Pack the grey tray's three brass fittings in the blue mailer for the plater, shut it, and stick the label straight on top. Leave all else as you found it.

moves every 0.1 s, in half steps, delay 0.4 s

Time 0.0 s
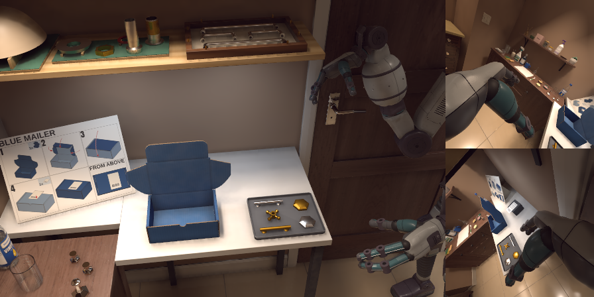C537 R591678559480551417420541544119t521486652i530630654m506630655e679737570 L590706420419545538546508588119t521513652i530370654m506370654e750735431

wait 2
B500501499
B501503498
B502504497
B502505496
B502507495
B503508495
B503509494
B503510493
B504511491
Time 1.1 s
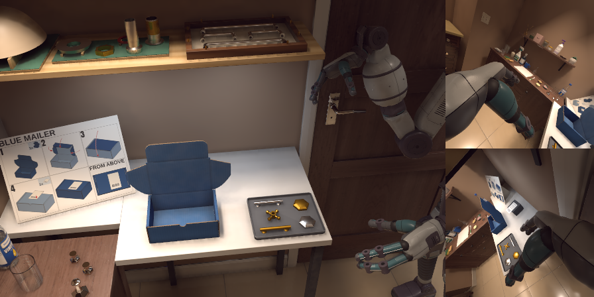C537 R591678559479551417420541545119t521486652i530630654m506630655e679737569 L589706420420545539547508588119t521513652i530370654m506370654e749735430

B505513491
B505514490
B505515489
B506516488
B506517487
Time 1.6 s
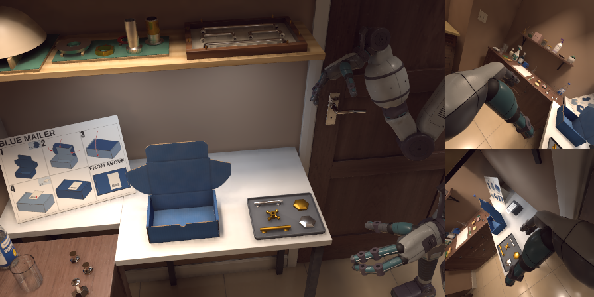C537 R591678557477551417422541547119t521486652i530630654m506630655e680737565 L586706418421545541549508587119t521513652i530370654m506370654e746735424

B506519486
B507520486
B508521485
B508522484
B508523483
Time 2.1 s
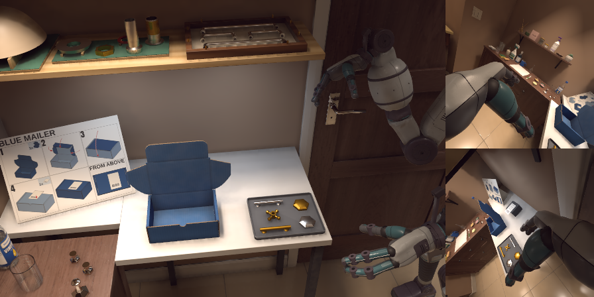C537 R592678555473551418424541550119t521486652i530630654m506630655e680737559 L580706416422545544553508585119t521513652i530370654m506370654e741735415

B509524483
B509525482
B509526481
B510527480
B511528479
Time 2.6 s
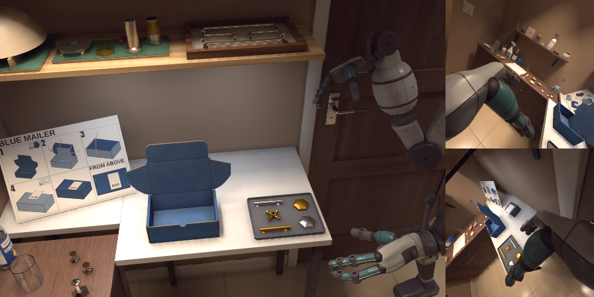C537 R592678551469551420427541555119t521486652i530630654m506630655e681737550 L573706413425545548558508581119t521513652i530370654m506370654e733735403

B511529479
B511530478
B511531478
B511531477
B512532477
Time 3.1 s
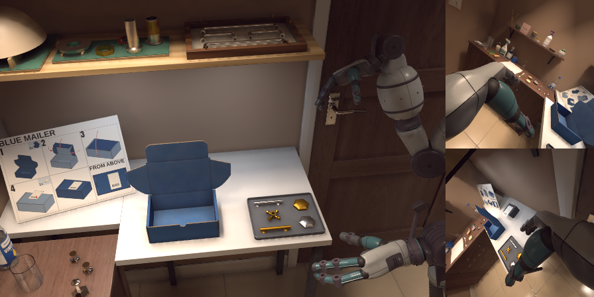C537 R593678546463551422431541560119t521486652i530630654m506630655e681737539 L563706411429545554563508577119t521513652i530370654m506370654e722735389

B512533476
B512534475
B513535474
B513535474
B513536474
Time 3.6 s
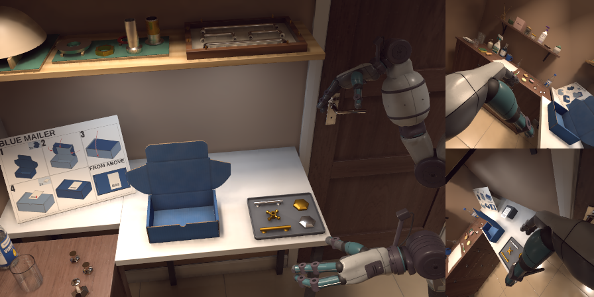C537 R593678541456551426436541566119t521486652i530630654m506630655e680737526 L552706408434545560570508571119t521513652i530370654m506370654e708735373

B513537474
B514537473
B514537472
B514538472
B514539472
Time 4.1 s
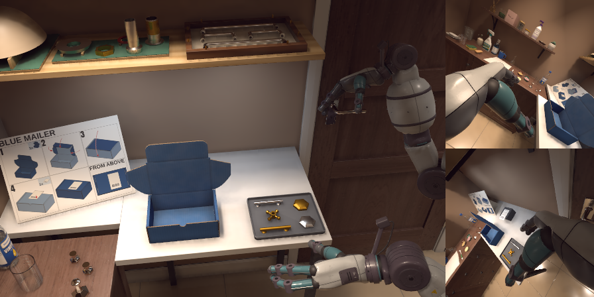C537 R592678535449551431443541571119t521486652i530630654m506630655e678737511 L539706407440545566576508564119t521513652i530370654m506370654e691735356

B515539472
B515539471
B515540471
B515540471
B515540470
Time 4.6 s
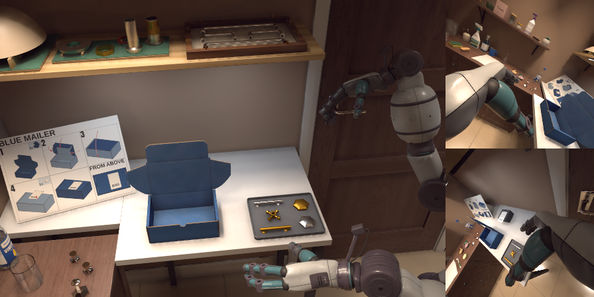C537 R591678529442551436451541577119t521486652i530630654m506630655e674737496 L524706407447545572583508556119t521513652i530370654m506370654e671735341

B515540470
B515541470
B515541470
B515541470
B516541470
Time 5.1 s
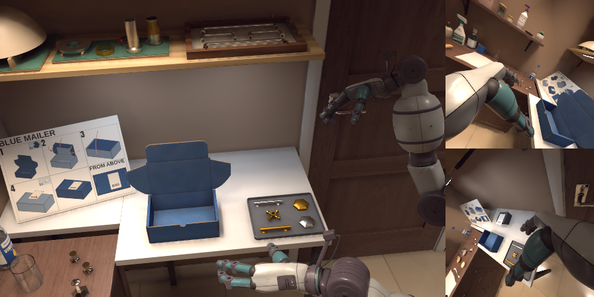C537 R589678522436551443460541582119t521486652i530630654m506630655e668737481 L509706409455545577588508546119t521513652i530370654m506370654e647735326

B516541470
B515541470
B515541470
B515541470
B515541470
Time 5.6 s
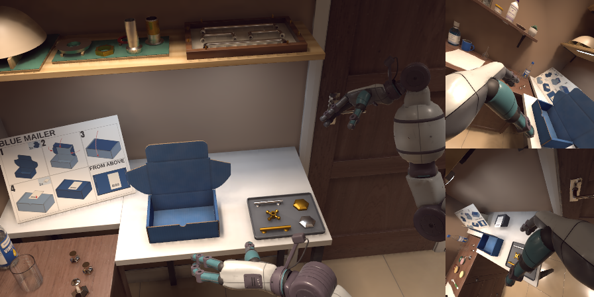C537 R586678516430551451469541586119t521486652i530630654m506630655e660737465 L494706412464545582593508536119t521513652i530370654m506370654e622735315

B515541470
B516541470
B515541471
B515540471
B515540471
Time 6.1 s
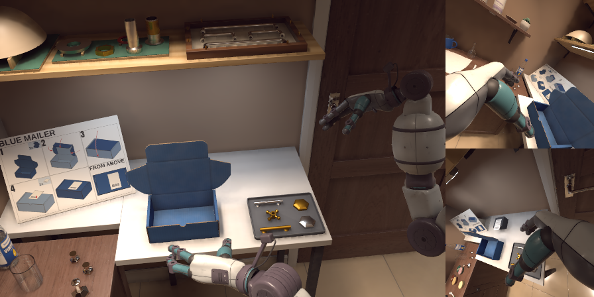C537 R583678509424551459479541589119t521486652i530630654m506630655e650737451 L480706417474545585596508525119t521513652i530370654m506370654e595735306

B515539471
B514539471
B514539472
B514538472
B514537472
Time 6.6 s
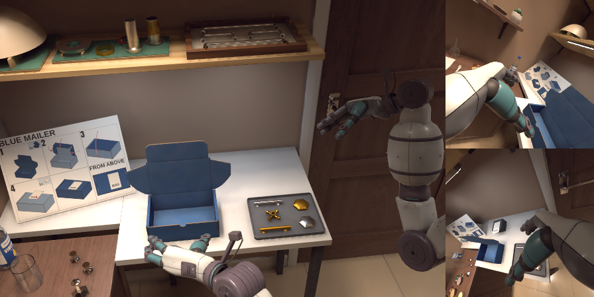C537 R579678504420551468489541591119t521486652i530630654m506630655e639737438 L466706423484545588599508514119t521513652i530370654m506370654e568735300

B514537473
B514537474
B513536474
B513535474
B513535474
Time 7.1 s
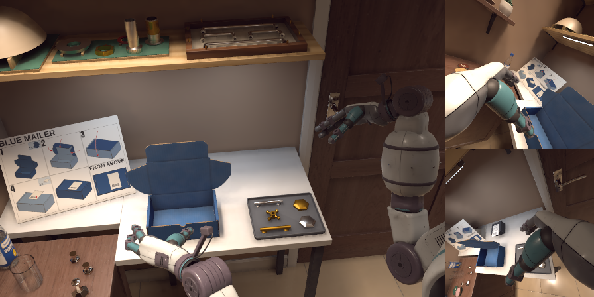C537 R574678499417551477499541591119t521486652i530630654m506630655e627737428 L453706431493545589600508503119t521513652i530370654m506370654e542735297

B513534475
B512533476
B512532477
B511532477
B511531477
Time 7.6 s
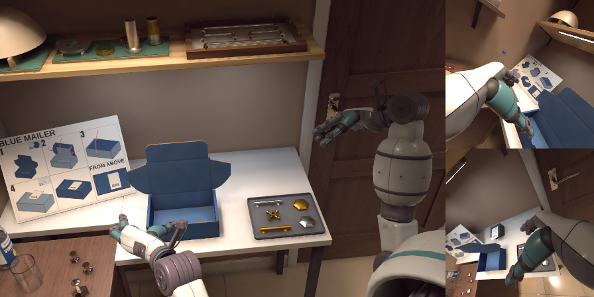C537 R570678495415551485508541591119t521486652i530630654m506630655e615737419 L443706439502545589599508494119t521513652i530370654m506370654e517735298

B511530478
B511529479
B510528480
B510527480
B509526481
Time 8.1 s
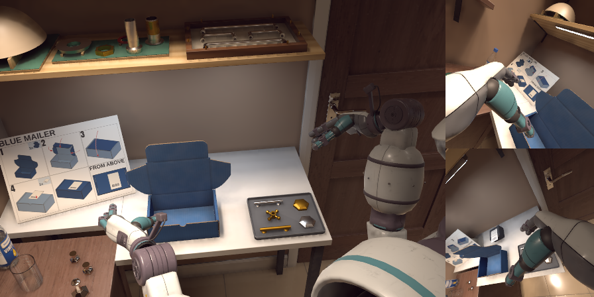C537 R565678492414551492516541590119t521486652i530630654m506630655e604737411 L434706448510545589598508485119t521513652i530370654m506370654e496735300

B509525481
B509524482
B509523483
B508522484
B507521485
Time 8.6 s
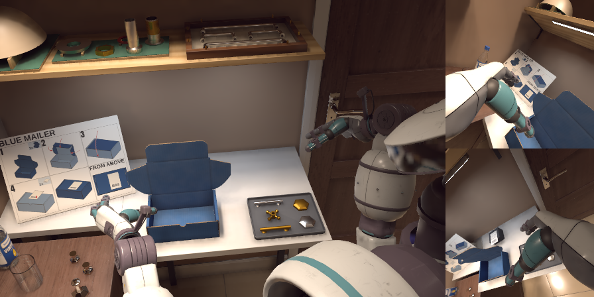C537 R561678489414551499523541588119t521486652i530630654m506630655e593737406 L426706456517545588597508477119t521513652i530370654m506370654e477735303

B507520486
B507519487
B506518487
B506516488
B505515489
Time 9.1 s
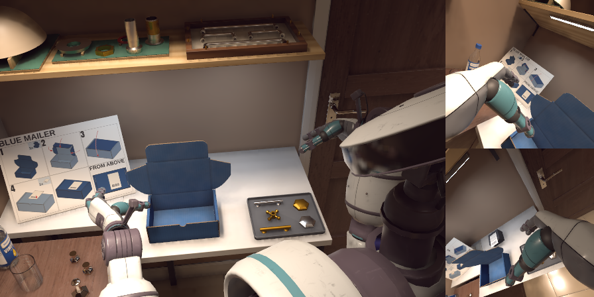C537 R558678488414551504529541587119t521486652i530630654m506630655e585737403 L421706463522545586595508471119t521513652i530370654m506370654e462735307

B505514490
B504513490
B504512491
B504510493
B503509494
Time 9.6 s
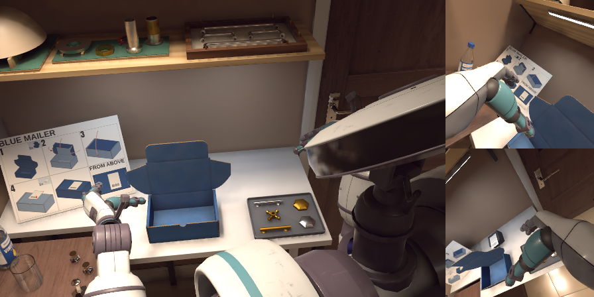C537 R555678486415551508533541585119t521486652i530630654m506630655e578737400 L417706468526545585594508467119t521513652i530370654m506370654e451735311

B503508494
B502507495
B502505496
B501504497
B501503498
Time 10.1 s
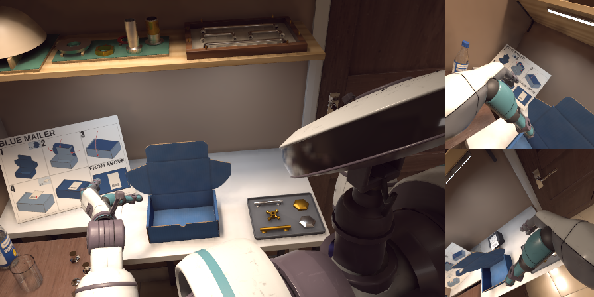C537 R553678485415551511535541584119t521486652i530630654m506630655e574737399 L415706471529545584593508464119t521513652i530370654m506370654e444735313

hold
hold
hold
hold
Ri499500500m500492500
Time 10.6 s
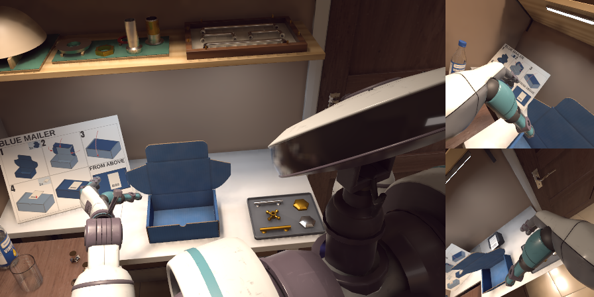C537 R552678485415551512537541584119t521486652i530630654m506630655e572737398 L414706473530545584592508462119t521513652i530370654m506370654e440735314

Ri496500500m500468494
Ri493500499m501438471
Ri493500499m502437445
hold
hold
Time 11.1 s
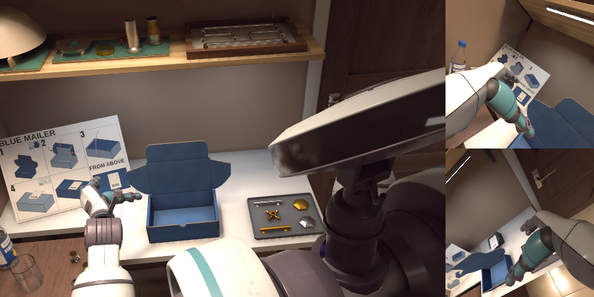C537 R552678485415551512537541584119t521486652i529630654m506625654e572737398 L414706473530545584592508462119t521513652i530370654m506370654e440735314

Rm501497491
Rm501499493
hold
R501506502502498499500t500502501i500491502 L498498501498504501500t500498501i500502501m500502500
R504520507508488493500t500506501i500487502e554512488 L494496506495512508500t500495501i500506501m500506500
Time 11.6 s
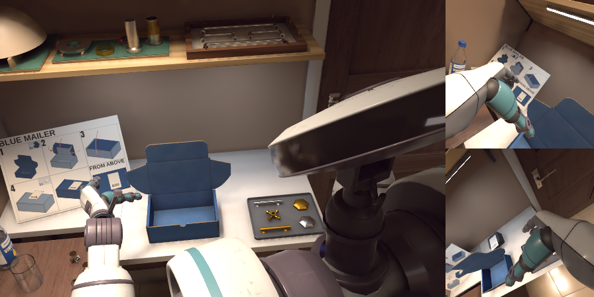C537 R552678485415551512537541584086t521486652i522629653m508555599e571737398 L414706473530545584592508462119t521513652i530370654m506370654e440735314

R508538514514478484500t500509501i500486501e611520482 L486492511490522515500t500491501i500509501m500509500e419454493
R512558521521468478500t500511501i500488500e649518475 L481490514487534522500t500490501i500509500m500511500e401438499
R515570524526458473500t500511501i500490500e638512470 L478484518486542527500t500489500i500509500m500511500e381414500
R515574524529454471500i500490497 L476484519489546528500t500490500i500510500m500511500e368390498
R513572525531452470500t500504499i500489492 L471484518493546527500t500489500i500510500m500511500
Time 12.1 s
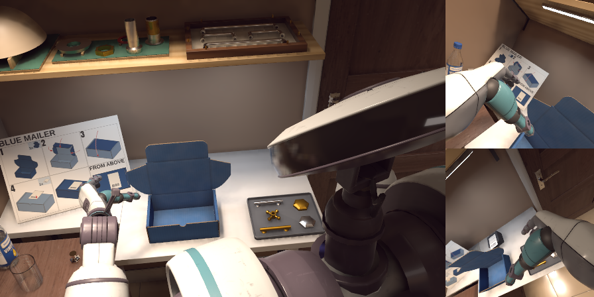C537 R553681486417554509533536587077t521489652i522619655m509555593e576738397 L413706474533548581589511457115t522510653i530375655m506374654e436732314

R512576523531450467500t500506499 L472492512499540526500t500489500i500511500m500511500
R511570522531452467500t500509500i501496492 L477490509507536524500t500489500i500511500m500511500
R510562517529456471500t500509498i502496492 L484492508512532523500t500501500i500500499m500501500
R509554515525460476500t500509493 L484490508517530525500t500493500i500504500m500503500
R509554515525460476500t502511485 L484494508521528523500t499500500i500502500m500502500
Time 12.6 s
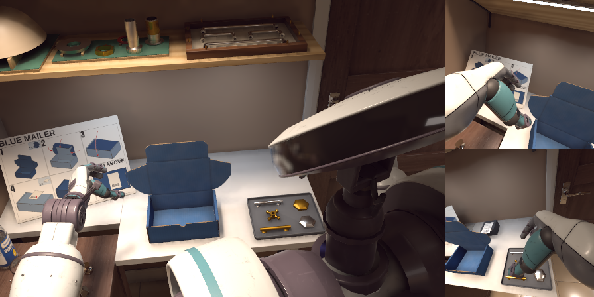C537 R557700492435576494500508600054t522503654i522600649m509555593e609740391 L408703478546565560562525426081t522493653i530391655m506391654e406709315

R508562516529456471500t502510494i500497500m500500499 L482496509523524523500t500497500i500505500m500505500e506508513
R508568516531452467500t500499501i500500499m500499500e556478503 L486496508528522523500t500498500i500502500m500501500e539554521
R510568517530452468500t500499497e551476507 L489496509534520526500t501487499i500508499m500504499e571594532
R512570516531452470500t499502497i500499500m500500499e551476507 L488498507540516527500t500499500i500501500m500501500e589604539
R513576518531452467500t500511495i501492499m500500497e551474507 L487500506545512529500t500501500
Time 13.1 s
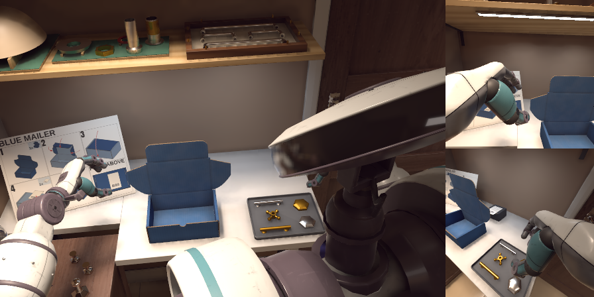C537 R561717497462592494459489591035t523519644i524595640m509555593e628736391 L404701480546568557531548418065t521485653i530400655m506399655e393692315

R511578519531452467500t500501496i500501500m500501500e547474509 L486500504550508528500
R510578517529452471500t500500499i500500499e540474508 L487502506551504525500
R511572514526458473500t500495499i499506501m500500502e534478505 L490506506545504524500
R512556512520470479500t500498498e524484504 L493500504536502520500
R509538506513480487500i500502500 L495502503523500512500
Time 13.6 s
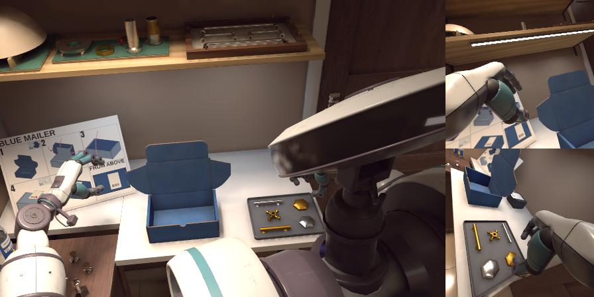C537 R565737502493599512420488559026t523525641i524590639m509554591e643729393 L399699482540555573504579439059t521482653i530402654m506402654e411714324

R504518502506490494500 L498502501510500505500
L498498501
hold
hold
hold
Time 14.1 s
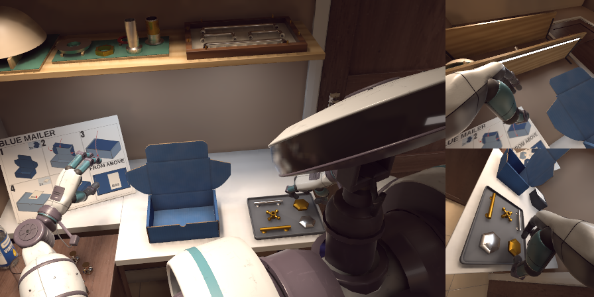C537 R568752506507595529405497530032t523522638i524595639m509554593e651724395 L396699484533534588488594468060t521482653i530402654m506402654e430727337

R494508509485502507500
R486518516471504510500
R482530520462506511500
R484540519462506511500
R491542512476504507500
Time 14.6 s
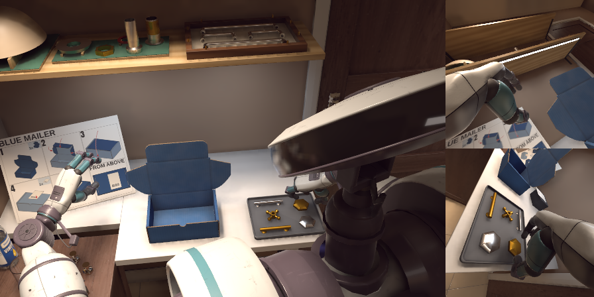C537 R568752506506596528405497530032t523522637i524595639m509554593e651723395 L396699484533534588488594468060t521482653i530402654m506402654e431727338

R498534504490500503500
R501518497498500501500
R502514499
Rt501499501
hold
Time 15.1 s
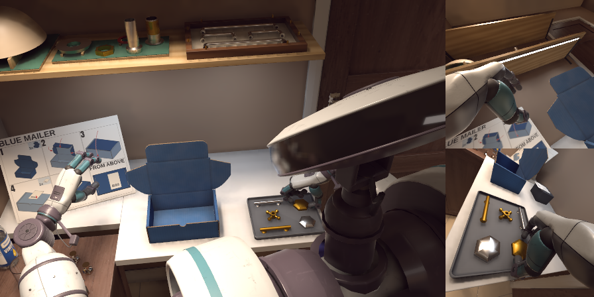C537 R564761509498600501406498535032t524522637i524595639m509554593e643724405 L396699484533535588488594468060t521482653i530402654m506402654e431727338

Rt501501498i500498497
Rt501502497i501495496
Rt500499500i501492497
Ri501491499
R502510499t500498502i501493500
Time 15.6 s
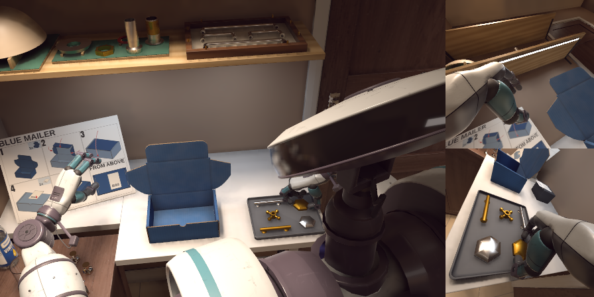C537 R564762509499600500406499535032t523522637i524595639m509554593e642723406 L396699483533534588488594468060t521482653i530402654m506402654e431727338

Rt500503499i500499499m500500499
Rt501509497i501496497m500500496
Rt501512496i501492496
Rt501511497i502490496m500500496
Rt501512496i502487496m500500496
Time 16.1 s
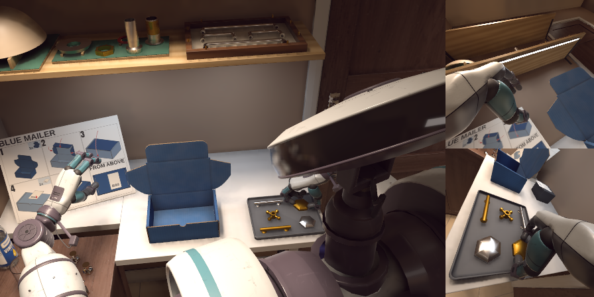C537 R564762509499600500406499535028t524522636i525587636m509554593e642724406 L396699483533534588488594468060t521482653i530402654m506402654e431727338

Rm500500496
Rm500500496
R502508499
R502498499m500500496
R500486500
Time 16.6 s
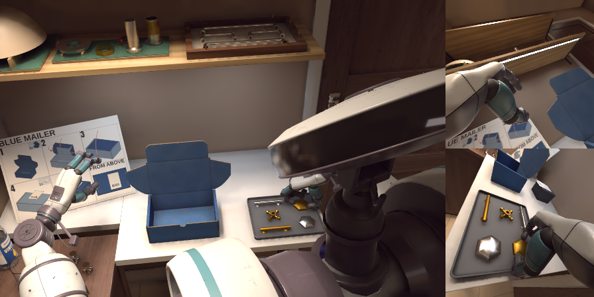C537 R564762509499600500406499535027t524525635i525589635m509555587e642723406 L396699483533534588488594468060t521482653i530402654m506402654e431727338

R501464502m500500496e501498502
R501448502
R499452498t500511496m500501498
R501466497
R500484500
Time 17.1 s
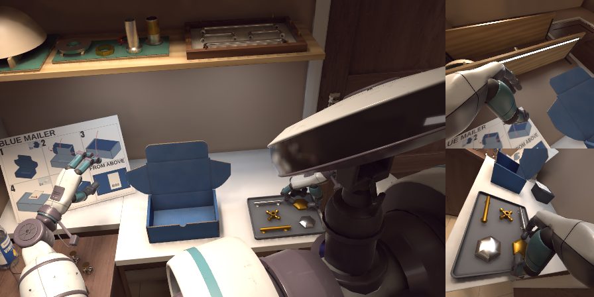C537 R564760509498600500406498535026t524525635i525589636m509555581e643723406 L396699484533534588488594468060t521482653i530402654m506402654e431727338

R501496502
hold
hold
R482496494502498499500
R460490489506498499500
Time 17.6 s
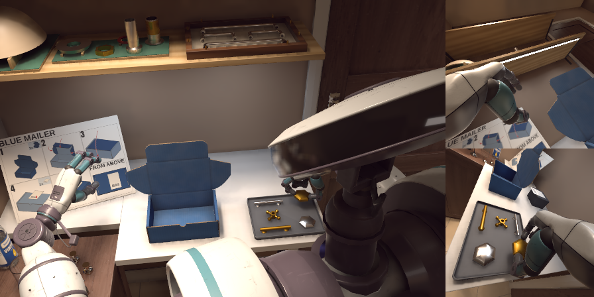C537 R564750509498600501406497535027t524525635i525589636m509555579e644722408 L396699484533534588488594468060t521482653i530402654m506402654e431727338

R434482484510496497500
R412476479512494497500
R393470474514494496500e446518512
R384470470516494495500e436520513
R379468470516494495500e430518519
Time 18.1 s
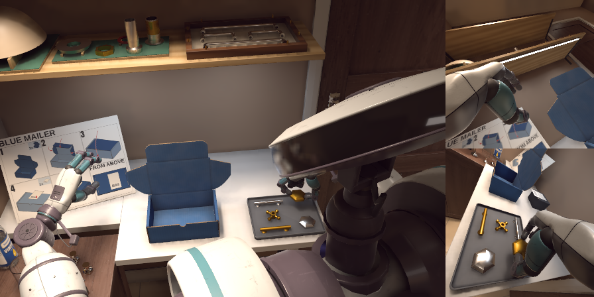C537 R559749508498600504406497534027t524525635i525589636m509555579e642722408 L397699484533534588488594468060t521482653i530402654m506402654e431727338

R378468469514492496500e426514521
R378470469511492498500e422510522
R379472470509492499500e417506522
R378478469504492500500e413504522
R377482467500490500500e409502523
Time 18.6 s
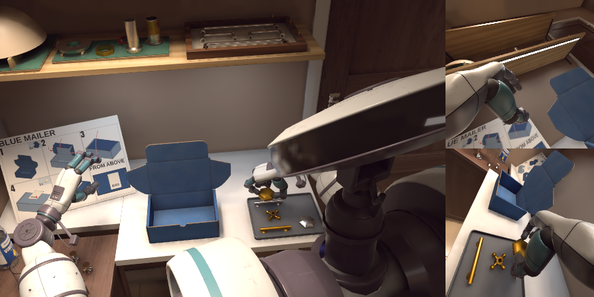C537 R529741502503599517404498528027t524525635i525589636m509555579e627726412 L396699484533534588488594468060t521482653i530402654m506402654e431727338

R377482467496490500500e404496523
R377486467491490501500e402492520
R380490468485490502500e410480529
R381496467480490505500e431466544
R384506467480490505500e457448564
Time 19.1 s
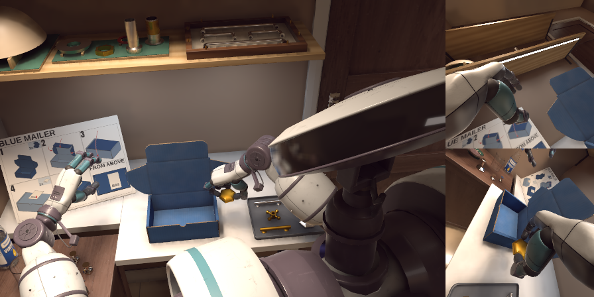C537 R495735494502598521402498520027t524525635i525589636m509555579e604728419 L396699484533534588488594468060t521482653i530402654m506402654e431727338

R396522472482492504500e463450558
R430550482486494504500e482468536
R462576488490496503500e503488512
R488584496e512508493 L502498499
R500578500
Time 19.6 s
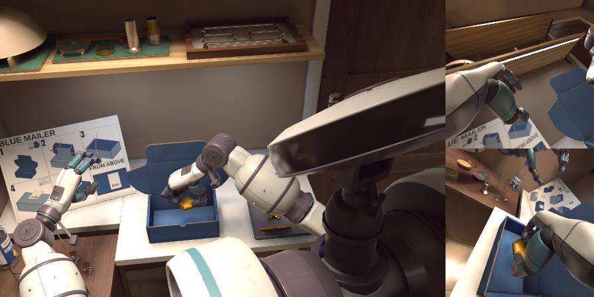C537 R462735485500600506401499511027t524525635i525589636m509555579e583720431 L396699484533534588488594468060t521482653i530402654m506402654e431727338

R504568500
R503550501
R501536502t499511497i502486495
R502532499
R502518499
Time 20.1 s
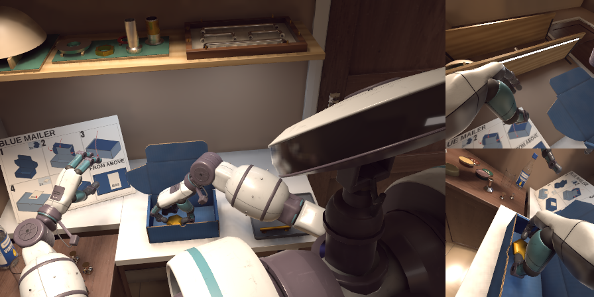C537 R454754483499600500400499509027t524525635i525589636m509556579e580717434 L397699484533535588488594468060t521482653i530402654m506402654e431727338

hold
hold
hold
R502502499t500509497i502490496
Rt500503499i501496499
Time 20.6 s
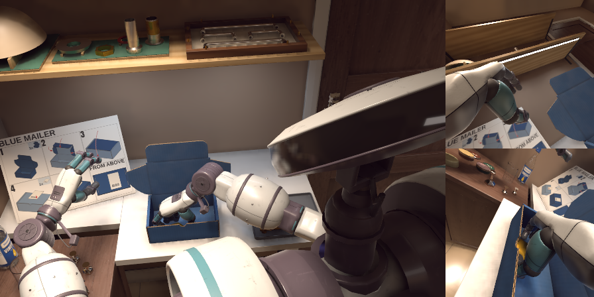C537 R454762483498600500400498509027t523524635i525588636m509556579e580719431 L396699484533534588488594468060t521482653i530402654m506402654e431727338

Rt500499500i500501500
hold
Rt500498500i499502500
Rt500498501i499504500m500499503
Rt498495505i498506504m500500507
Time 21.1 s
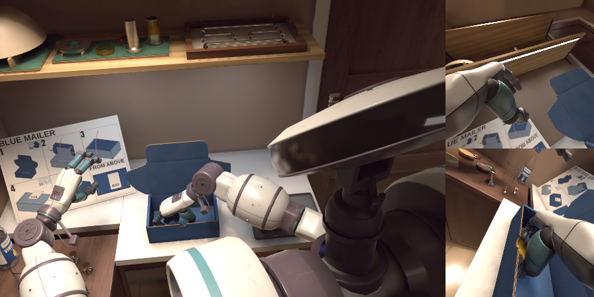C537 R455762483498600501400498509027t523524635i525589636m509556579e581719431 L396699484533534588488594468060t521482653i530402654m506402654e431727338

Rt499498504i499505504m500500507
Rt499499502m500500508
Rt501501500m500500507
R500498500t500501499m500499506
R500484500t501500499
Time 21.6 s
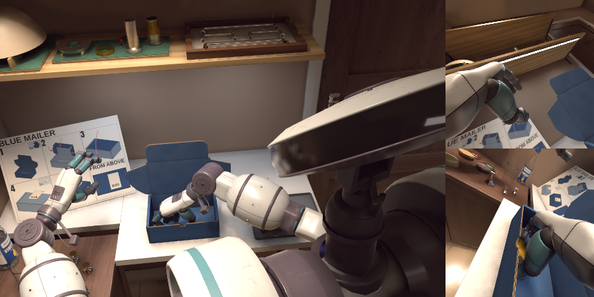C537 R455762483498600501400498509034t522520638i524594638m509555584e581719431 L396699484533534588488594468060t521482653i530402654m506402654e431727338

R498464501
R499440503
R503426501
R514410501501500502500
R532406502505498501500
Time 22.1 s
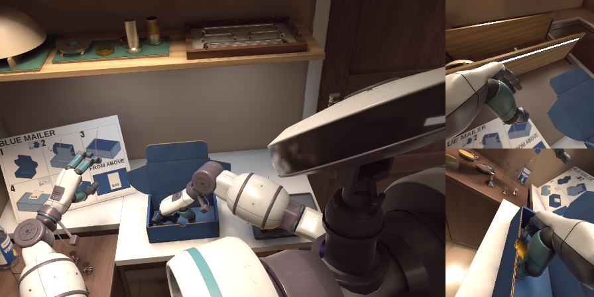C537 R455760483498600501400498509033t523521638i523596640m509554593e581719431 L396699484533534588488594468060t521482653i530402654m506402654e431727338

R572432507513496499500
R611466512520494497500
R631490516522492498500
R637498517523492500500
R635510518519492500500
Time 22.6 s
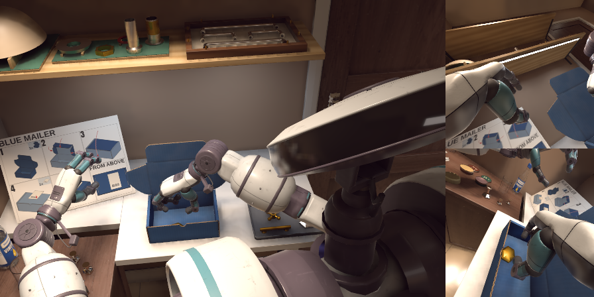C537 R459738484497600505400496508034t523521638i523596640m509554593e584715437 L396699484533534588488594468060t521482653i530402654m506402654e431727338

R632518521516492500500
R628526525513492499500
R626534526509492499500
R623542528506492499500
R618544529503492498500
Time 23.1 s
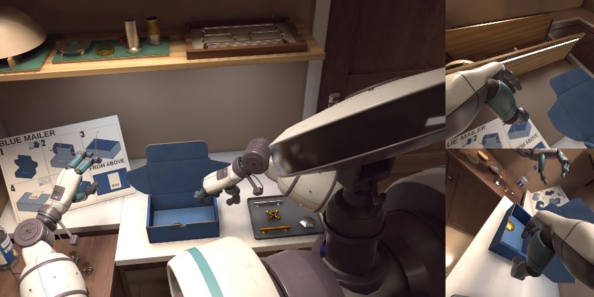C537 R495736488496597525400496501034t523521638i523596640m509554593e617714434 L397699484533534588488594468060t521482653i530402654m506402654e431727338

R608544528502492499500
R594542525502492499500e565474472
R572534519
R547522511499496498500
R523510507
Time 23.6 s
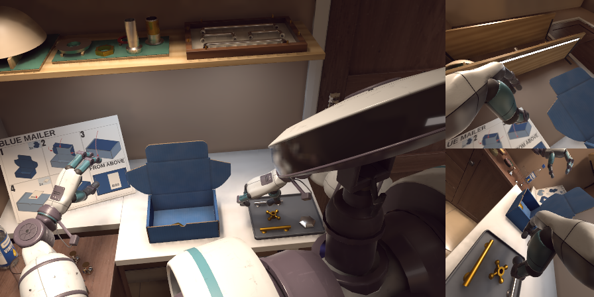C537 R528745495495595532400497493034t523521638i524596640m509554593e648706425 L397699484533534588488594468060t521482653i530402654m506402654e431727338

hold
hold
hold
R495514499498500504500t501502497i501498497
R489530497498500508500t501506495i501495495
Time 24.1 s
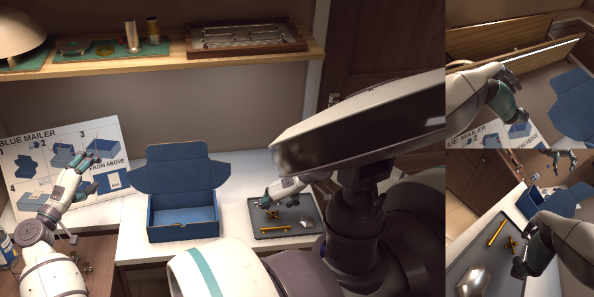C537 R542752499494595532401497488034t523521638i524596640m509554593e660701421 L397699484533534588488594468060t521482653i530402654m506402654e431727338

R489540497498500508500t501509496i502492496
R490540499497500507500t500510498i501490498
R495538499t500500499i500499499
R497530499t500494500i500499500
R500516500t500497500i500498500
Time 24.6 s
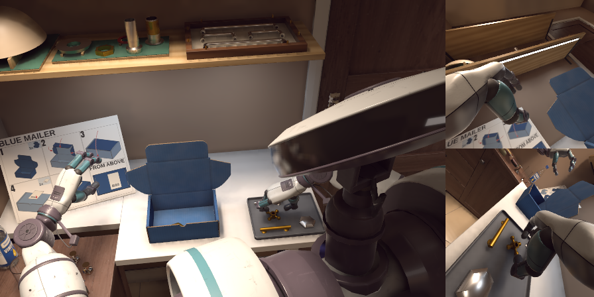C537 R540756498491595531401494489028t524524634i524592636m509554593e659703420 L397699484533534588488594468060t521482653i530402654m506402654e431727338

Rt500503501
Rt500503501
Rt501503501
Rt501504501i500499500
Ri500497500
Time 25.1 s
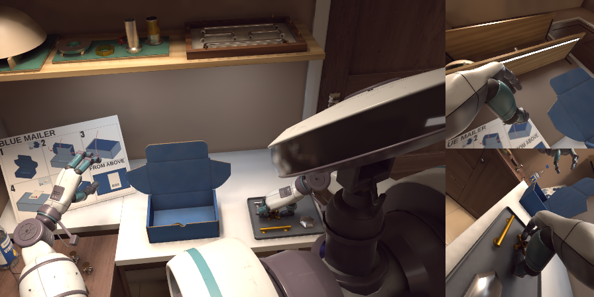C537 R539763498489595530401492489022t524527632i525585635m509554593e657706418 L396699483533534588488594468060t521482653i530402654m506402654e431727338

Rt501504501i501495500
hold
Rt501504500i501495500
Ri500495500
Ri500495500
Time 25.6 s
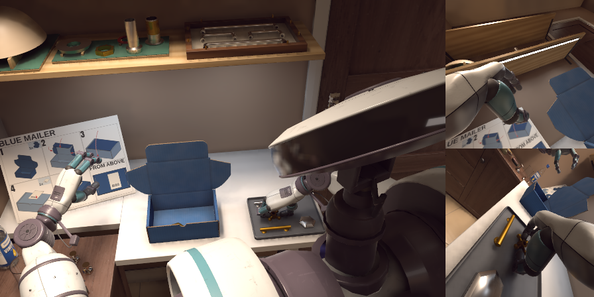C537 R539763498489595530401492489016t523532633i526582635m509554593e657706418 L397699484533534588488594468060t521482653i530402654m506402654e431727338

Rt501503501i500501500
Rt501503501
Rt501504501
hold
Rt501504500
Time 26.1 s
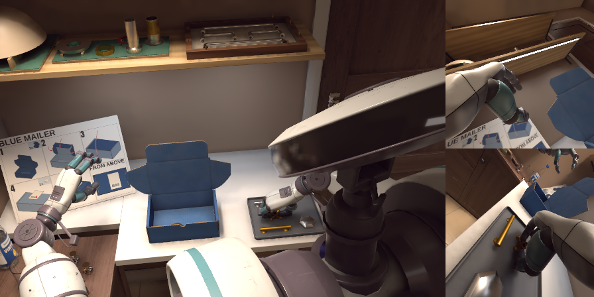C537 R539763498489595530401492489008t523536632i527575635m509554593e657706418 L396699484533534588488594468060t521482653i530402654m506402654e431727338

hold
Rt501499500
Rt501503499i500495498m500500498
Rt501508497i501491496m500500496
Rt502512496i502488495
Rt502511496m500500496
Rt502512496i502489496m500500496
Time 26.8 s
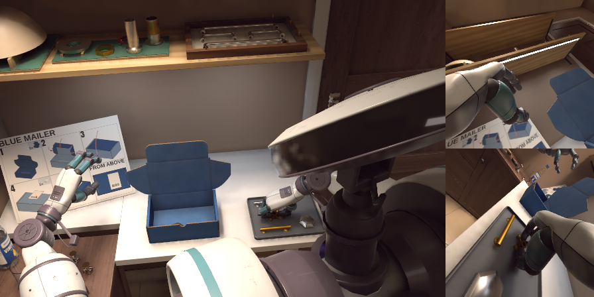C537 R539763498489595530401492489005t524540632i526578635m509554593e657706418 L396699484533534588488594468060t521482653i530402654m506402654e431727338

Rt502512495m500500496
Rm500500496
R498500501i502489495m500500496
R498488501
R500472500t502511495i502490495m500500496
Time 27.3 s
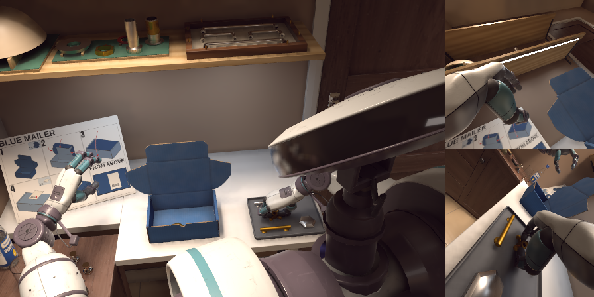C537 R539763498489595530401492489003t523541632i527576634m509554586e657706418 L397699484533534588488594468060t521482653i530402654m506402654e431727338

R500454500t501507497i501494497
R500450500t501505498i500496498m500501497
R500458500t501507497i500494498m500502499
R500472500t501508497i501493497
Rt502509496i502491496
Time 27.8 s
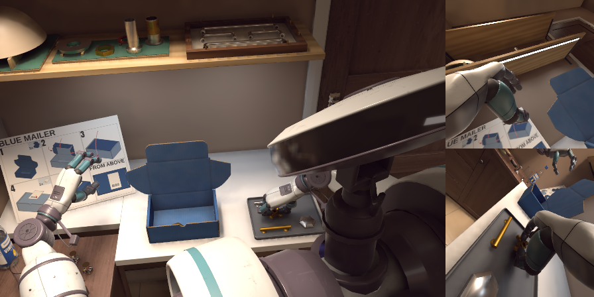C537 R539759498489595530401492489003t524541633i527576635m509554580e657705418 L396699484533534588488594468060t521482653i530402654m506402654e431727338

R500496500t502511495i502490495
Rt502512495i502489495
hold
R495498499t501513494i502488495
R477490497500502500500
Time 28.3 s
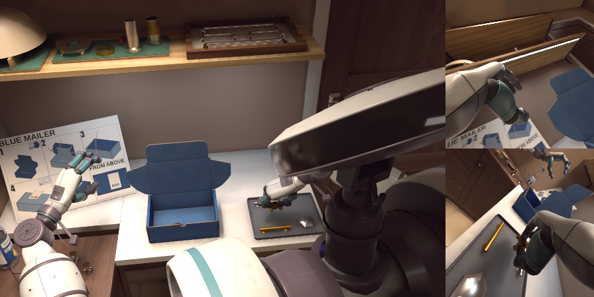C537 R539751498489595530401492489004t524541633i527576635m509556579e659702420 L396699484533534588488594468060t521482653i530402654m506402654e431727338

R454480498500504500500
R427468495500504500500
R405460494500506500500
R388456493500508500500
R379456494502508499500
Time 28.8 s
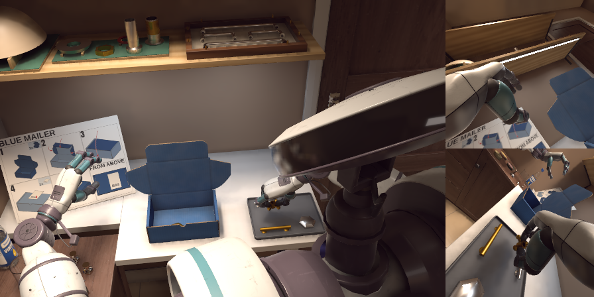C537 R536749498489595530401491490004t524541633i527576635m509556579e658703421 L397699484533534588488594468060t521482653i530402654m506402654e431727338

R376460496503506501500
R371466496501506502500
R371476499500508500500
R369484500500508500500e373516521
R370492502502506499500e373512514
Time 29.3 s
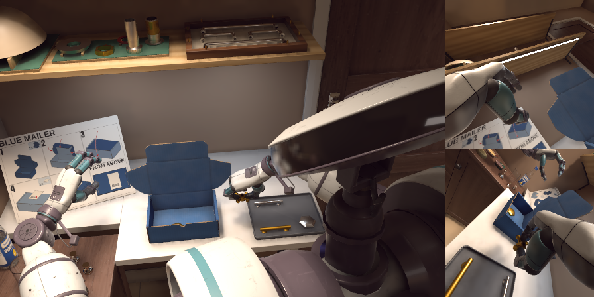C537 R508738497491595531400492496004t524541633i527576635m509556579e637709430 L396699484533534588488594468060t521482653i530402654m506402654e431727338

R373500502503506501500
R374510504501506502500
R392530503501504502500
R426558501
R463580501501502502500
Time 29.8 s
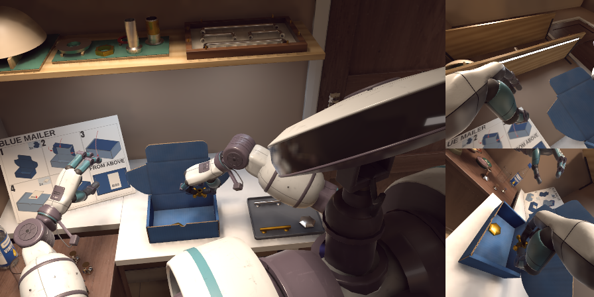C537 R473734498493595531400492502004t524541633i527576635m509556579e604713438 L396699484533534588488594468060t521482653i530402654m506402654e431727338

R488588500
R502580499
R504564500
R503552501
R501540502
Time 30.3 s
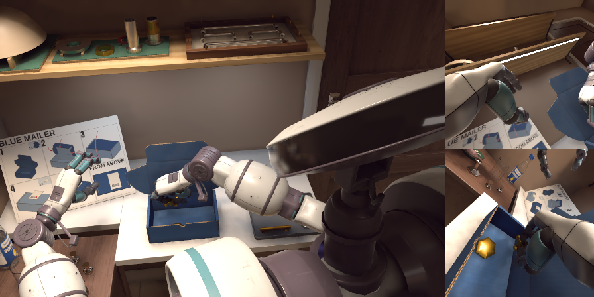C537 R451747499494595530400492506004t524541633i527576635m509556579e581714437 L396699484533534588488594468060t521482653i530402654m506402654e431727338

R502528499
R502514499
R502504499
hold
hold
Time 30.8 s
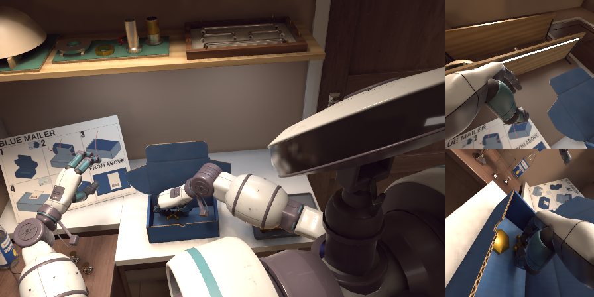C537 R451762499494595531401492506004t524541633i527576635m509556579e580718433 L396699484533534588488594468060t521482653i530402654m506402654e431727338

Rt501508497i501493497
Rt500501500i500499500
R500500500t500499500i500501500
hold
Rt500499499i500501499
Rt500499499
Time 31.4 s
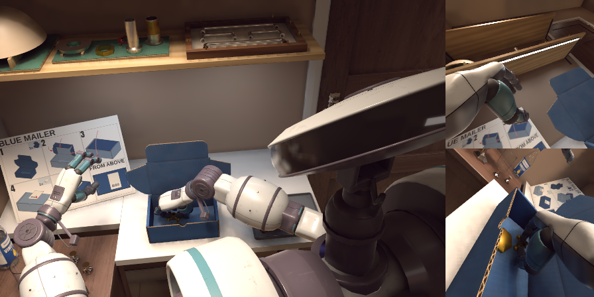C537 R452763499493595531401491505004t524541633i527576635m509556579e581719432 L396699484533534588488594468060t521482653i530402654m506402654e431727338

Rt500496500i499504500
Rt500492501i499507500m500499506
Rt501493500m500498509
Rt501496500i500503500m500498509
R500494500t501500500m500500507
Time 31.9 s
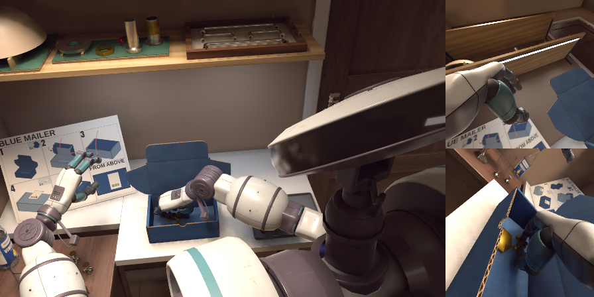C537 R452763499493595531401491505007t523539633i526578635m509556579e581719432 L396699484533534588488594468060t521482653i530402654m506402654e431727338

R500480500m500500505
R500462500
R500444500m500500502
R503426501500502500500
R509410499500504500500
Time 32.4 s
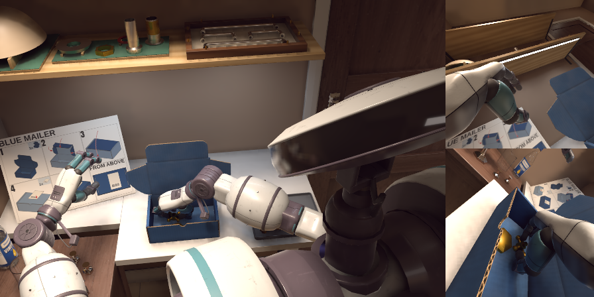C537 R452762499493595531401491505016t524532633i526584635m509554589e581719432 L396699484533534588488594468060t521482653i530402654m506402654e431727338

R530412496499512498500
R569436486500526496500
R601462481501540497500
R618480478501548497500
R622492477500550496500
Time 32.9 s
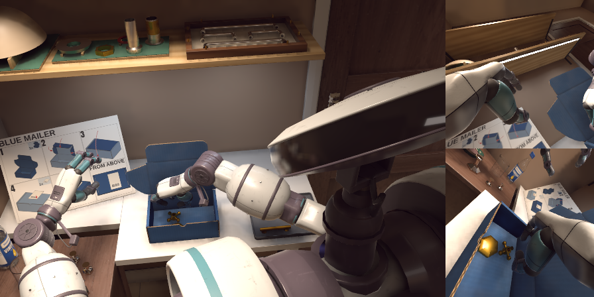C537 R452745499493595532401491507016t524533633i526584635m509554593e582715436 L396699484533534588488594468060t521482653i530402654m506402654e431727338

R621502476500552496500
R616510476500552496500
R610516473499552494500
R607524472499554494500
R603530470500554496500
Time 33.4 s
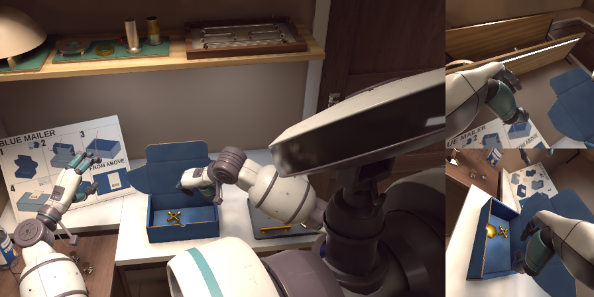C537 R479735494506595531409492541016t524533633i526584635m509554593e598722428 L397699484533534588488594468060t521482653i530402654m506402654e431727338

R599536470499552494500
R596540470497552495500
R592544470497552495500
R585544470499550494500
R572540473500544496500
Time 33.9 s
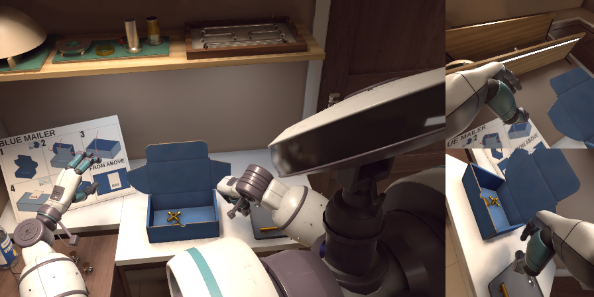C537 R509739485521595523439494579016t524533633i526584635m509554593e612731412 L396699484533534588488594468060t521482653i530402654m506402654e431727338

R553532479500532496500
R534522486500520496500
R515512493498510497500
hold
hold
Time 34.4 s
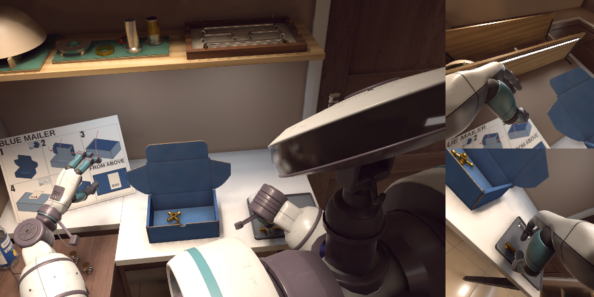C537 R533749477530595509480497598016t524533633i526584635m509554593e618737396 L397699484533534588488594468060t521482653i530402654m506402654e431727338

Rt500502500i500497500
Rt499505500i500495500
hold
Rt500503500i501497500
Ri500498500
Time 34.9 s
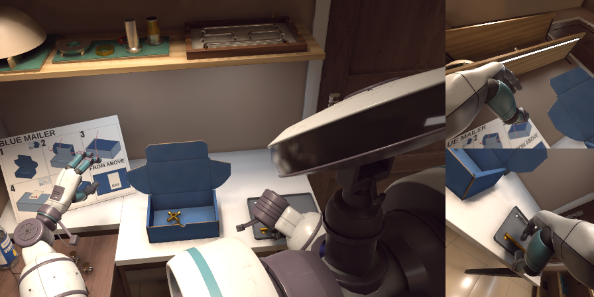C537 R537752475532595506489498599016t524533633i526584635m509554593e618738393 L396699484533534588488594468060t521482653i530402654m506402654e431727338

Rt500497500i500499500
Rt500501498i500496498m500500498
Rt500501500i500500501m499500500
Rt500502499i500498499
Rt500500501i500502501m500500501
hold
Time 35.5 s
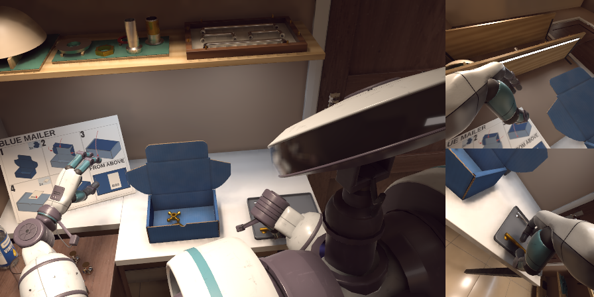C537 R537752475532595506489498599009t524537633i526578635m509554593e618738393 L396699484533534588488594468060t521482653i530402654m506402654e431727338

Rt500500501
hold
R503504505496500500500
R507514519483500499500
R510524532474500499500
R508534533472500500500
R507540526477500500500e487494522
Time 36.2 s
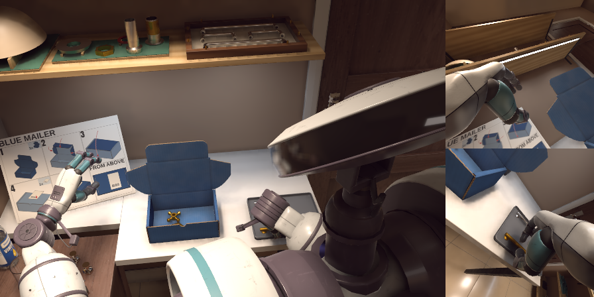C537 R537752475532595505489498599008t524538634i527578635m509554592e618738393 L396699484533534588488594468060t521482653i530402654m506402654e431727338

R503536512
R502526503497500499500
hold
hold
hold
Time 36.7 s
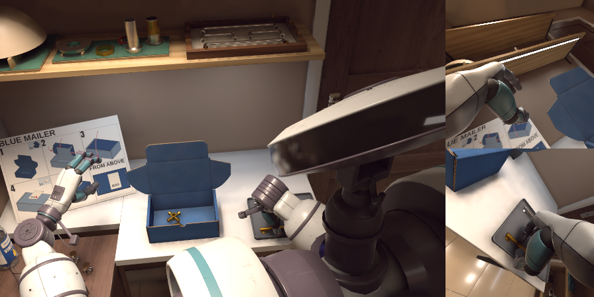C537 R540761481533593485489519598008t524538634i527578635m509554592e614737398 L396699484533534588488594468060t521482653i530402654m506402654e431727338

Ri499501502
Rt500503500i500499502
R501508497t500505500i500497502
Rt500505500i500497501
Rt500504500i500496501
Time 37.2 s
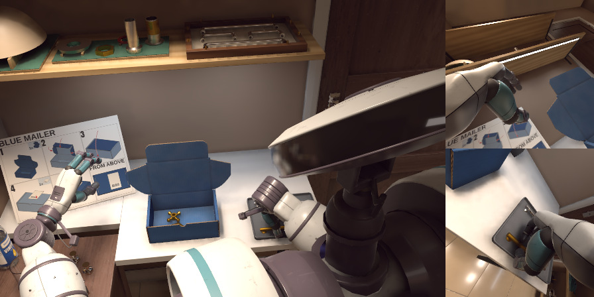C537 R540762481532594486489519598007t524538634i527577634m509554592e614737398 L397699484533534588488594468060t521482653i530402654m506402654e431727338

Rt500498500i500496501
hold
Rt500503498i500499500
Rt501510496i501495497m500500497
Rt502515493i502491494m500499496
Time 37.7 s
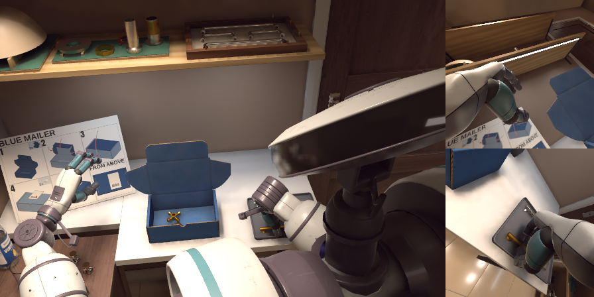C537 R540762481532594486489519598000t524543634i527573634m509554592e614737398 L397699484533534588488594468060t521482653i530402654m506402654e431727338

Ri502490495
Rt502512495i502489496m500500496
Rm500500496
Rm500500496
Rm500500496
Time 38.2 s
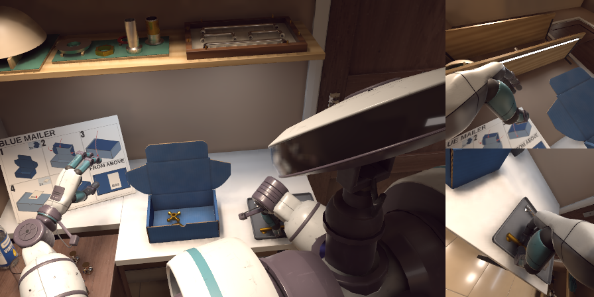C537 R540762481532593486489519598000t524545632i527571633m509554589e614737398 L397699484533534588488594468060t521482653i530402654m506402654e431727338

R501502497
R501490497m500500496
R499474498
R498456501t501509496i501492496m500501497
R499450498t501505498i501496498m500501498
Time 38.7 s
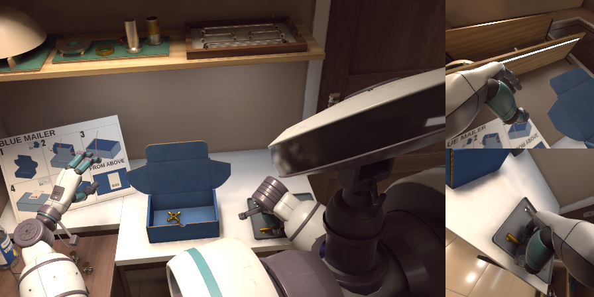C537 R540762481532593486489519598000t524545632i528570634m509554583e614737398 L396699484533534588488594468060t521482653i530402654m506402654e431727338

R499458498i501495497m500502498
R500472500t502507496i501493496
R500486500t502509496i501492496
Rt502510495i502491495
Rt502512494i502490494
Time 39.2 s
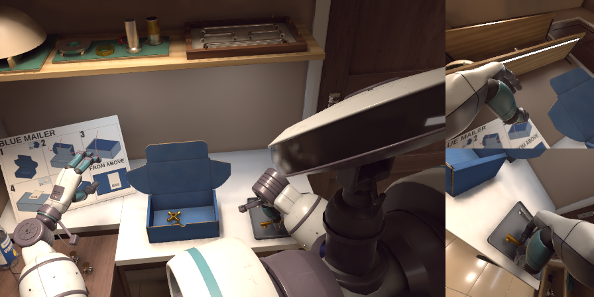C537 R540753481533593486489519598000t524544633i527571634m509555579e613736400 L396698484533534588488594468060t521482653i530402654m506402654e431727338

Ri502489494
R494496501500498500500t502513494i502488494
R480490505500492500500
R460480508500486500500
R436470511500478500500
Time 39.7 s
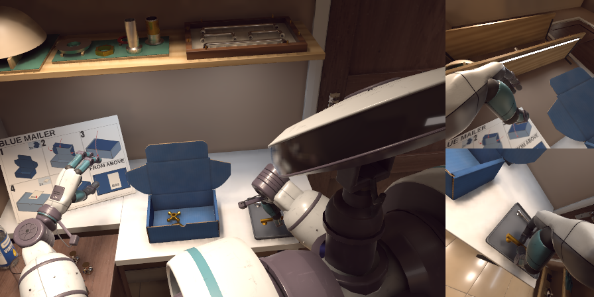C537 R540751481533593485489519597000t524545632i527570634m509556578e612736402 L396699484533534588488594468060t521482653i530402654m506402654e431727338

R415460514500472500500
R398454517498466501500
R389454521499462503500e435472558
R386458520501460502500
R385466518501458502500
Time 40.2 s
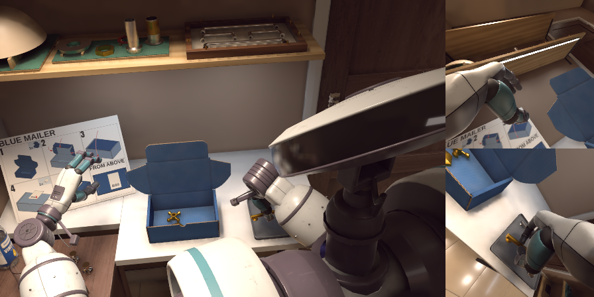C537 R529745483535593490476519595000t524545632i527570634m509556578e607734407 L397699484533534588488594468060t521482653i530402654m506402654e431727338

R380476519499454503500e440462551
R382492518499454503500e458452563
R388516516499456503500e473452559
R411542515499462503500e487462543
R444564508500476504500e499486514
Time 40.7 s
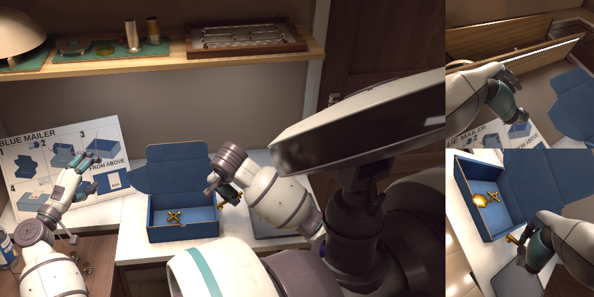C537 R499735490536593503443520580000t523545632i527570634m509556578e588727422 L397699484533534588488594468060t521482653i530402654m506402654e431727338

R476578503500488504500e510510489
R495586499e514522477
R502576499
R502558499i503487493
R501546497
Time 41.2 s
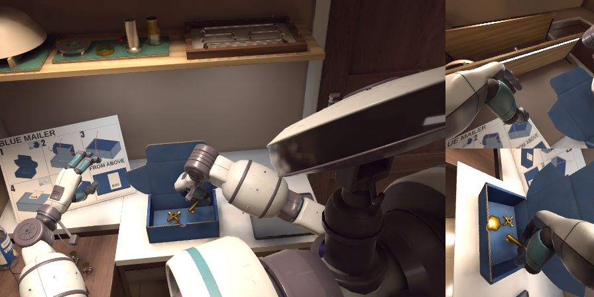C537 R475744494534593514421521558000t523545632i527570634m509556578e580716435 L396699484533534588488594468060t521482653i530402654m506402654e431727338

R500536500
R502526499
R502514499
hold
Rt504513495
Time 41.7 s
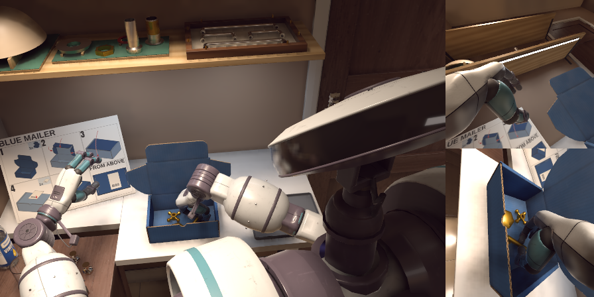C537 R475760494533593514420520557000t523545632i530570634m509556578e582720430 L396699484533534588488594468060t521482653i530402654m506402654e431727338

hold
Rt503508497i500492495 L502498503t500497500i500503500m500503500
Rt500501499i500499499 L508492509t500494500i500506500m500506500
R502498499t500500499i500501500 L515484517t500491500i500509500m500509500
R500486500t500500499 L522476524t500489500i500511500m500511500
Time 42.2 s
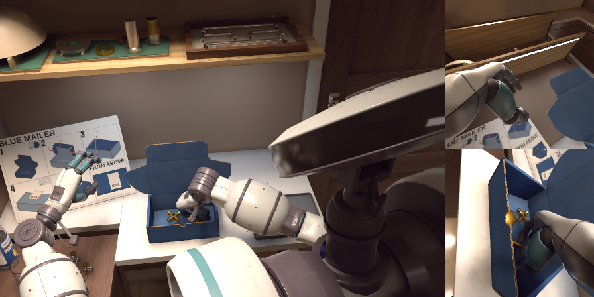C537 R475762494532593515420519557000t523545633i530569634m509556578e582721429 L397699484533534588488594468060t521482653i530402654m506402654e431727338

R500470500t500500499i500501500 L529468529t500489500i500511500m500511500
R500450500t500499500i500501500 L537462534t500491500i500505500m500505500
R502434499t500495500i499505500m500499505 L541460536t500497500i500504500m500505500
R503416501t501492501i498509501m500499507 L540458539i500501500m500501500
R514406503501502506500t501492501i497509501m500500507 L543460540t500494498i500506499m500504499e497492523
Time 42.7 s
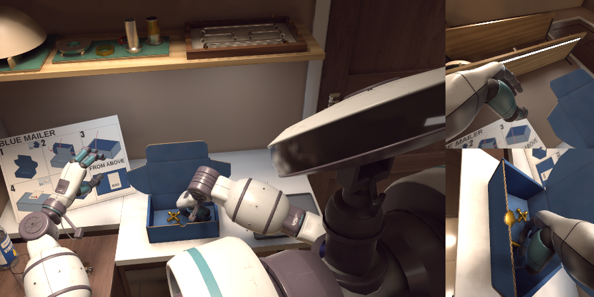C537 R475760494533593514420519557000t523544632i530571635m509556578e582721430 L400695488533534588488594468039t522472653i530413655m506413655e431726340

R543410505501504518500i497506501m500500508 L544464539t500498500i500501500m500501500e499492522
R576424505504506530500m500500507 L548466536500498500500t500495499i500503499m500502499e502494522
R606438508507510542500m500499506 L555466537t500502501i500499501m500499501e505496523
R623454510508512549500 L558474535t500501500e508498521
R629460513511512552500 L562480533e512500521
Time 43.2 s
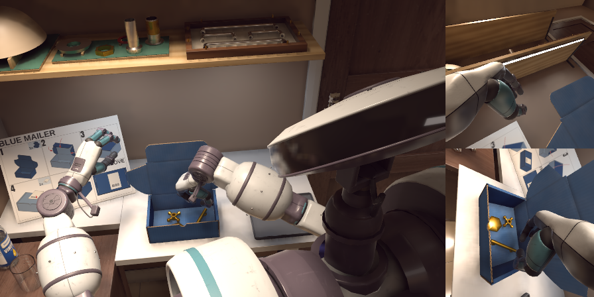C537 R477740494529594515420515558011t524536633i528580635m509555585e582717434 L412684498534535588488594468024t522464653i530420654m506419654e431724346

R623456521513514553500 L563484530e516502518
R612454537517520548500 L561494526e518506515
R592454552520524541500 L558500523e519508512
R568456562524524532500 L554502519e520508509
R544466560523522523500 L543506513e518508506
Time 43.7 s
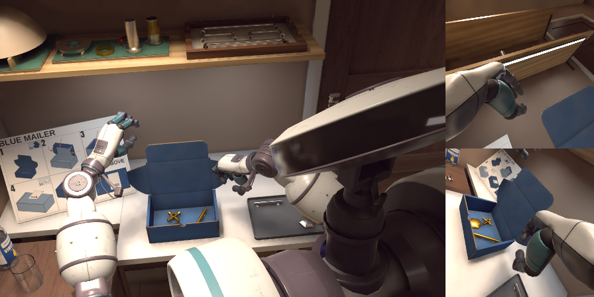C537 R505724497490597524427477565012t524535633i526582636m509554592e617724422 L427677507533535588488594468025t522464653i530420655m506419655e432723352

R526478547518518515500 L531508509e514506503
R516488530511512507500 L518504506e508504502
R507494515507508503500 L508500502e504502502
R502500503 Le502502499
hold
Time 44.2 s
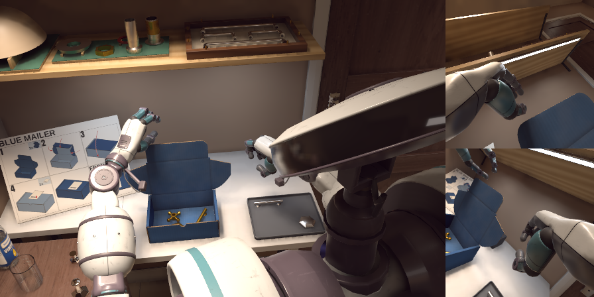C537 R523712511468583545452445568012t524535633i526582636m509554592e634729404 L441677512533535588488594468025t522465653i530420655m506419655e437725355

R500500500500500500500
hold
hold
Rt500499501i499501501
Rt501495506i498509509
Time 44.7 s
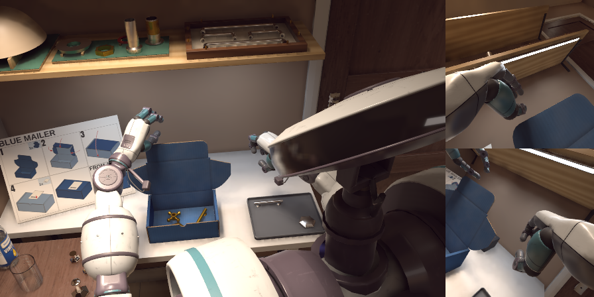C537 R524710514469581550457441568012t524535633i526582636m509554592e631731401 L443677513533534588488594468025t522465653i530420655m506419655e438725356

Rt501479518i496525518
Rt498462519i496535517
Rt500462512i498535507
Rt498473501i500519500
Rt498488498i500510498
Rt498494498
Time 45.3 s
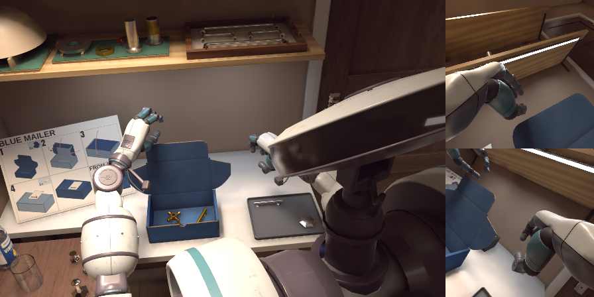C537 R524710514469581550456441568025t525528641i524593647m509554592e631731401 L443678513533534588488594468025t522465653i530420655m506419655e438725356

hold
hold
hold
hold
hold
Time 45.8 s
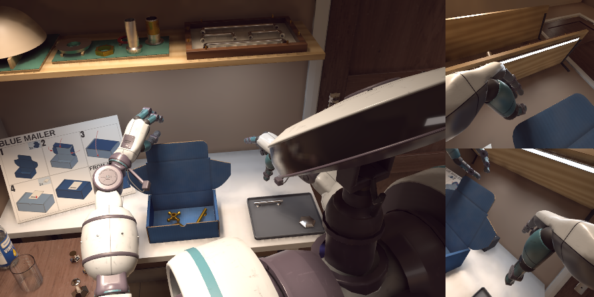C537 R524711514469581550456441568083t522487652i521628653m509554592e631731401 L443678513533534588488594468025t522465653i530420655m506419655e438725356

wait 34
R498500504t500509502i500491502 L505518492t500503500i500497499m500498499
R494500506t500512502i500487502 L509532480t500506500i500494499m500495499
R491500508t500514501i500486501 L510532466t500509501i500491500m500492500
R489498509t500512500i500489500 L508522455t500510501
R487500510500502500500t500511500i500490500 L506532452t501513501e509520450
R485504514t499510500i500490500 L506542456t501517502e518524452
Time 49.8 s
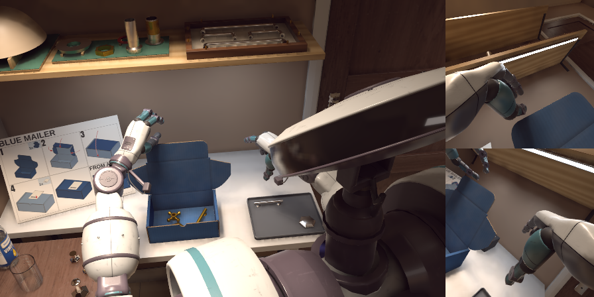C537 R524711515469581549456441568078t522490653i521624654m509554592e631731401 L444680512533535588488594468027t521466653i530418654m506418654e439726355

R481502519t500511500i500489500 L505554466t501522503e530526461
R479504522499502498500t500511500i500489500 L505568478t501528504e540530469
R478500525t500510500i500489500 L504570488502502499500t500529503e550528482
R474498523500502500500t500510500i501490500 L501560495t500518501e549522492
R473496517t500509500i500495500 L502560499e547518500
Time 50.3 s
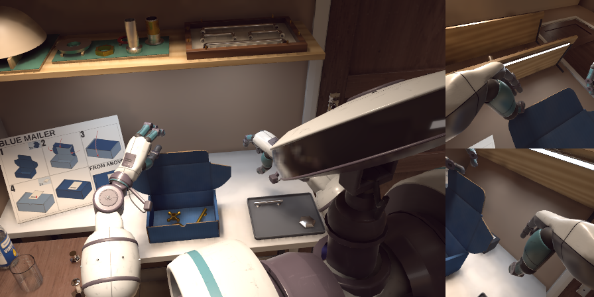C537 R521711517469581550457441569050t521509653i521605655m509554592e627731403 L445685498532535588488594468026t522457650i530410655m506411655e440731343

R475504513500502500500t500500499 L497564499t499506500e539516502
R473504514500502500500t500507499i501490499m500500498 L482526497t499504500e506504499
R472500515500502500500t499500500i500499500m500500501 L462478491497498499500t499501500
R471502513t500502500i500498500m500500501 L435458497486496504500t498498500
R471506506i499504500 L416464509475496508500t498496500
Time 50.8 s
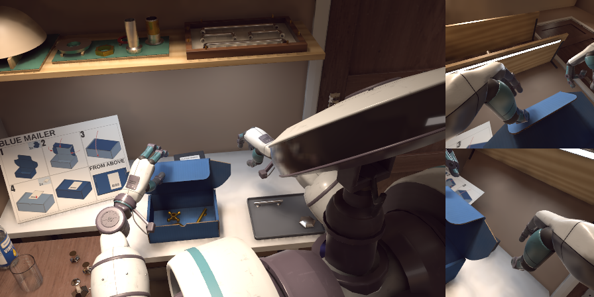C537 R515712522470582549458442570028t522524653i522591655m509554592e619731407 L446703495533534588488594468052t522483654i530410655m506411655e451737337

R473504505i500502500 L402470524467494511500t498495500
R475506506 L398484536461492512500t499495500
R479504504 L412504551457492514500t500494500
R483504503 L431526560457494514500
R485504502 L461548563463498513500
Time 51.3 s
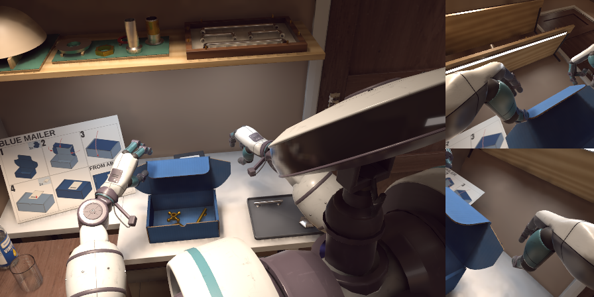C537 R507712525471582550459442570025t521526653i522589654m509554593e611732410 L431697496529546584485589456050t521481654i530410655m506411655e435730336

R487504501 L485558560470502511500
R490502499 L499552548476502507500
R493500500500500500500 L504536533484500505500
L502520515
R499500498 L500506504497500502500
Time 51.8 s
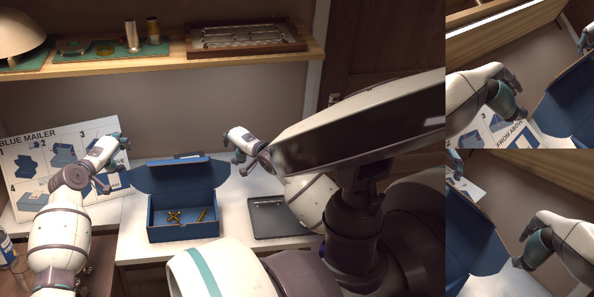C537 R502713526471582550459442570026t521526653i522590654m509554593e606732411 L413705510519575563478566428044t521475654i530410655m506411655e409706348

L502502499
hold
hold
hold
hold
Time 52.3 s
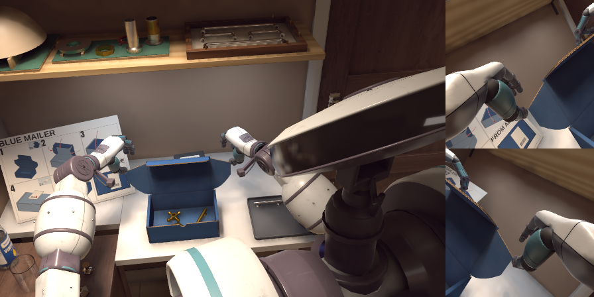C537 R501713526471582550459442570026t521526653i522590654m509554593e604733411 L413712516517582554475557422044t521475654i530410655m506411655e410702357

L501500502
R500502500
hold
L500502500
hold
R498500492 L506502494
R493502476 L519504486
R487504463499502498500 L528508476
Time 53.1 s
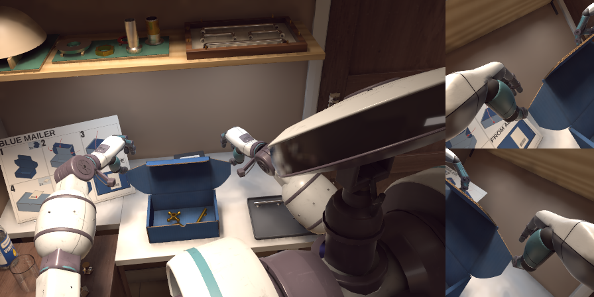C537 R501713526471582550459442570026t521526653i522590654m509554593e604733411 L413712516517582554475557422044t521475654i530410655m506411655e410702358

R483506457 L532508469500502500500e494508466
R477506455497500499500t502501501 L537508468498502501500t505499500
R470506458496500500500t506502501 L544510473496500500500t509498500
R463508466496502498500t509504501 L551510481t512496500
R457506475t508503501 L551508488497498499500t510497500
R453502480t506503500e467502499 L549504492499500498500t506497500
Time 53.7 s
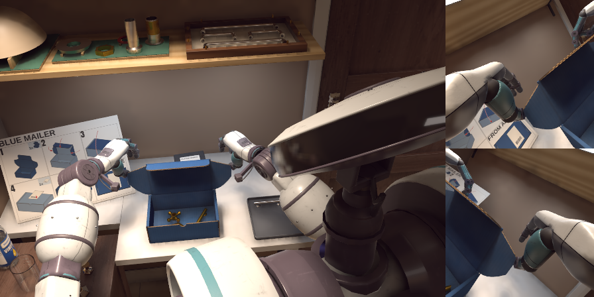C537 R499714520472582550458443571027t516524652i522590654m509554593e603735407 L417713511517582554474557422045t514476653i530410655m506411655e409703352

R451504481501502502500e485496509 L550504490503500498500
R463510473504500502500e500500500 L542510481506500499500i501500500
R486512462505500504500e509510473 L524514467506500499500t501498500
R501520455506500506500i500499500 L509520457507500496500
R504522453508500505500 L504522453507500496500
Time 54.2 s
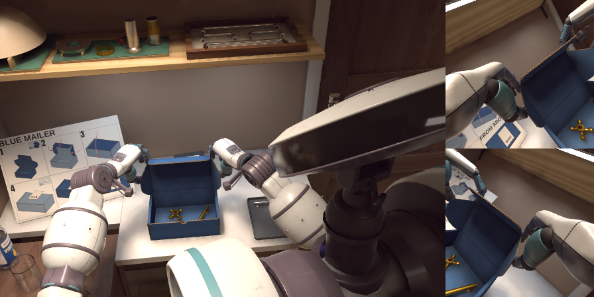C537 R490715511473584548458445572026t522526654i522590654m509554593e596737403 L429714505517584552474555420043t524474653i529410655m506411655e409706347

R505528455507500503500t502501500 L502528457508500498500t501500500
R506532459505500504500t501501500 L501530460506500499500
R506538464504500502500e524514455 L503534463505500497500t500501500
R505542466503500501500i500497500e529510463 L503538466503500498500
R505542469503500501500t500500501m499501501e522508463 L500538469503502498500t499500500i499502500
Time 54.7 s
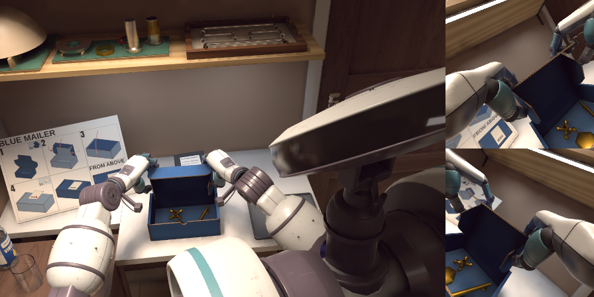C537 R486718501470580552460440569025t523527653i522591655m509554593e598740396 L435718496518580557475560424042t523472653i530410655m506411655e410710336

R502532473i500497500e512508462 L501528474i499503499
R509520480500498500500i500496500e520502479 L500522481498506501500
R524498493497496499500t500501500e538492509 L495510496493516504500
R536474506497492499500t500501499i500495500e555482537 L491498508490524506500
R543462509496490498500m501500500e565476549 L491498512486528508500
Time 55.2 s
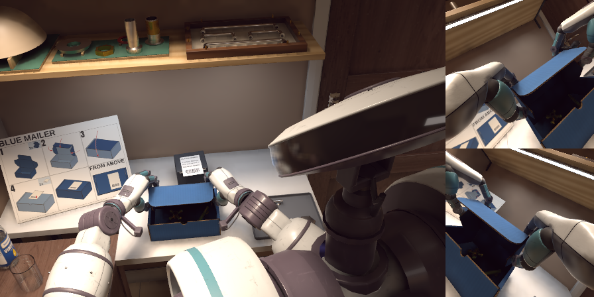C537 R487727491468577555461436566025t523527653i522592655m509554593e604743384 L435726487519577561476564427044t522474653i530409655m506411655e410713324

R534444503497490499500i500500499e553476549 L493498511485530507500t501499500i500503500
R517418494502492503500t499499500i500502500e530480545 L492494510485532507500
R491414485506496506500e491492531 L491494508486532508500t500501500
R461428479506502506500e449506512 L491494508486530508500i501502500
R435452474505506504500 L491496508486530508500
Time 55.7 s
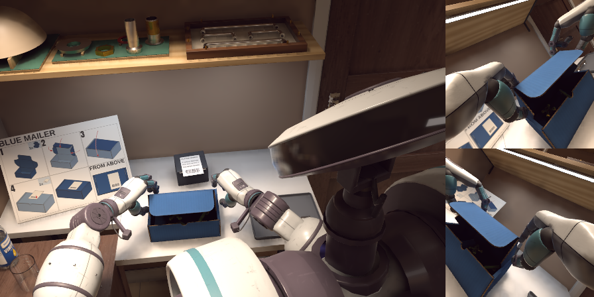C537 R494724489466578553457437565023t522527653i522588655m508555593e615740387 L434729485525581553462558428043t521474653i529409654m506411655e406708328

R418478473502510503500e405516490 L491494508488528507500
R410498471500512504500e420504511 L494498506490520506500
R408502472502514503500e438492537
R412502471502514503500e446482554
R414502470500512504500e447476563
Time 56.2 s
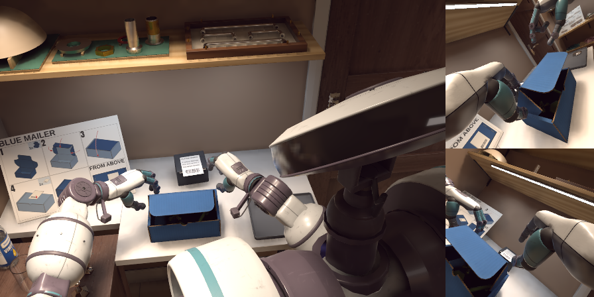C537 R488705485462574556459433562025t521526653i522590655m509555593e608740393 L433727487531588535438547437043t522474653i530411655m506411655e404701344

R426502475499510503500e453472561
R445502482501508502500e458480539 Li500502500
R466500490
R487504494
R499498498
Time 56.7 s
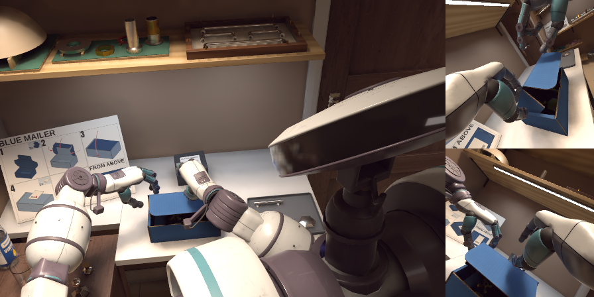C537 R464705478467572561470431566025t521526653i522590655m509555593e590737403 L432727487531591528432542441043t522474653i530411655m506411655e404698349

Li500501500
hold
R500512493t500498500i500502500
R504530479498498501500t500494500i499506500
R504540479t500494500 L502500499
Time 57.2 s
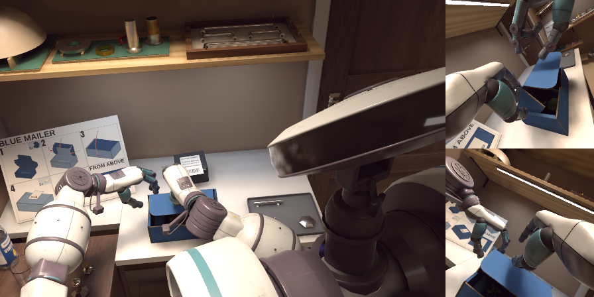C537 R456705476468572562473430566025t521526653i522590655m509555593e584735407 L432727487532591528432542441043t522474653i530411655m506411655e403698349

R501534495500498500500t500495500 L503498498
R500528507e513500502 L506498499500498500500i500500499
R498528508e511498503 L506498499i500499500
R499528505 Li500499500
R500528507 L502500499500500500500
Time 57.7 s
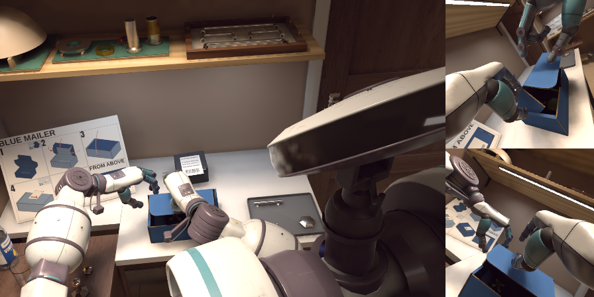C537 R457711473467572561473431567032t521522653i522594655m509555593e586737404 L432727487532591528432542440043t522474653i530411655m506411655e403698349

R498532513 L502506496
R496532516 L501508495
R497530518 L500510493
R498526515 L500514493
R498522513e505498504 L502516492
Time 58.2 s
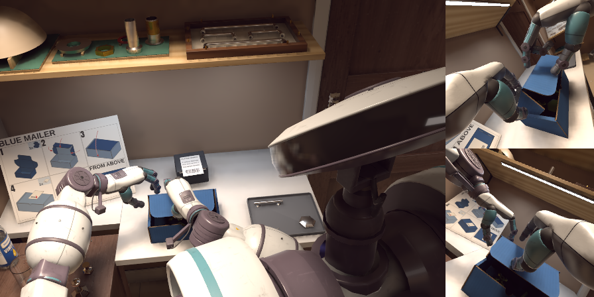C537 R456718474467572561472431567034t521520653i521595655m509555593e589737403 L433727487531591528432542440043t522474653i530410655m506411655e403699348

R499522510e505500504 L502520492
R500520504t500501499e505502497 L502522492
R499524498t500502499e505504492 L502526492
R500514488t500503499 L500526493
R503504475 L502532492
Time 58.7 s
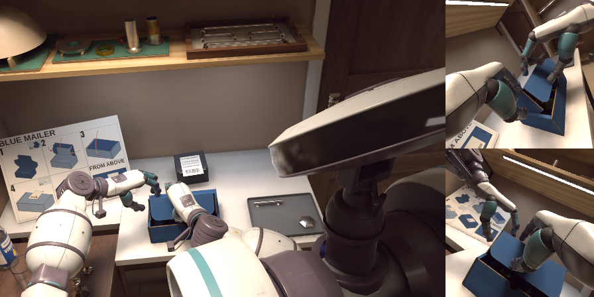C537 R456726478467572561472431567036t521518654i521595655m509555593e590737403 L433729485531590529432543440044t522474653i530410655m506411655e404700346

R504486465t500502500 L500536493i500503500
R506468459t500500501 L500536496
R505454462e496502493 L501534497
R505448469e492498502 L500532500i500503500
R503458482 L499524503
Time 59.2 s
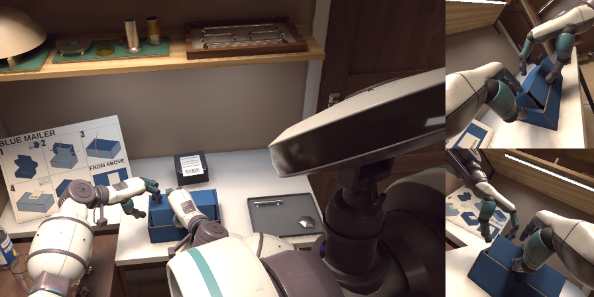C537 R456730476467572561472431567035t522520653i521595655m509555593e591738400 L434735483532590529433543440044t522474653i530409655m506411655e405702344

R500482493 L499516503i500501500
Li500499500
hold
hold
Li500499500
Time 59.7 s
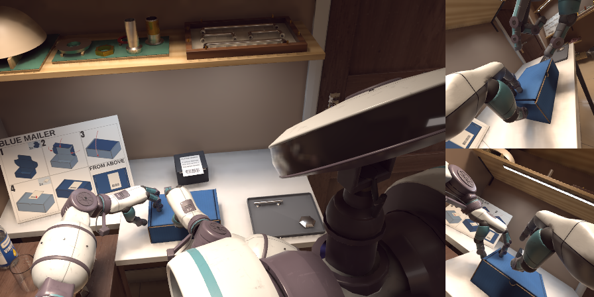C537 R457719467467572561472431566035t522520653i521595655m509555593e590739398 L434742482532590529432543440043t522474653i530412655m506410655e407705343

R498500501
Lm499500500
R498500501
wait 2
R508500521498502501500t500502500i501497500 L501492502
R520500544496502505500t500506500i501493500 L499478503
R532500572492502507500t500509500i501490500 L498460504
R540504593491504508500t500511500i501489500e533484539 L493448504m501500500
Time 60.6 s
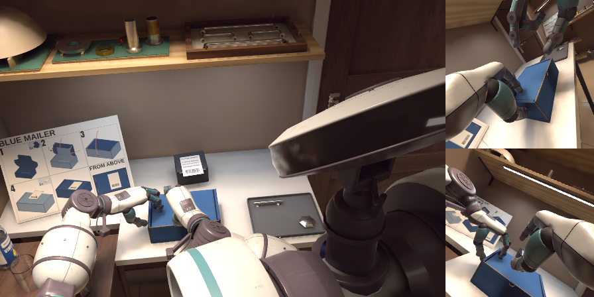C537 R457718467467572561472431566035t522520653i521595655m509555593e589739398 L434743482531590529432543440044t522474653i530410655m505410654e407705343

R543510610492504510500t500511500i501493500e534480545 L479444512
R542516615492504510500t500501500e530478542 L465444524
R536524616492504507500t500505498i501492498m500500499e523478542 L457450529
R528530616496502505500t500501500i500497500e516476542 L456452531
R522538613497502502500i500499500e508478540 L460460527
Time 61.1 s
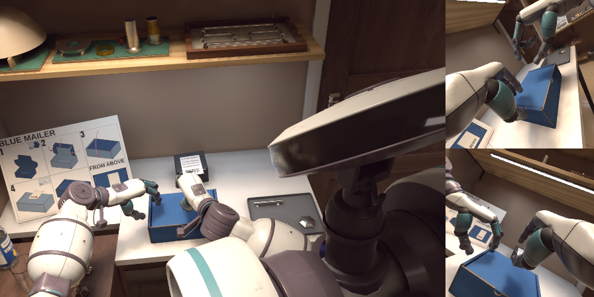C537 R465718484465573558478433571019t522530654i523584655m509555593e594737404 L433733483531591529432542440044t522474653i530410655m506410654e405702344

R514538608t500507499i501493499m500500498e500478538 L465462524500498500500
R510538594t500501500i500501500m499500501e494480532 L474474516
R507534577t500501500e492484526 L481482511
R504524553501500502500e493490519 L488488507
R502516534e495494510 L491490505
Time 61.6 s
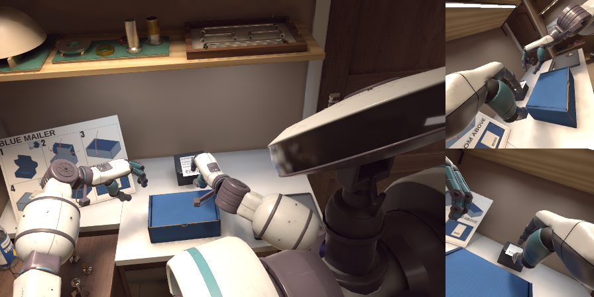C537 R473726515463575555482436575012t522534653i523579655m509555592e599731415 L422720490532591528432542440044t522474653i530410655m506410654e402695353

R503510520e496496505 L493494504
R500504512e497498502 L495494503
Re497500499
hold
hold
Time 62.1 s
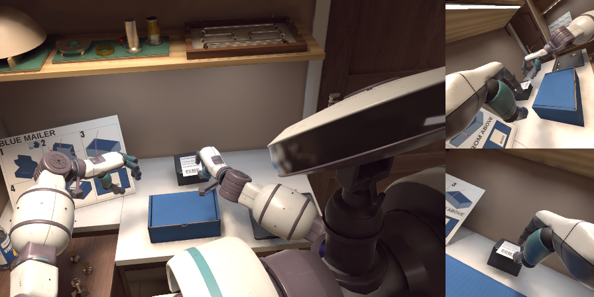C537 R475733531462574555483436575010t522536653i524579655m508555593e598727422 L418716493531591529433542439044t522474653i530410655m506410654e401692356

hold
hold
hold
hold
R502500499
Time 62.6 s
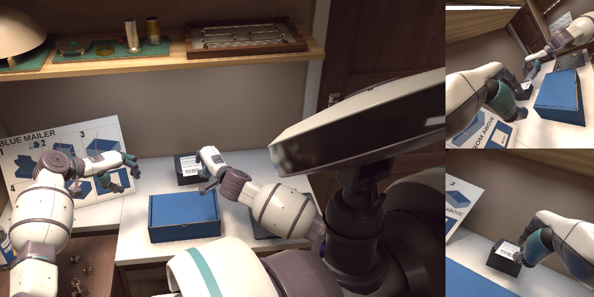C537 R475733532462574556483436575011t522536653i524580655m508555593e597726423 L417716493531591529433542439044t522474653i530410655m506410654e401691357

hold
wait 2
R489518502497500499500
R479534504495502499500
R472544508493504497500
R472542512495502499500
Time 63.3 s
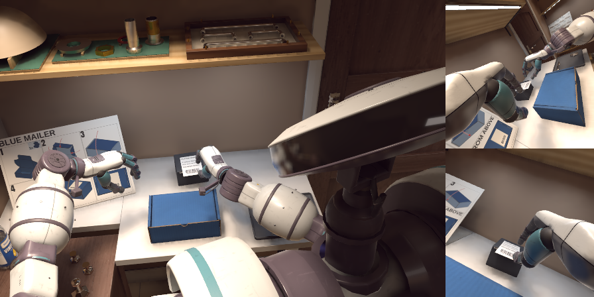C537 R475733532462574556483436575011t522536653i524580655m508555593e598726422 L417716493531591529433542439044t522474653i530410655m506410654e401691357

R480532517496502500500
R489518521
R496506516
hold
hold
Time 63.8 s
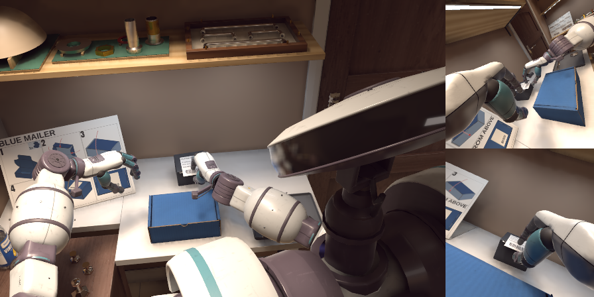C537 R469743534464577552484439578011t522536653i524580655m508555593e590727422 L417716493531591529433542439044t522474653i530410655m506410654e401691357

L500500500
Rt500501500i500499500
Rt500505500i500496500
R500498500
Rt499504500i500496500
R500496500t500504500i500501500
Rt500504500
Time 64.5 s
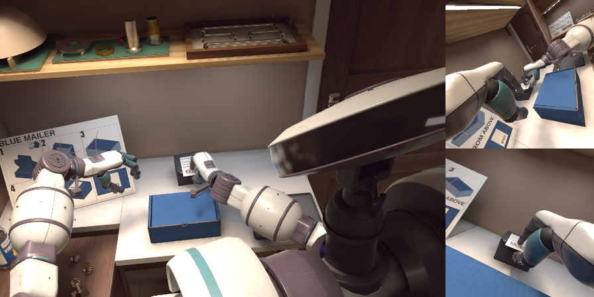C537 R469744537464577552484440578010t522536653i524579655m508555593e587726422 L417716493531591529433542439044t522474653i530410655m506410654e401691357

R500496500t500504500
Rt500504500
R500496500t500504500
R500490500t500504500
R500480500t500504500e507492512
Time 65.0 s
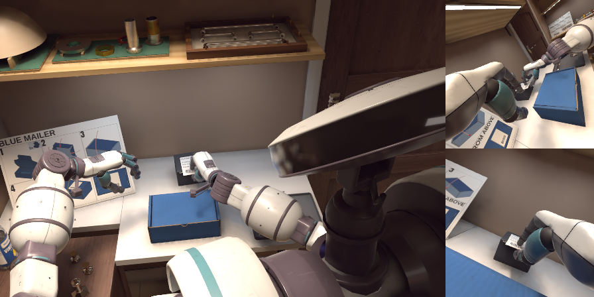C537 R469744537464577552484440578002t522543653i524577655m508555593e587726423 L417716493531591529433542439044t522474653i530410655m506410654e401691357

R501466497504500500500t500504500
R503456493510500501500t500502499i500497499m500500499
R506446482524500504500t500506498i501492498m501500496
R506440475535500507500t499501500i500498500m501500500
R505448474533500508500i500499501e505528457
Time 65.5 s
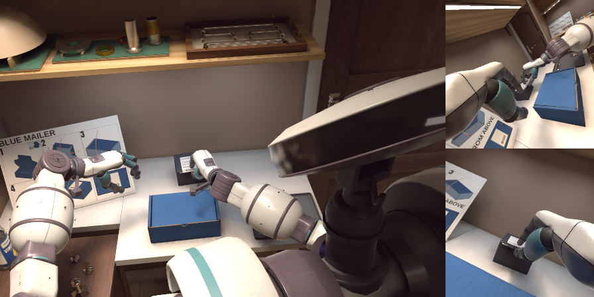C537 R468741537464577552484440578000t522549653i524578655m508555593e588725424 L417716493531591529433542439044t522474653i530410655m506410654e401691357

R503458482527500507500i500499501m500500502e501520467
R501480490516500504500i500497500e499512479
Ri500495500
R498500501i500496500
Ri500496500
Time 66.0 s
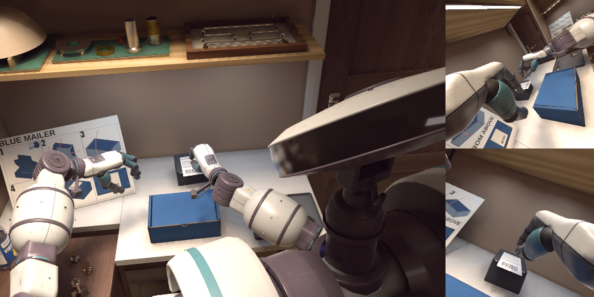C537 R470726533462563567487424564000t521552653i524574655m509555592e590730417 L417716493531591529433542439044t522474653i530410655m506410654e401691357

R500502500t500496500i500499500
R499516498493500500500t500492500i499504500
R499530498485500498500t500490500i499507500
R499538498481500495500t501488500i499510500
R499544498480500494500
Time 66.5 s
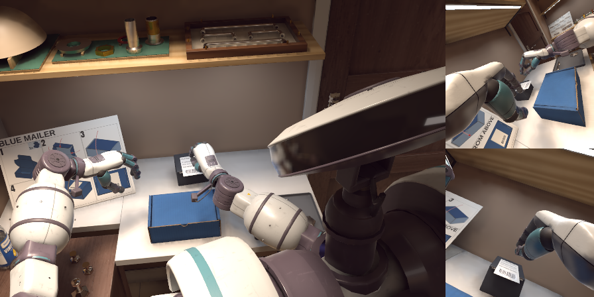C537 R470723532461558572488419558000t521551653i524569655m509555593e590731415 L417716493531591529433542439044t522474653i530410655m506410654e401691357

R498542501482498494500t500495500
R499540505486500497500e502492515
R499538510490500499500e498494508
R497536511e492498502
R495528515
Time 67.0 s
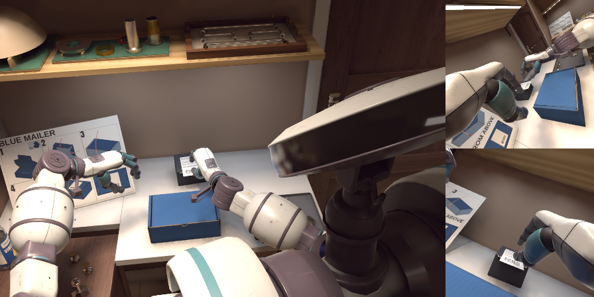C537 R469732531462567564486428568008t522538653i523578655m509555593e590730417 L417716493531591529433542439044t522474653i530410655m506410654e401691357

R494524518
R495514519
R496508521
R498506515
R499504510
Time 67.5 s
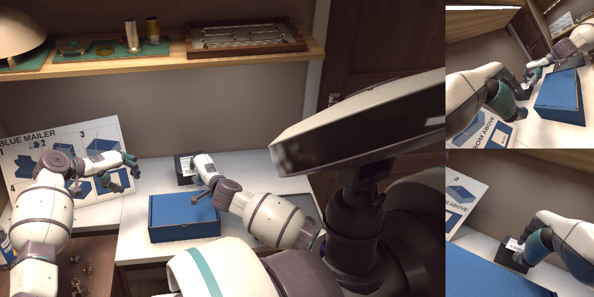C537 R469742534463572558485433573010t521536653i523579655m509555593e588729418 L417716493531591529433542439044t522474653i530410655m506410654e401691357

hold
hold
R500500500
hold
Rt500503500i500497500
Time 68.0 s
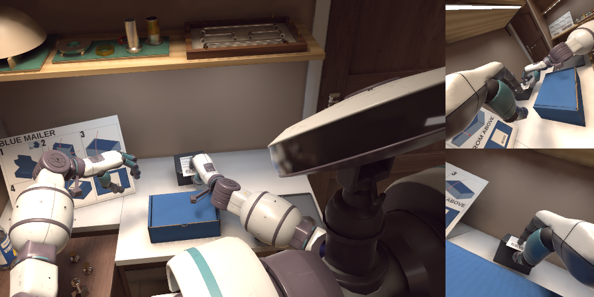C537 R468745538463572558485433573010t521536653i523579655m509555593e586728420 L417716493531591529433542439044t522474653i530410655m506410654e401691357

R500498500t500506500i500494500
hold
R500496500t500505500i501494500
R500496500t500505500i500499500
R500496500t500505500
Rt500505500
R500496500t500505500
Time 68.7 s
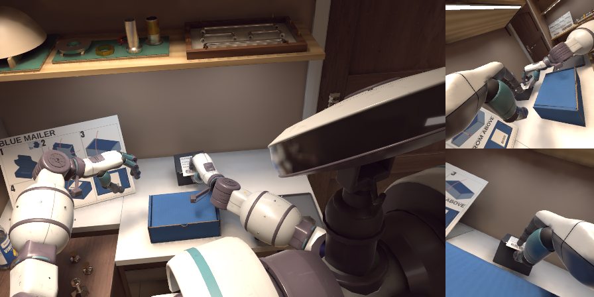C537 R468744538463572559485433573004t521541653i524575655m509555593e585728420 L417716493531591529433542439044t522474653i530410655m506410654e401691357

Rt500505500
R500496500t500502499i501495499
R500496500t501505498i502490498m500500498
Rt501510496i502486496m500499496
Rt501511497i502487496
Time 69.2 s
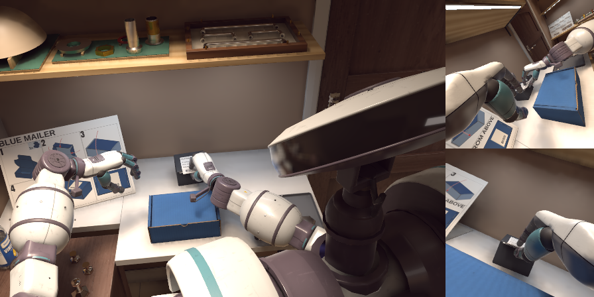C537 R468743538463572559485433573000t521547654i524574656m509555593e586728420 L417716493531591529433542439044t522474653i530410655m506410654e401691357

Rt501510497m500500496
Rm500500496
R500500500t501511496i502485495m500500496
R500498500t502516493i504480492m500500496
R501494502t502517493i504479491m500500496
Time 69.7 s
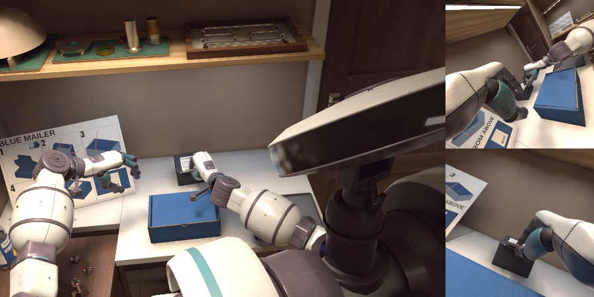C537 R468742538463572559485433573000t522552652i524570655m509554590e586728420 L417716493531591529433542439044t522474653i530410655m506410654e401691357

R499492503i504479491m500500496
R498490501m500500496
R500490500m500501497
R498488501
Ri501481492m500501499
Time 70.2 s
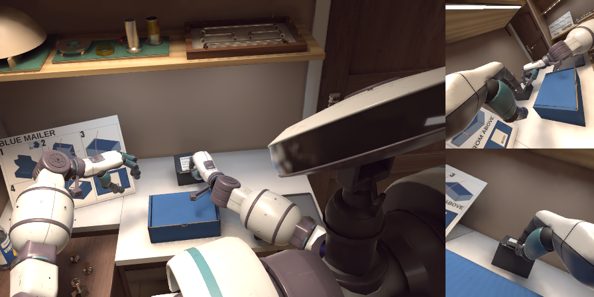C537 R468742539463572559485433573000t523554652i526569655m509554583e586728420 L417716493531591529433542439044t522474653i530410655m506410654e401691357

hold
Rt502520492i501484494
hold
R502494496
R502496492
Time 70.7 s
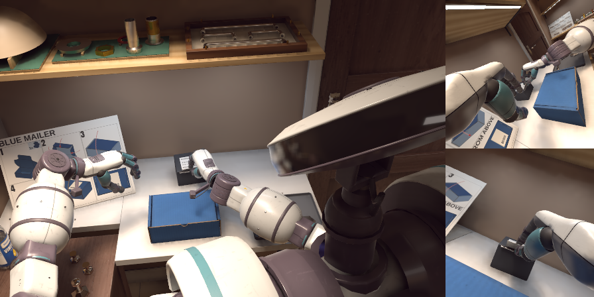C537 R468741539463572558485433573000t522551653i527566654m509555579e586727421 L417716494531591529433542439044t522474653i530410655m506410654e401691357

R503496486
R505500485t503521492
R504496488
R501476495503500501500e510498505
R503464493507500500500e509498504
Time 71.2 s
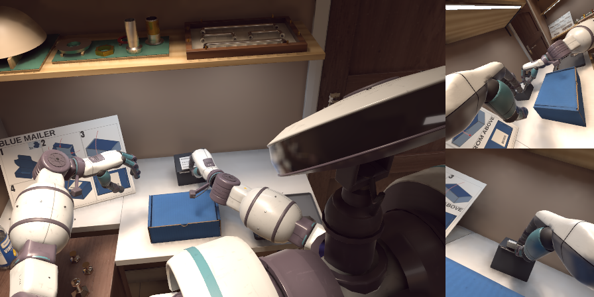C537 R467740539463572559485433573000t521551653i525566654m509556579e586727421 L417715494531591529433542439044t522474653i530410655m506410654e401691357

R503452486515500502500e507508489
R505448481524500504500e505518474
R503454482525500506500e501518471
R501462486520500506500e500514477
R500478493e498508485
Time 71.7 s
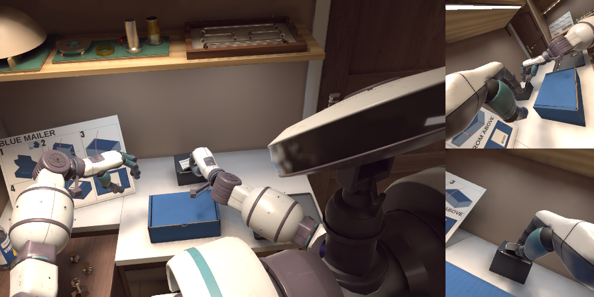C537 R468735536463570560485431571000t521552652i525566654m509556579e588727421 L417716494531591529433542439044t522474653i530410655m506410654e401691357

R501498497e498504492
R500500500503500501500e499502498
hold
hold
R499498482502504503500t505520492i503484493e504502495 L507502503t500498500i500502500m500502500
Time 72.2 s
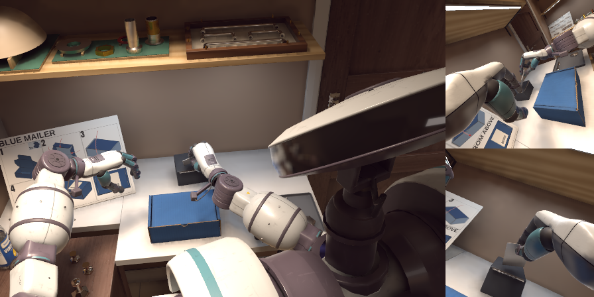C537 R469724532460558571488420558000t521552652i525566654m509556579e589731415 L417716493531591529433542439044t522474653i530410655m506410654e401691357

R497496460503508510500e505508485 L515506505t500495500i500506500m500505500
R493498434505510516500e506516471 L523514507t500492500i500509500m500508500
R491498416507514519500e503520466 L528516511t500490500i500511500m500510500
R489498404511516522500e503516470 L534518514t500489500i500511500m500511500
R488500400511516522500e495518461 L537522515t500490500i500506500m500507500
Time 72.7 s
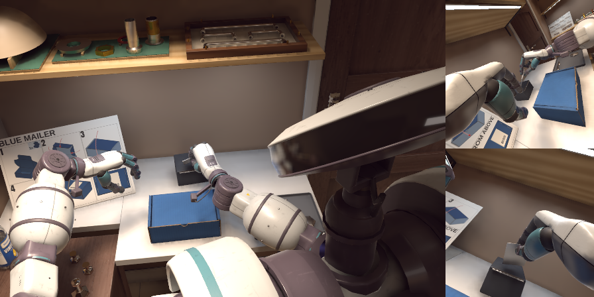C537 R469723531460556573489419557000t521552652i525566654m509556579e589731415 L418716494531591529433542439043t522474653i530411655m506410654e402691357

R488506400512514521500e486524446 L537520515t500497500i500505500m500505500
R487510398515510517500 L536518513500502500500t500497500m500503500
R490522399516506511500 L528518511t500498499i500504499m500502499
R492528406519504507500 L520510509t500491498i500507498m500503499
R494540429516502504500 L516508507t499498500i500500499m500501500
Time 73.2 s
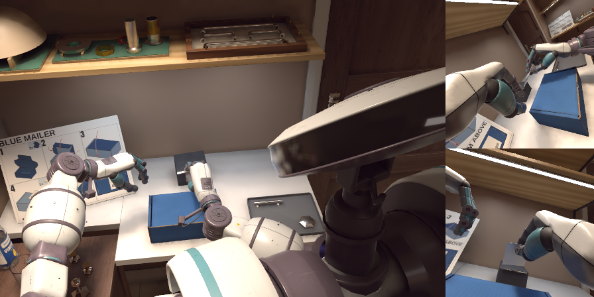C537 R466722509461544581511415551000t521552652i525567654m509556579e590736406 L426721497531591528433542439015t522460653i530425655m506424655e405694359

R496544451513502502500 L512506504t500498499i500501499m500501500
R500540472 L508504505t500503501i500496501m500500501
R499528487 L507504503t500502501i500498501
R499518494 L505504501
R500512496 L505502501
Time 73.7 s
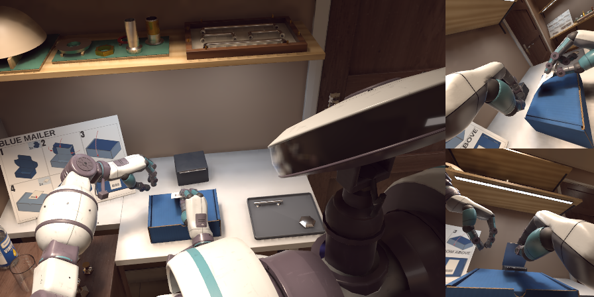C537 R464729483461526588522409536000t521553652i525567654m509556579e589741392 L433725499532591528432542440004t522454652i530430654m506428654e408697362

hold
L500500500
hold
hold
hold
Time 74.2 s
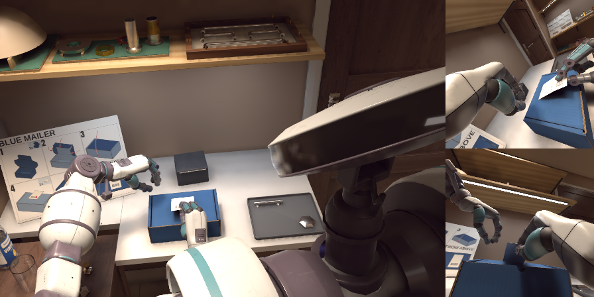C537 R464735480462525589522409535000t521553652i525567654m509556579e588742390 L435726500532591528432542440008t521456653i530428654m506428655e409697362

hold
Le495494499
hold
L499498498
Rt506520492i503485494
L500500500
hold
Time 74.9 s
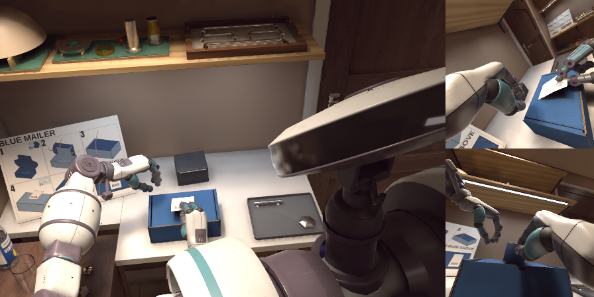C537 R464735480462525589522409535000t521553652i525567654m509556579e589742390 L435726500532591528432542440008t521456653i530428654m506428655e408697362

R500500504 L511502503
R499500510 L528504504
R498500515 L552508508
R496500516501502502500 L576510513500498500500
R497500511 L588518514
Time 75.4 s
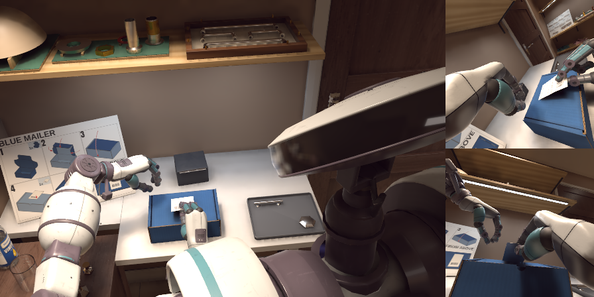C537 R464735480462525589522409535000t522553652i527567654m509556579e589742390 L435726500532591528432542440008t521456653i530428654m506428655e408697362

L587526513
R501500502 L569530510
L545530505e515514502
R499500503496500498500 L523530503
R499500505491500496500 L507526500
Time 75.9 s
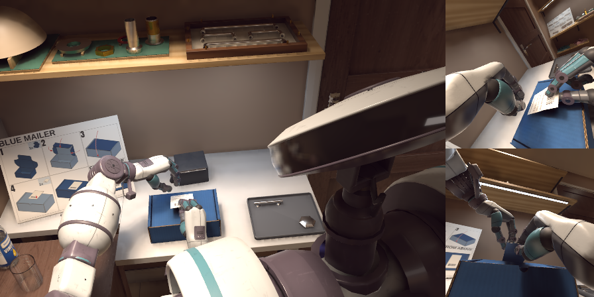C537 R463735483462524590523409534000t522553652i527567654m509556579e587741392 L453729503531591528433542439008t521456653i530428654m506428655e412701363

R498498508487500498500 L502522499
R499496505487500498500 L500518500
R499496503490500499500 L502514499
L502512499
Lt500504501
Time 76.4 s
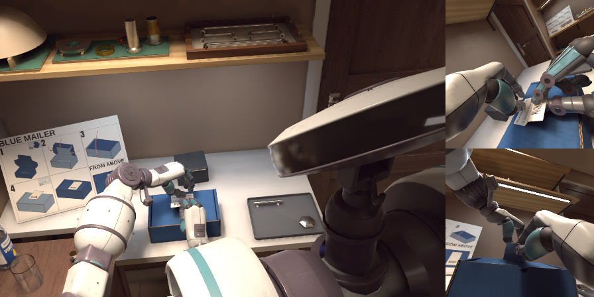C537 R463735485463529588521410538000t522553652i527567654m509556579e587741392 L461737504531591528433542439008t521456653i530428654m506428655e417705364

Rt506519492 Lt500505501
Lt500506501
Rt503510496i500492497 L502510503t500507502
Rt499500500i500499500 Lt500508502
Rt500499500i500501500 L503512501
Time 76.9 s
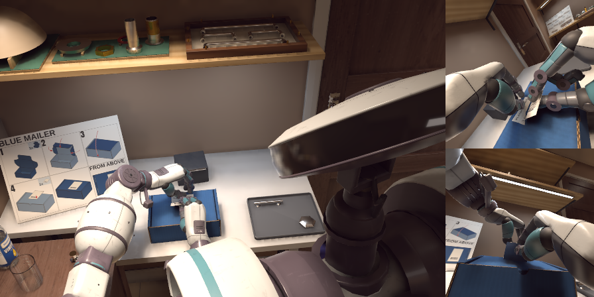C537 R463735485463534587521412543000t522553652i527567654m509556579e586742390 L461738503531591528433542439004t521452652i530428654m506428655e417705364

R499500503 Lt499509502
Rt500499500i500501500
Rt501499500i500501500 Lt500510503
Rt501494500i500505500m500500501 Lt500511503
Rt500487500i498509500m500499506
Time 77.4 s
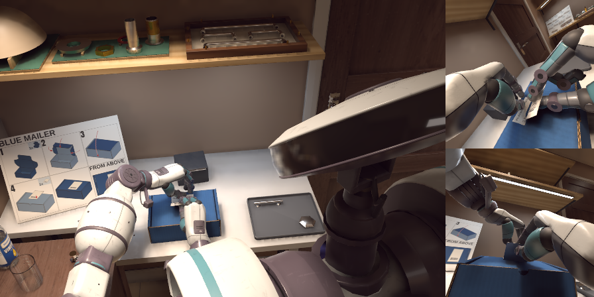C537 R463735485463534587521412543000t522551652i526568655m509556579e586742390 L461738504531591528433542439005t521453652i530428654m506428655e417705364

Rt500485500m500500507 Lt500512503
R499498505t500487501i498504500m500500507 Lt500512503
R497498507t501491501m500500507 L501514502t500513503
Rt502494501m500500503
Rt503496501m500500503 Lt500513503
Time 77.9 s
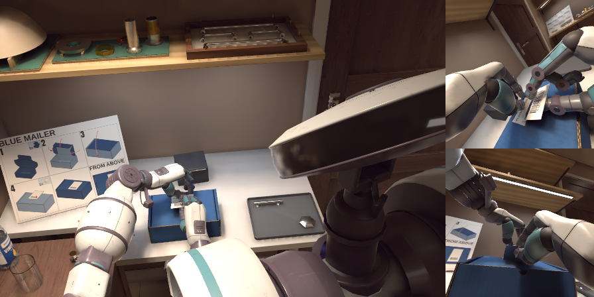C537 R463735485463534587521412543001t521544652i525575655m509555582e586742390 L461738504531591528433542439005t521454652i530428654m506428655e417705364

Rt503499501m500500503
Rt503501501 Lt500514503
R497500499t502503500
R500498493t499505500
R502498485 Lt500515503
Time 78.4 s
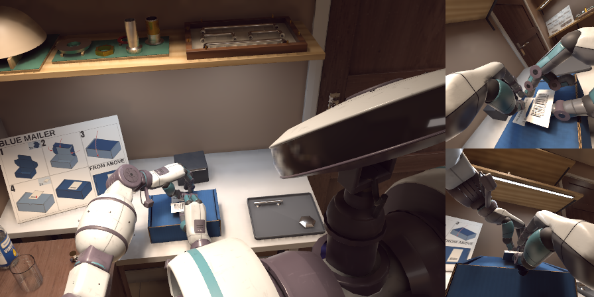C537 R463735485463534587521412543013t521533653i524578655m509555590e586742390 L461738504531591528433542439006t521454653i530428654m506428655e417705364

R503498482t499504500e509502495
R503498482
R504494479 Lt500516503
R503492475
R503490470
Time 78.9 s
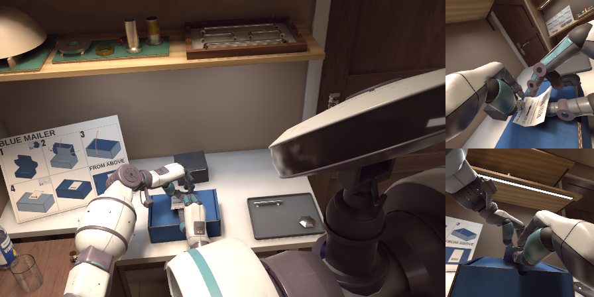C537 R463734483463534587521412543008t522537654i524578655m509555592e587742389 L461738504531591529433542439006t522455653i530428654m506428655e417705364

R503490475
R502496487 Lt500516503
hold
hold
Lt499516503
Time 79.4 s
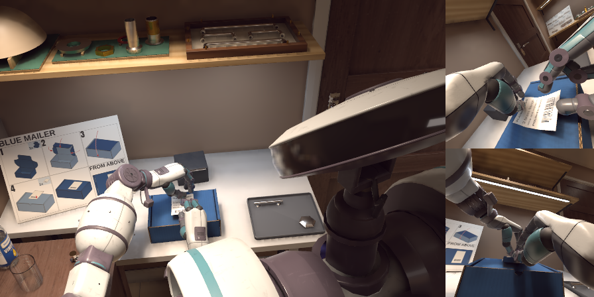C537 R464732475463534587521412543007t522539653i524578655m509555592e589743386 L462737504531591529433543439007t522455653i530428654m506428655e417705364

Lt499517503
R497502499
hold
hold
hold
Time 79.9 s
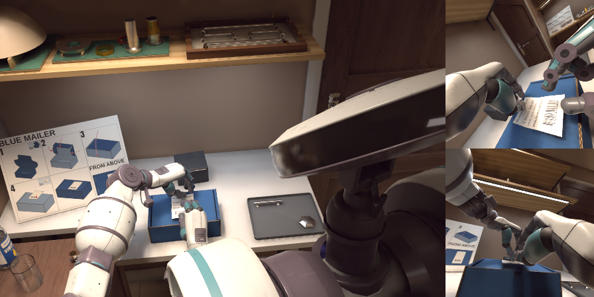C537 R464732474463534587521412543007t522539653i524578655m509555592e589743385 L462737504531590529433543439007t522456653i530428654m506428655e417705364

R517494497t499497500i499503500 L496502498
R540484492t500493500i499506500 L495488491
R563476488499500498500t500490500i499510500 L499486468
R576470487499498498500t500489500i499511500 L507492449t499507501
R585472493497496495500t500489500i499511500e593490499 L506504452t500492499
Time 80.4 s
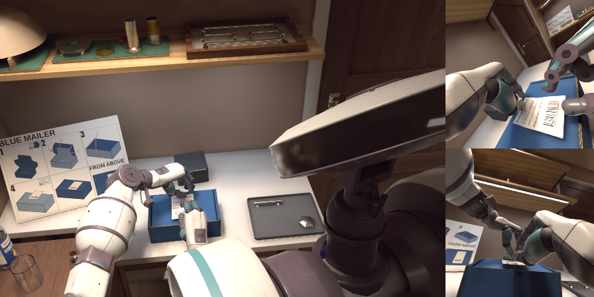C537 R464732474463534587521412543007t522539653i524578655m509555592e589743385 L462737504532590529433543439008t521456653i530428654m506428655e417705364

R586476506494492487500t500489500i499511500 L505516469t501487498
R585482528490486480500t500491500 L501526486500500500500t501487497
R583488541488482477500e618462541 L500528496
R583486543489480474500e620446558 L497518499t500497499
R580486543488480472500e619432566 L500512500
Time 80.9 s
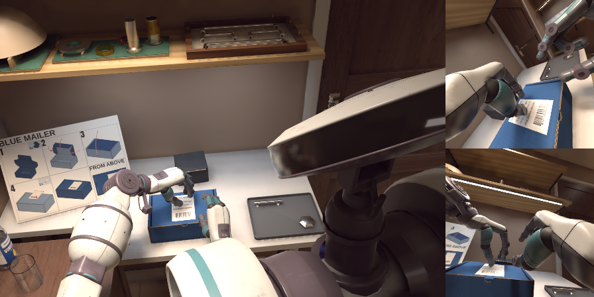C537 R483724471462537585517413546028t521525654i522592655m509555592e607743382 L462735495531591529433542439019t521467656i530428654m506428655e413706356

R580484543486480473500e619418573 L504496502
R578488544486478473500e617402577 L506484499t499504501
R576488545487480475500e610392573 L507482477
R571484539488482477500e596388566 L505486455t500501500
R553492526490486483500e571410548 L506508452
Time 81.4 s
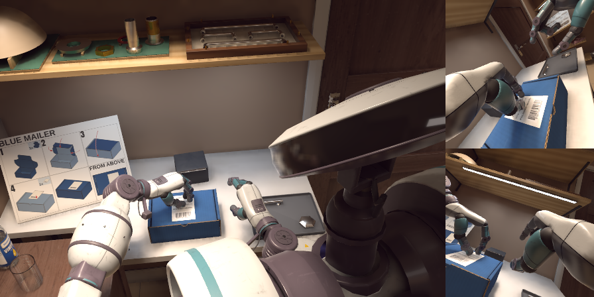C537 R505720481459555573488418555038t521518654i522598655m509555592e638731394 L462738493531591529433542439005t522454652i530428654m506428655e413707354

R534494517493490488500 L505520466
R519498512495494491500 L500526484
R511498510 L495520496
R506502506 L497514499
L502510499
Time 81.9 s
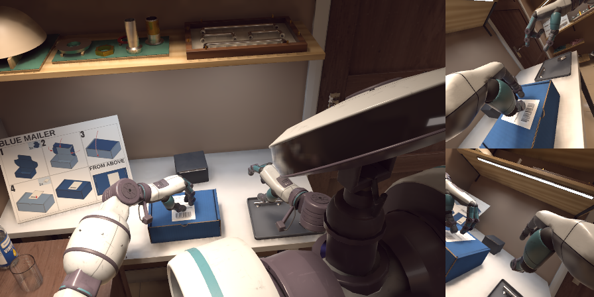C537 R523718490461570560464428560038t521518654i522598655m509555592e665704411 L463736485531591529433542439008t521457653i530428654m506428655e410707347

L504496502t499503501
L503482505t500504502
L492470507e487482506
L475464506t500500501
L449458508t500499500
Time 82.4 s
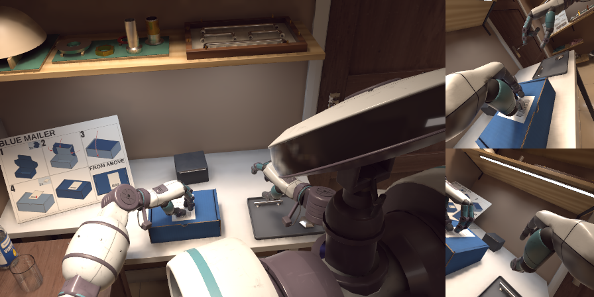C537 R526717491462572558461430560038t521518654i522598655m509555592e668699413 L463738484531591529433542439005t521454652i530428654m506428655e410708345

L426458510
L412458514
R500502500 L408470511
L416476511
L431480509
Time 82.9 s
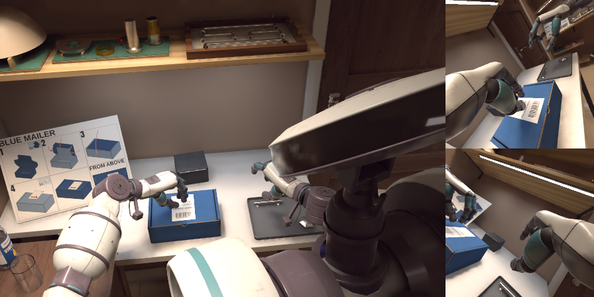C537 R526717491462572558461430560038t521518654i522598655m509555592e668699413 L456729486531591529433542439008t521457654i530428654m506428655e407704346

L450484507
L467492504
L480496503
L489496502
L496498500
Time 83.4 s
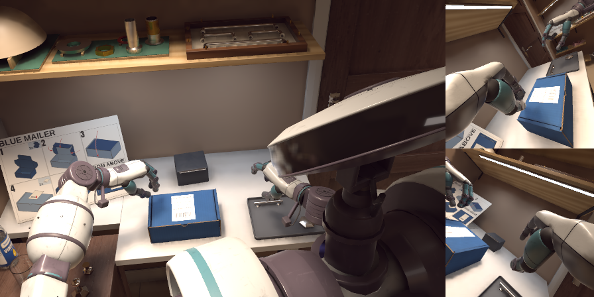C537 R525717491462572558461430560038t521518654i522598655m509555592e668699413 L434721489531590529433543439008t521456654i530428654m506428655e403697350

hold
hold
L500502500
hold
R502500499
L500504500
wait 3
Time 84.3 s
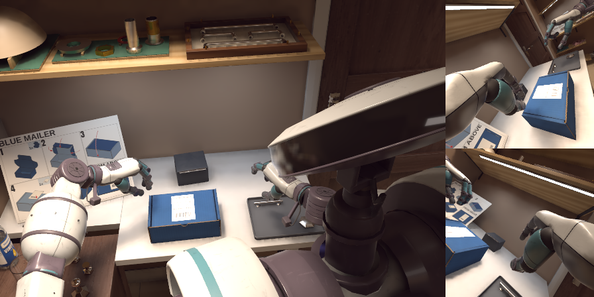C537 R526717491462572558461430560038t521518654i522598655m509555592e668699413 L430720489531591529433542439008t521456654i530428654m506428655e402696351

L488494488502494499500t500501499i500499500m500499499
L475488478504488495500t500504499i500496500m500495499
L466482471506486494500t500508500i500492500m500492500e482498448
L465482470507484496500t500510500i500490500m500490500
L462480469509484495500t500511500i500489500m500489500
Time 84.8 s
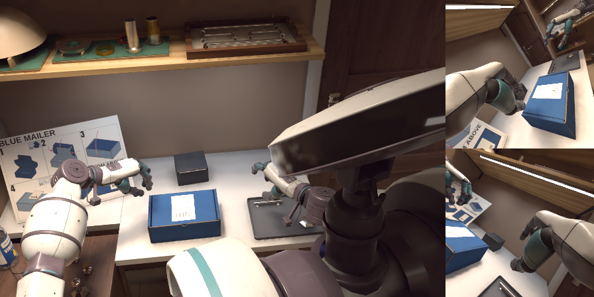C537 R526717491462572558461430560038t521518654i522598655m509555592e669699413 L430720489531591529433542439008t521456654i530428654m506428655e402696351

L464484468508484493500t500509500i500491500m500491500
L465484470506484494500
L465482470507484496500i500498500
L464482468507484496500
L465484470506484494500
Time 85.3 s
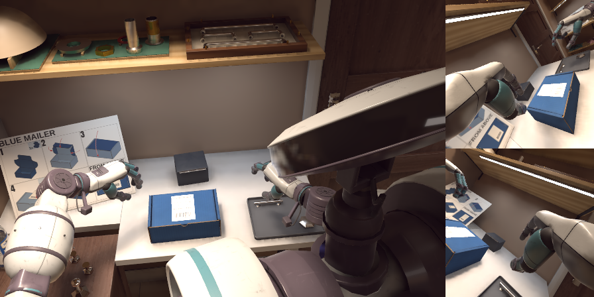C537 R526717491462572558461430560038t521518654i522598655m509555592e669699413 L421716483530588538443548433029t521466653i530417654m506417654e398696337

L467484473506486494500
L473488479507488496500
L483494487
hold
hold
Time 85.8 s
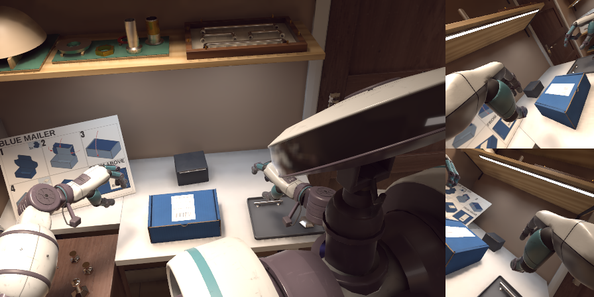C537 R526717491462572558461430560038t521518654i522598655m509555592e669699413 L411710475528584547457555428040t521472653i530412654m506412654e395695323

hold
hold
hold
hold
hold
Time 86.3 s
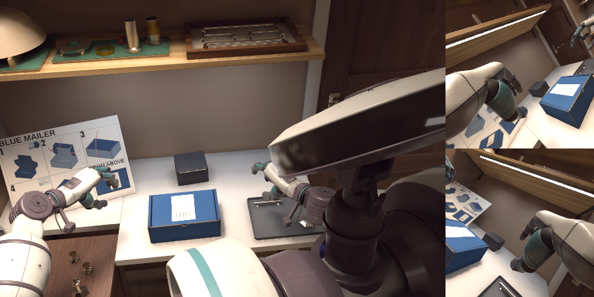C537 R526717491462572558461430560038t521518654i522598655m509555592e669699413 L408709472527582551461558428040t521472653i530412654m506412654e395695317

hold
hold
hold
hold
hold
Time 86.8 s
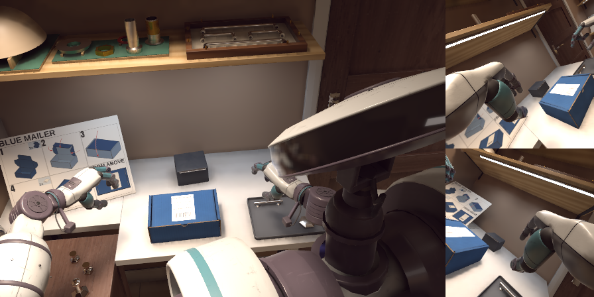C537 R526717491462572558461430560038t521518654i522598655m509555592e669699413 L408709472527582551461557428040t521472653i530412654m506412654e395695317

hold
hold
hold
hold
hold
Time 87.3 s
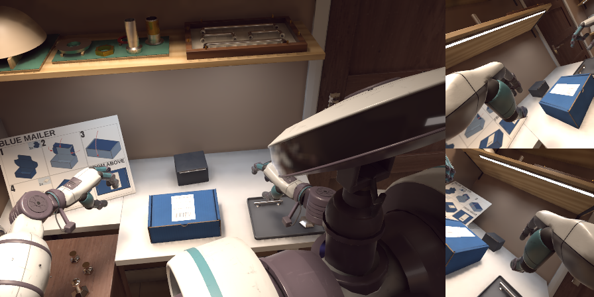C537 R526717491462572558461430560038t521518654i522598655m509555592e669699413 L408709472527582551461557428040t521472653i530412654m506412654e395695317

done
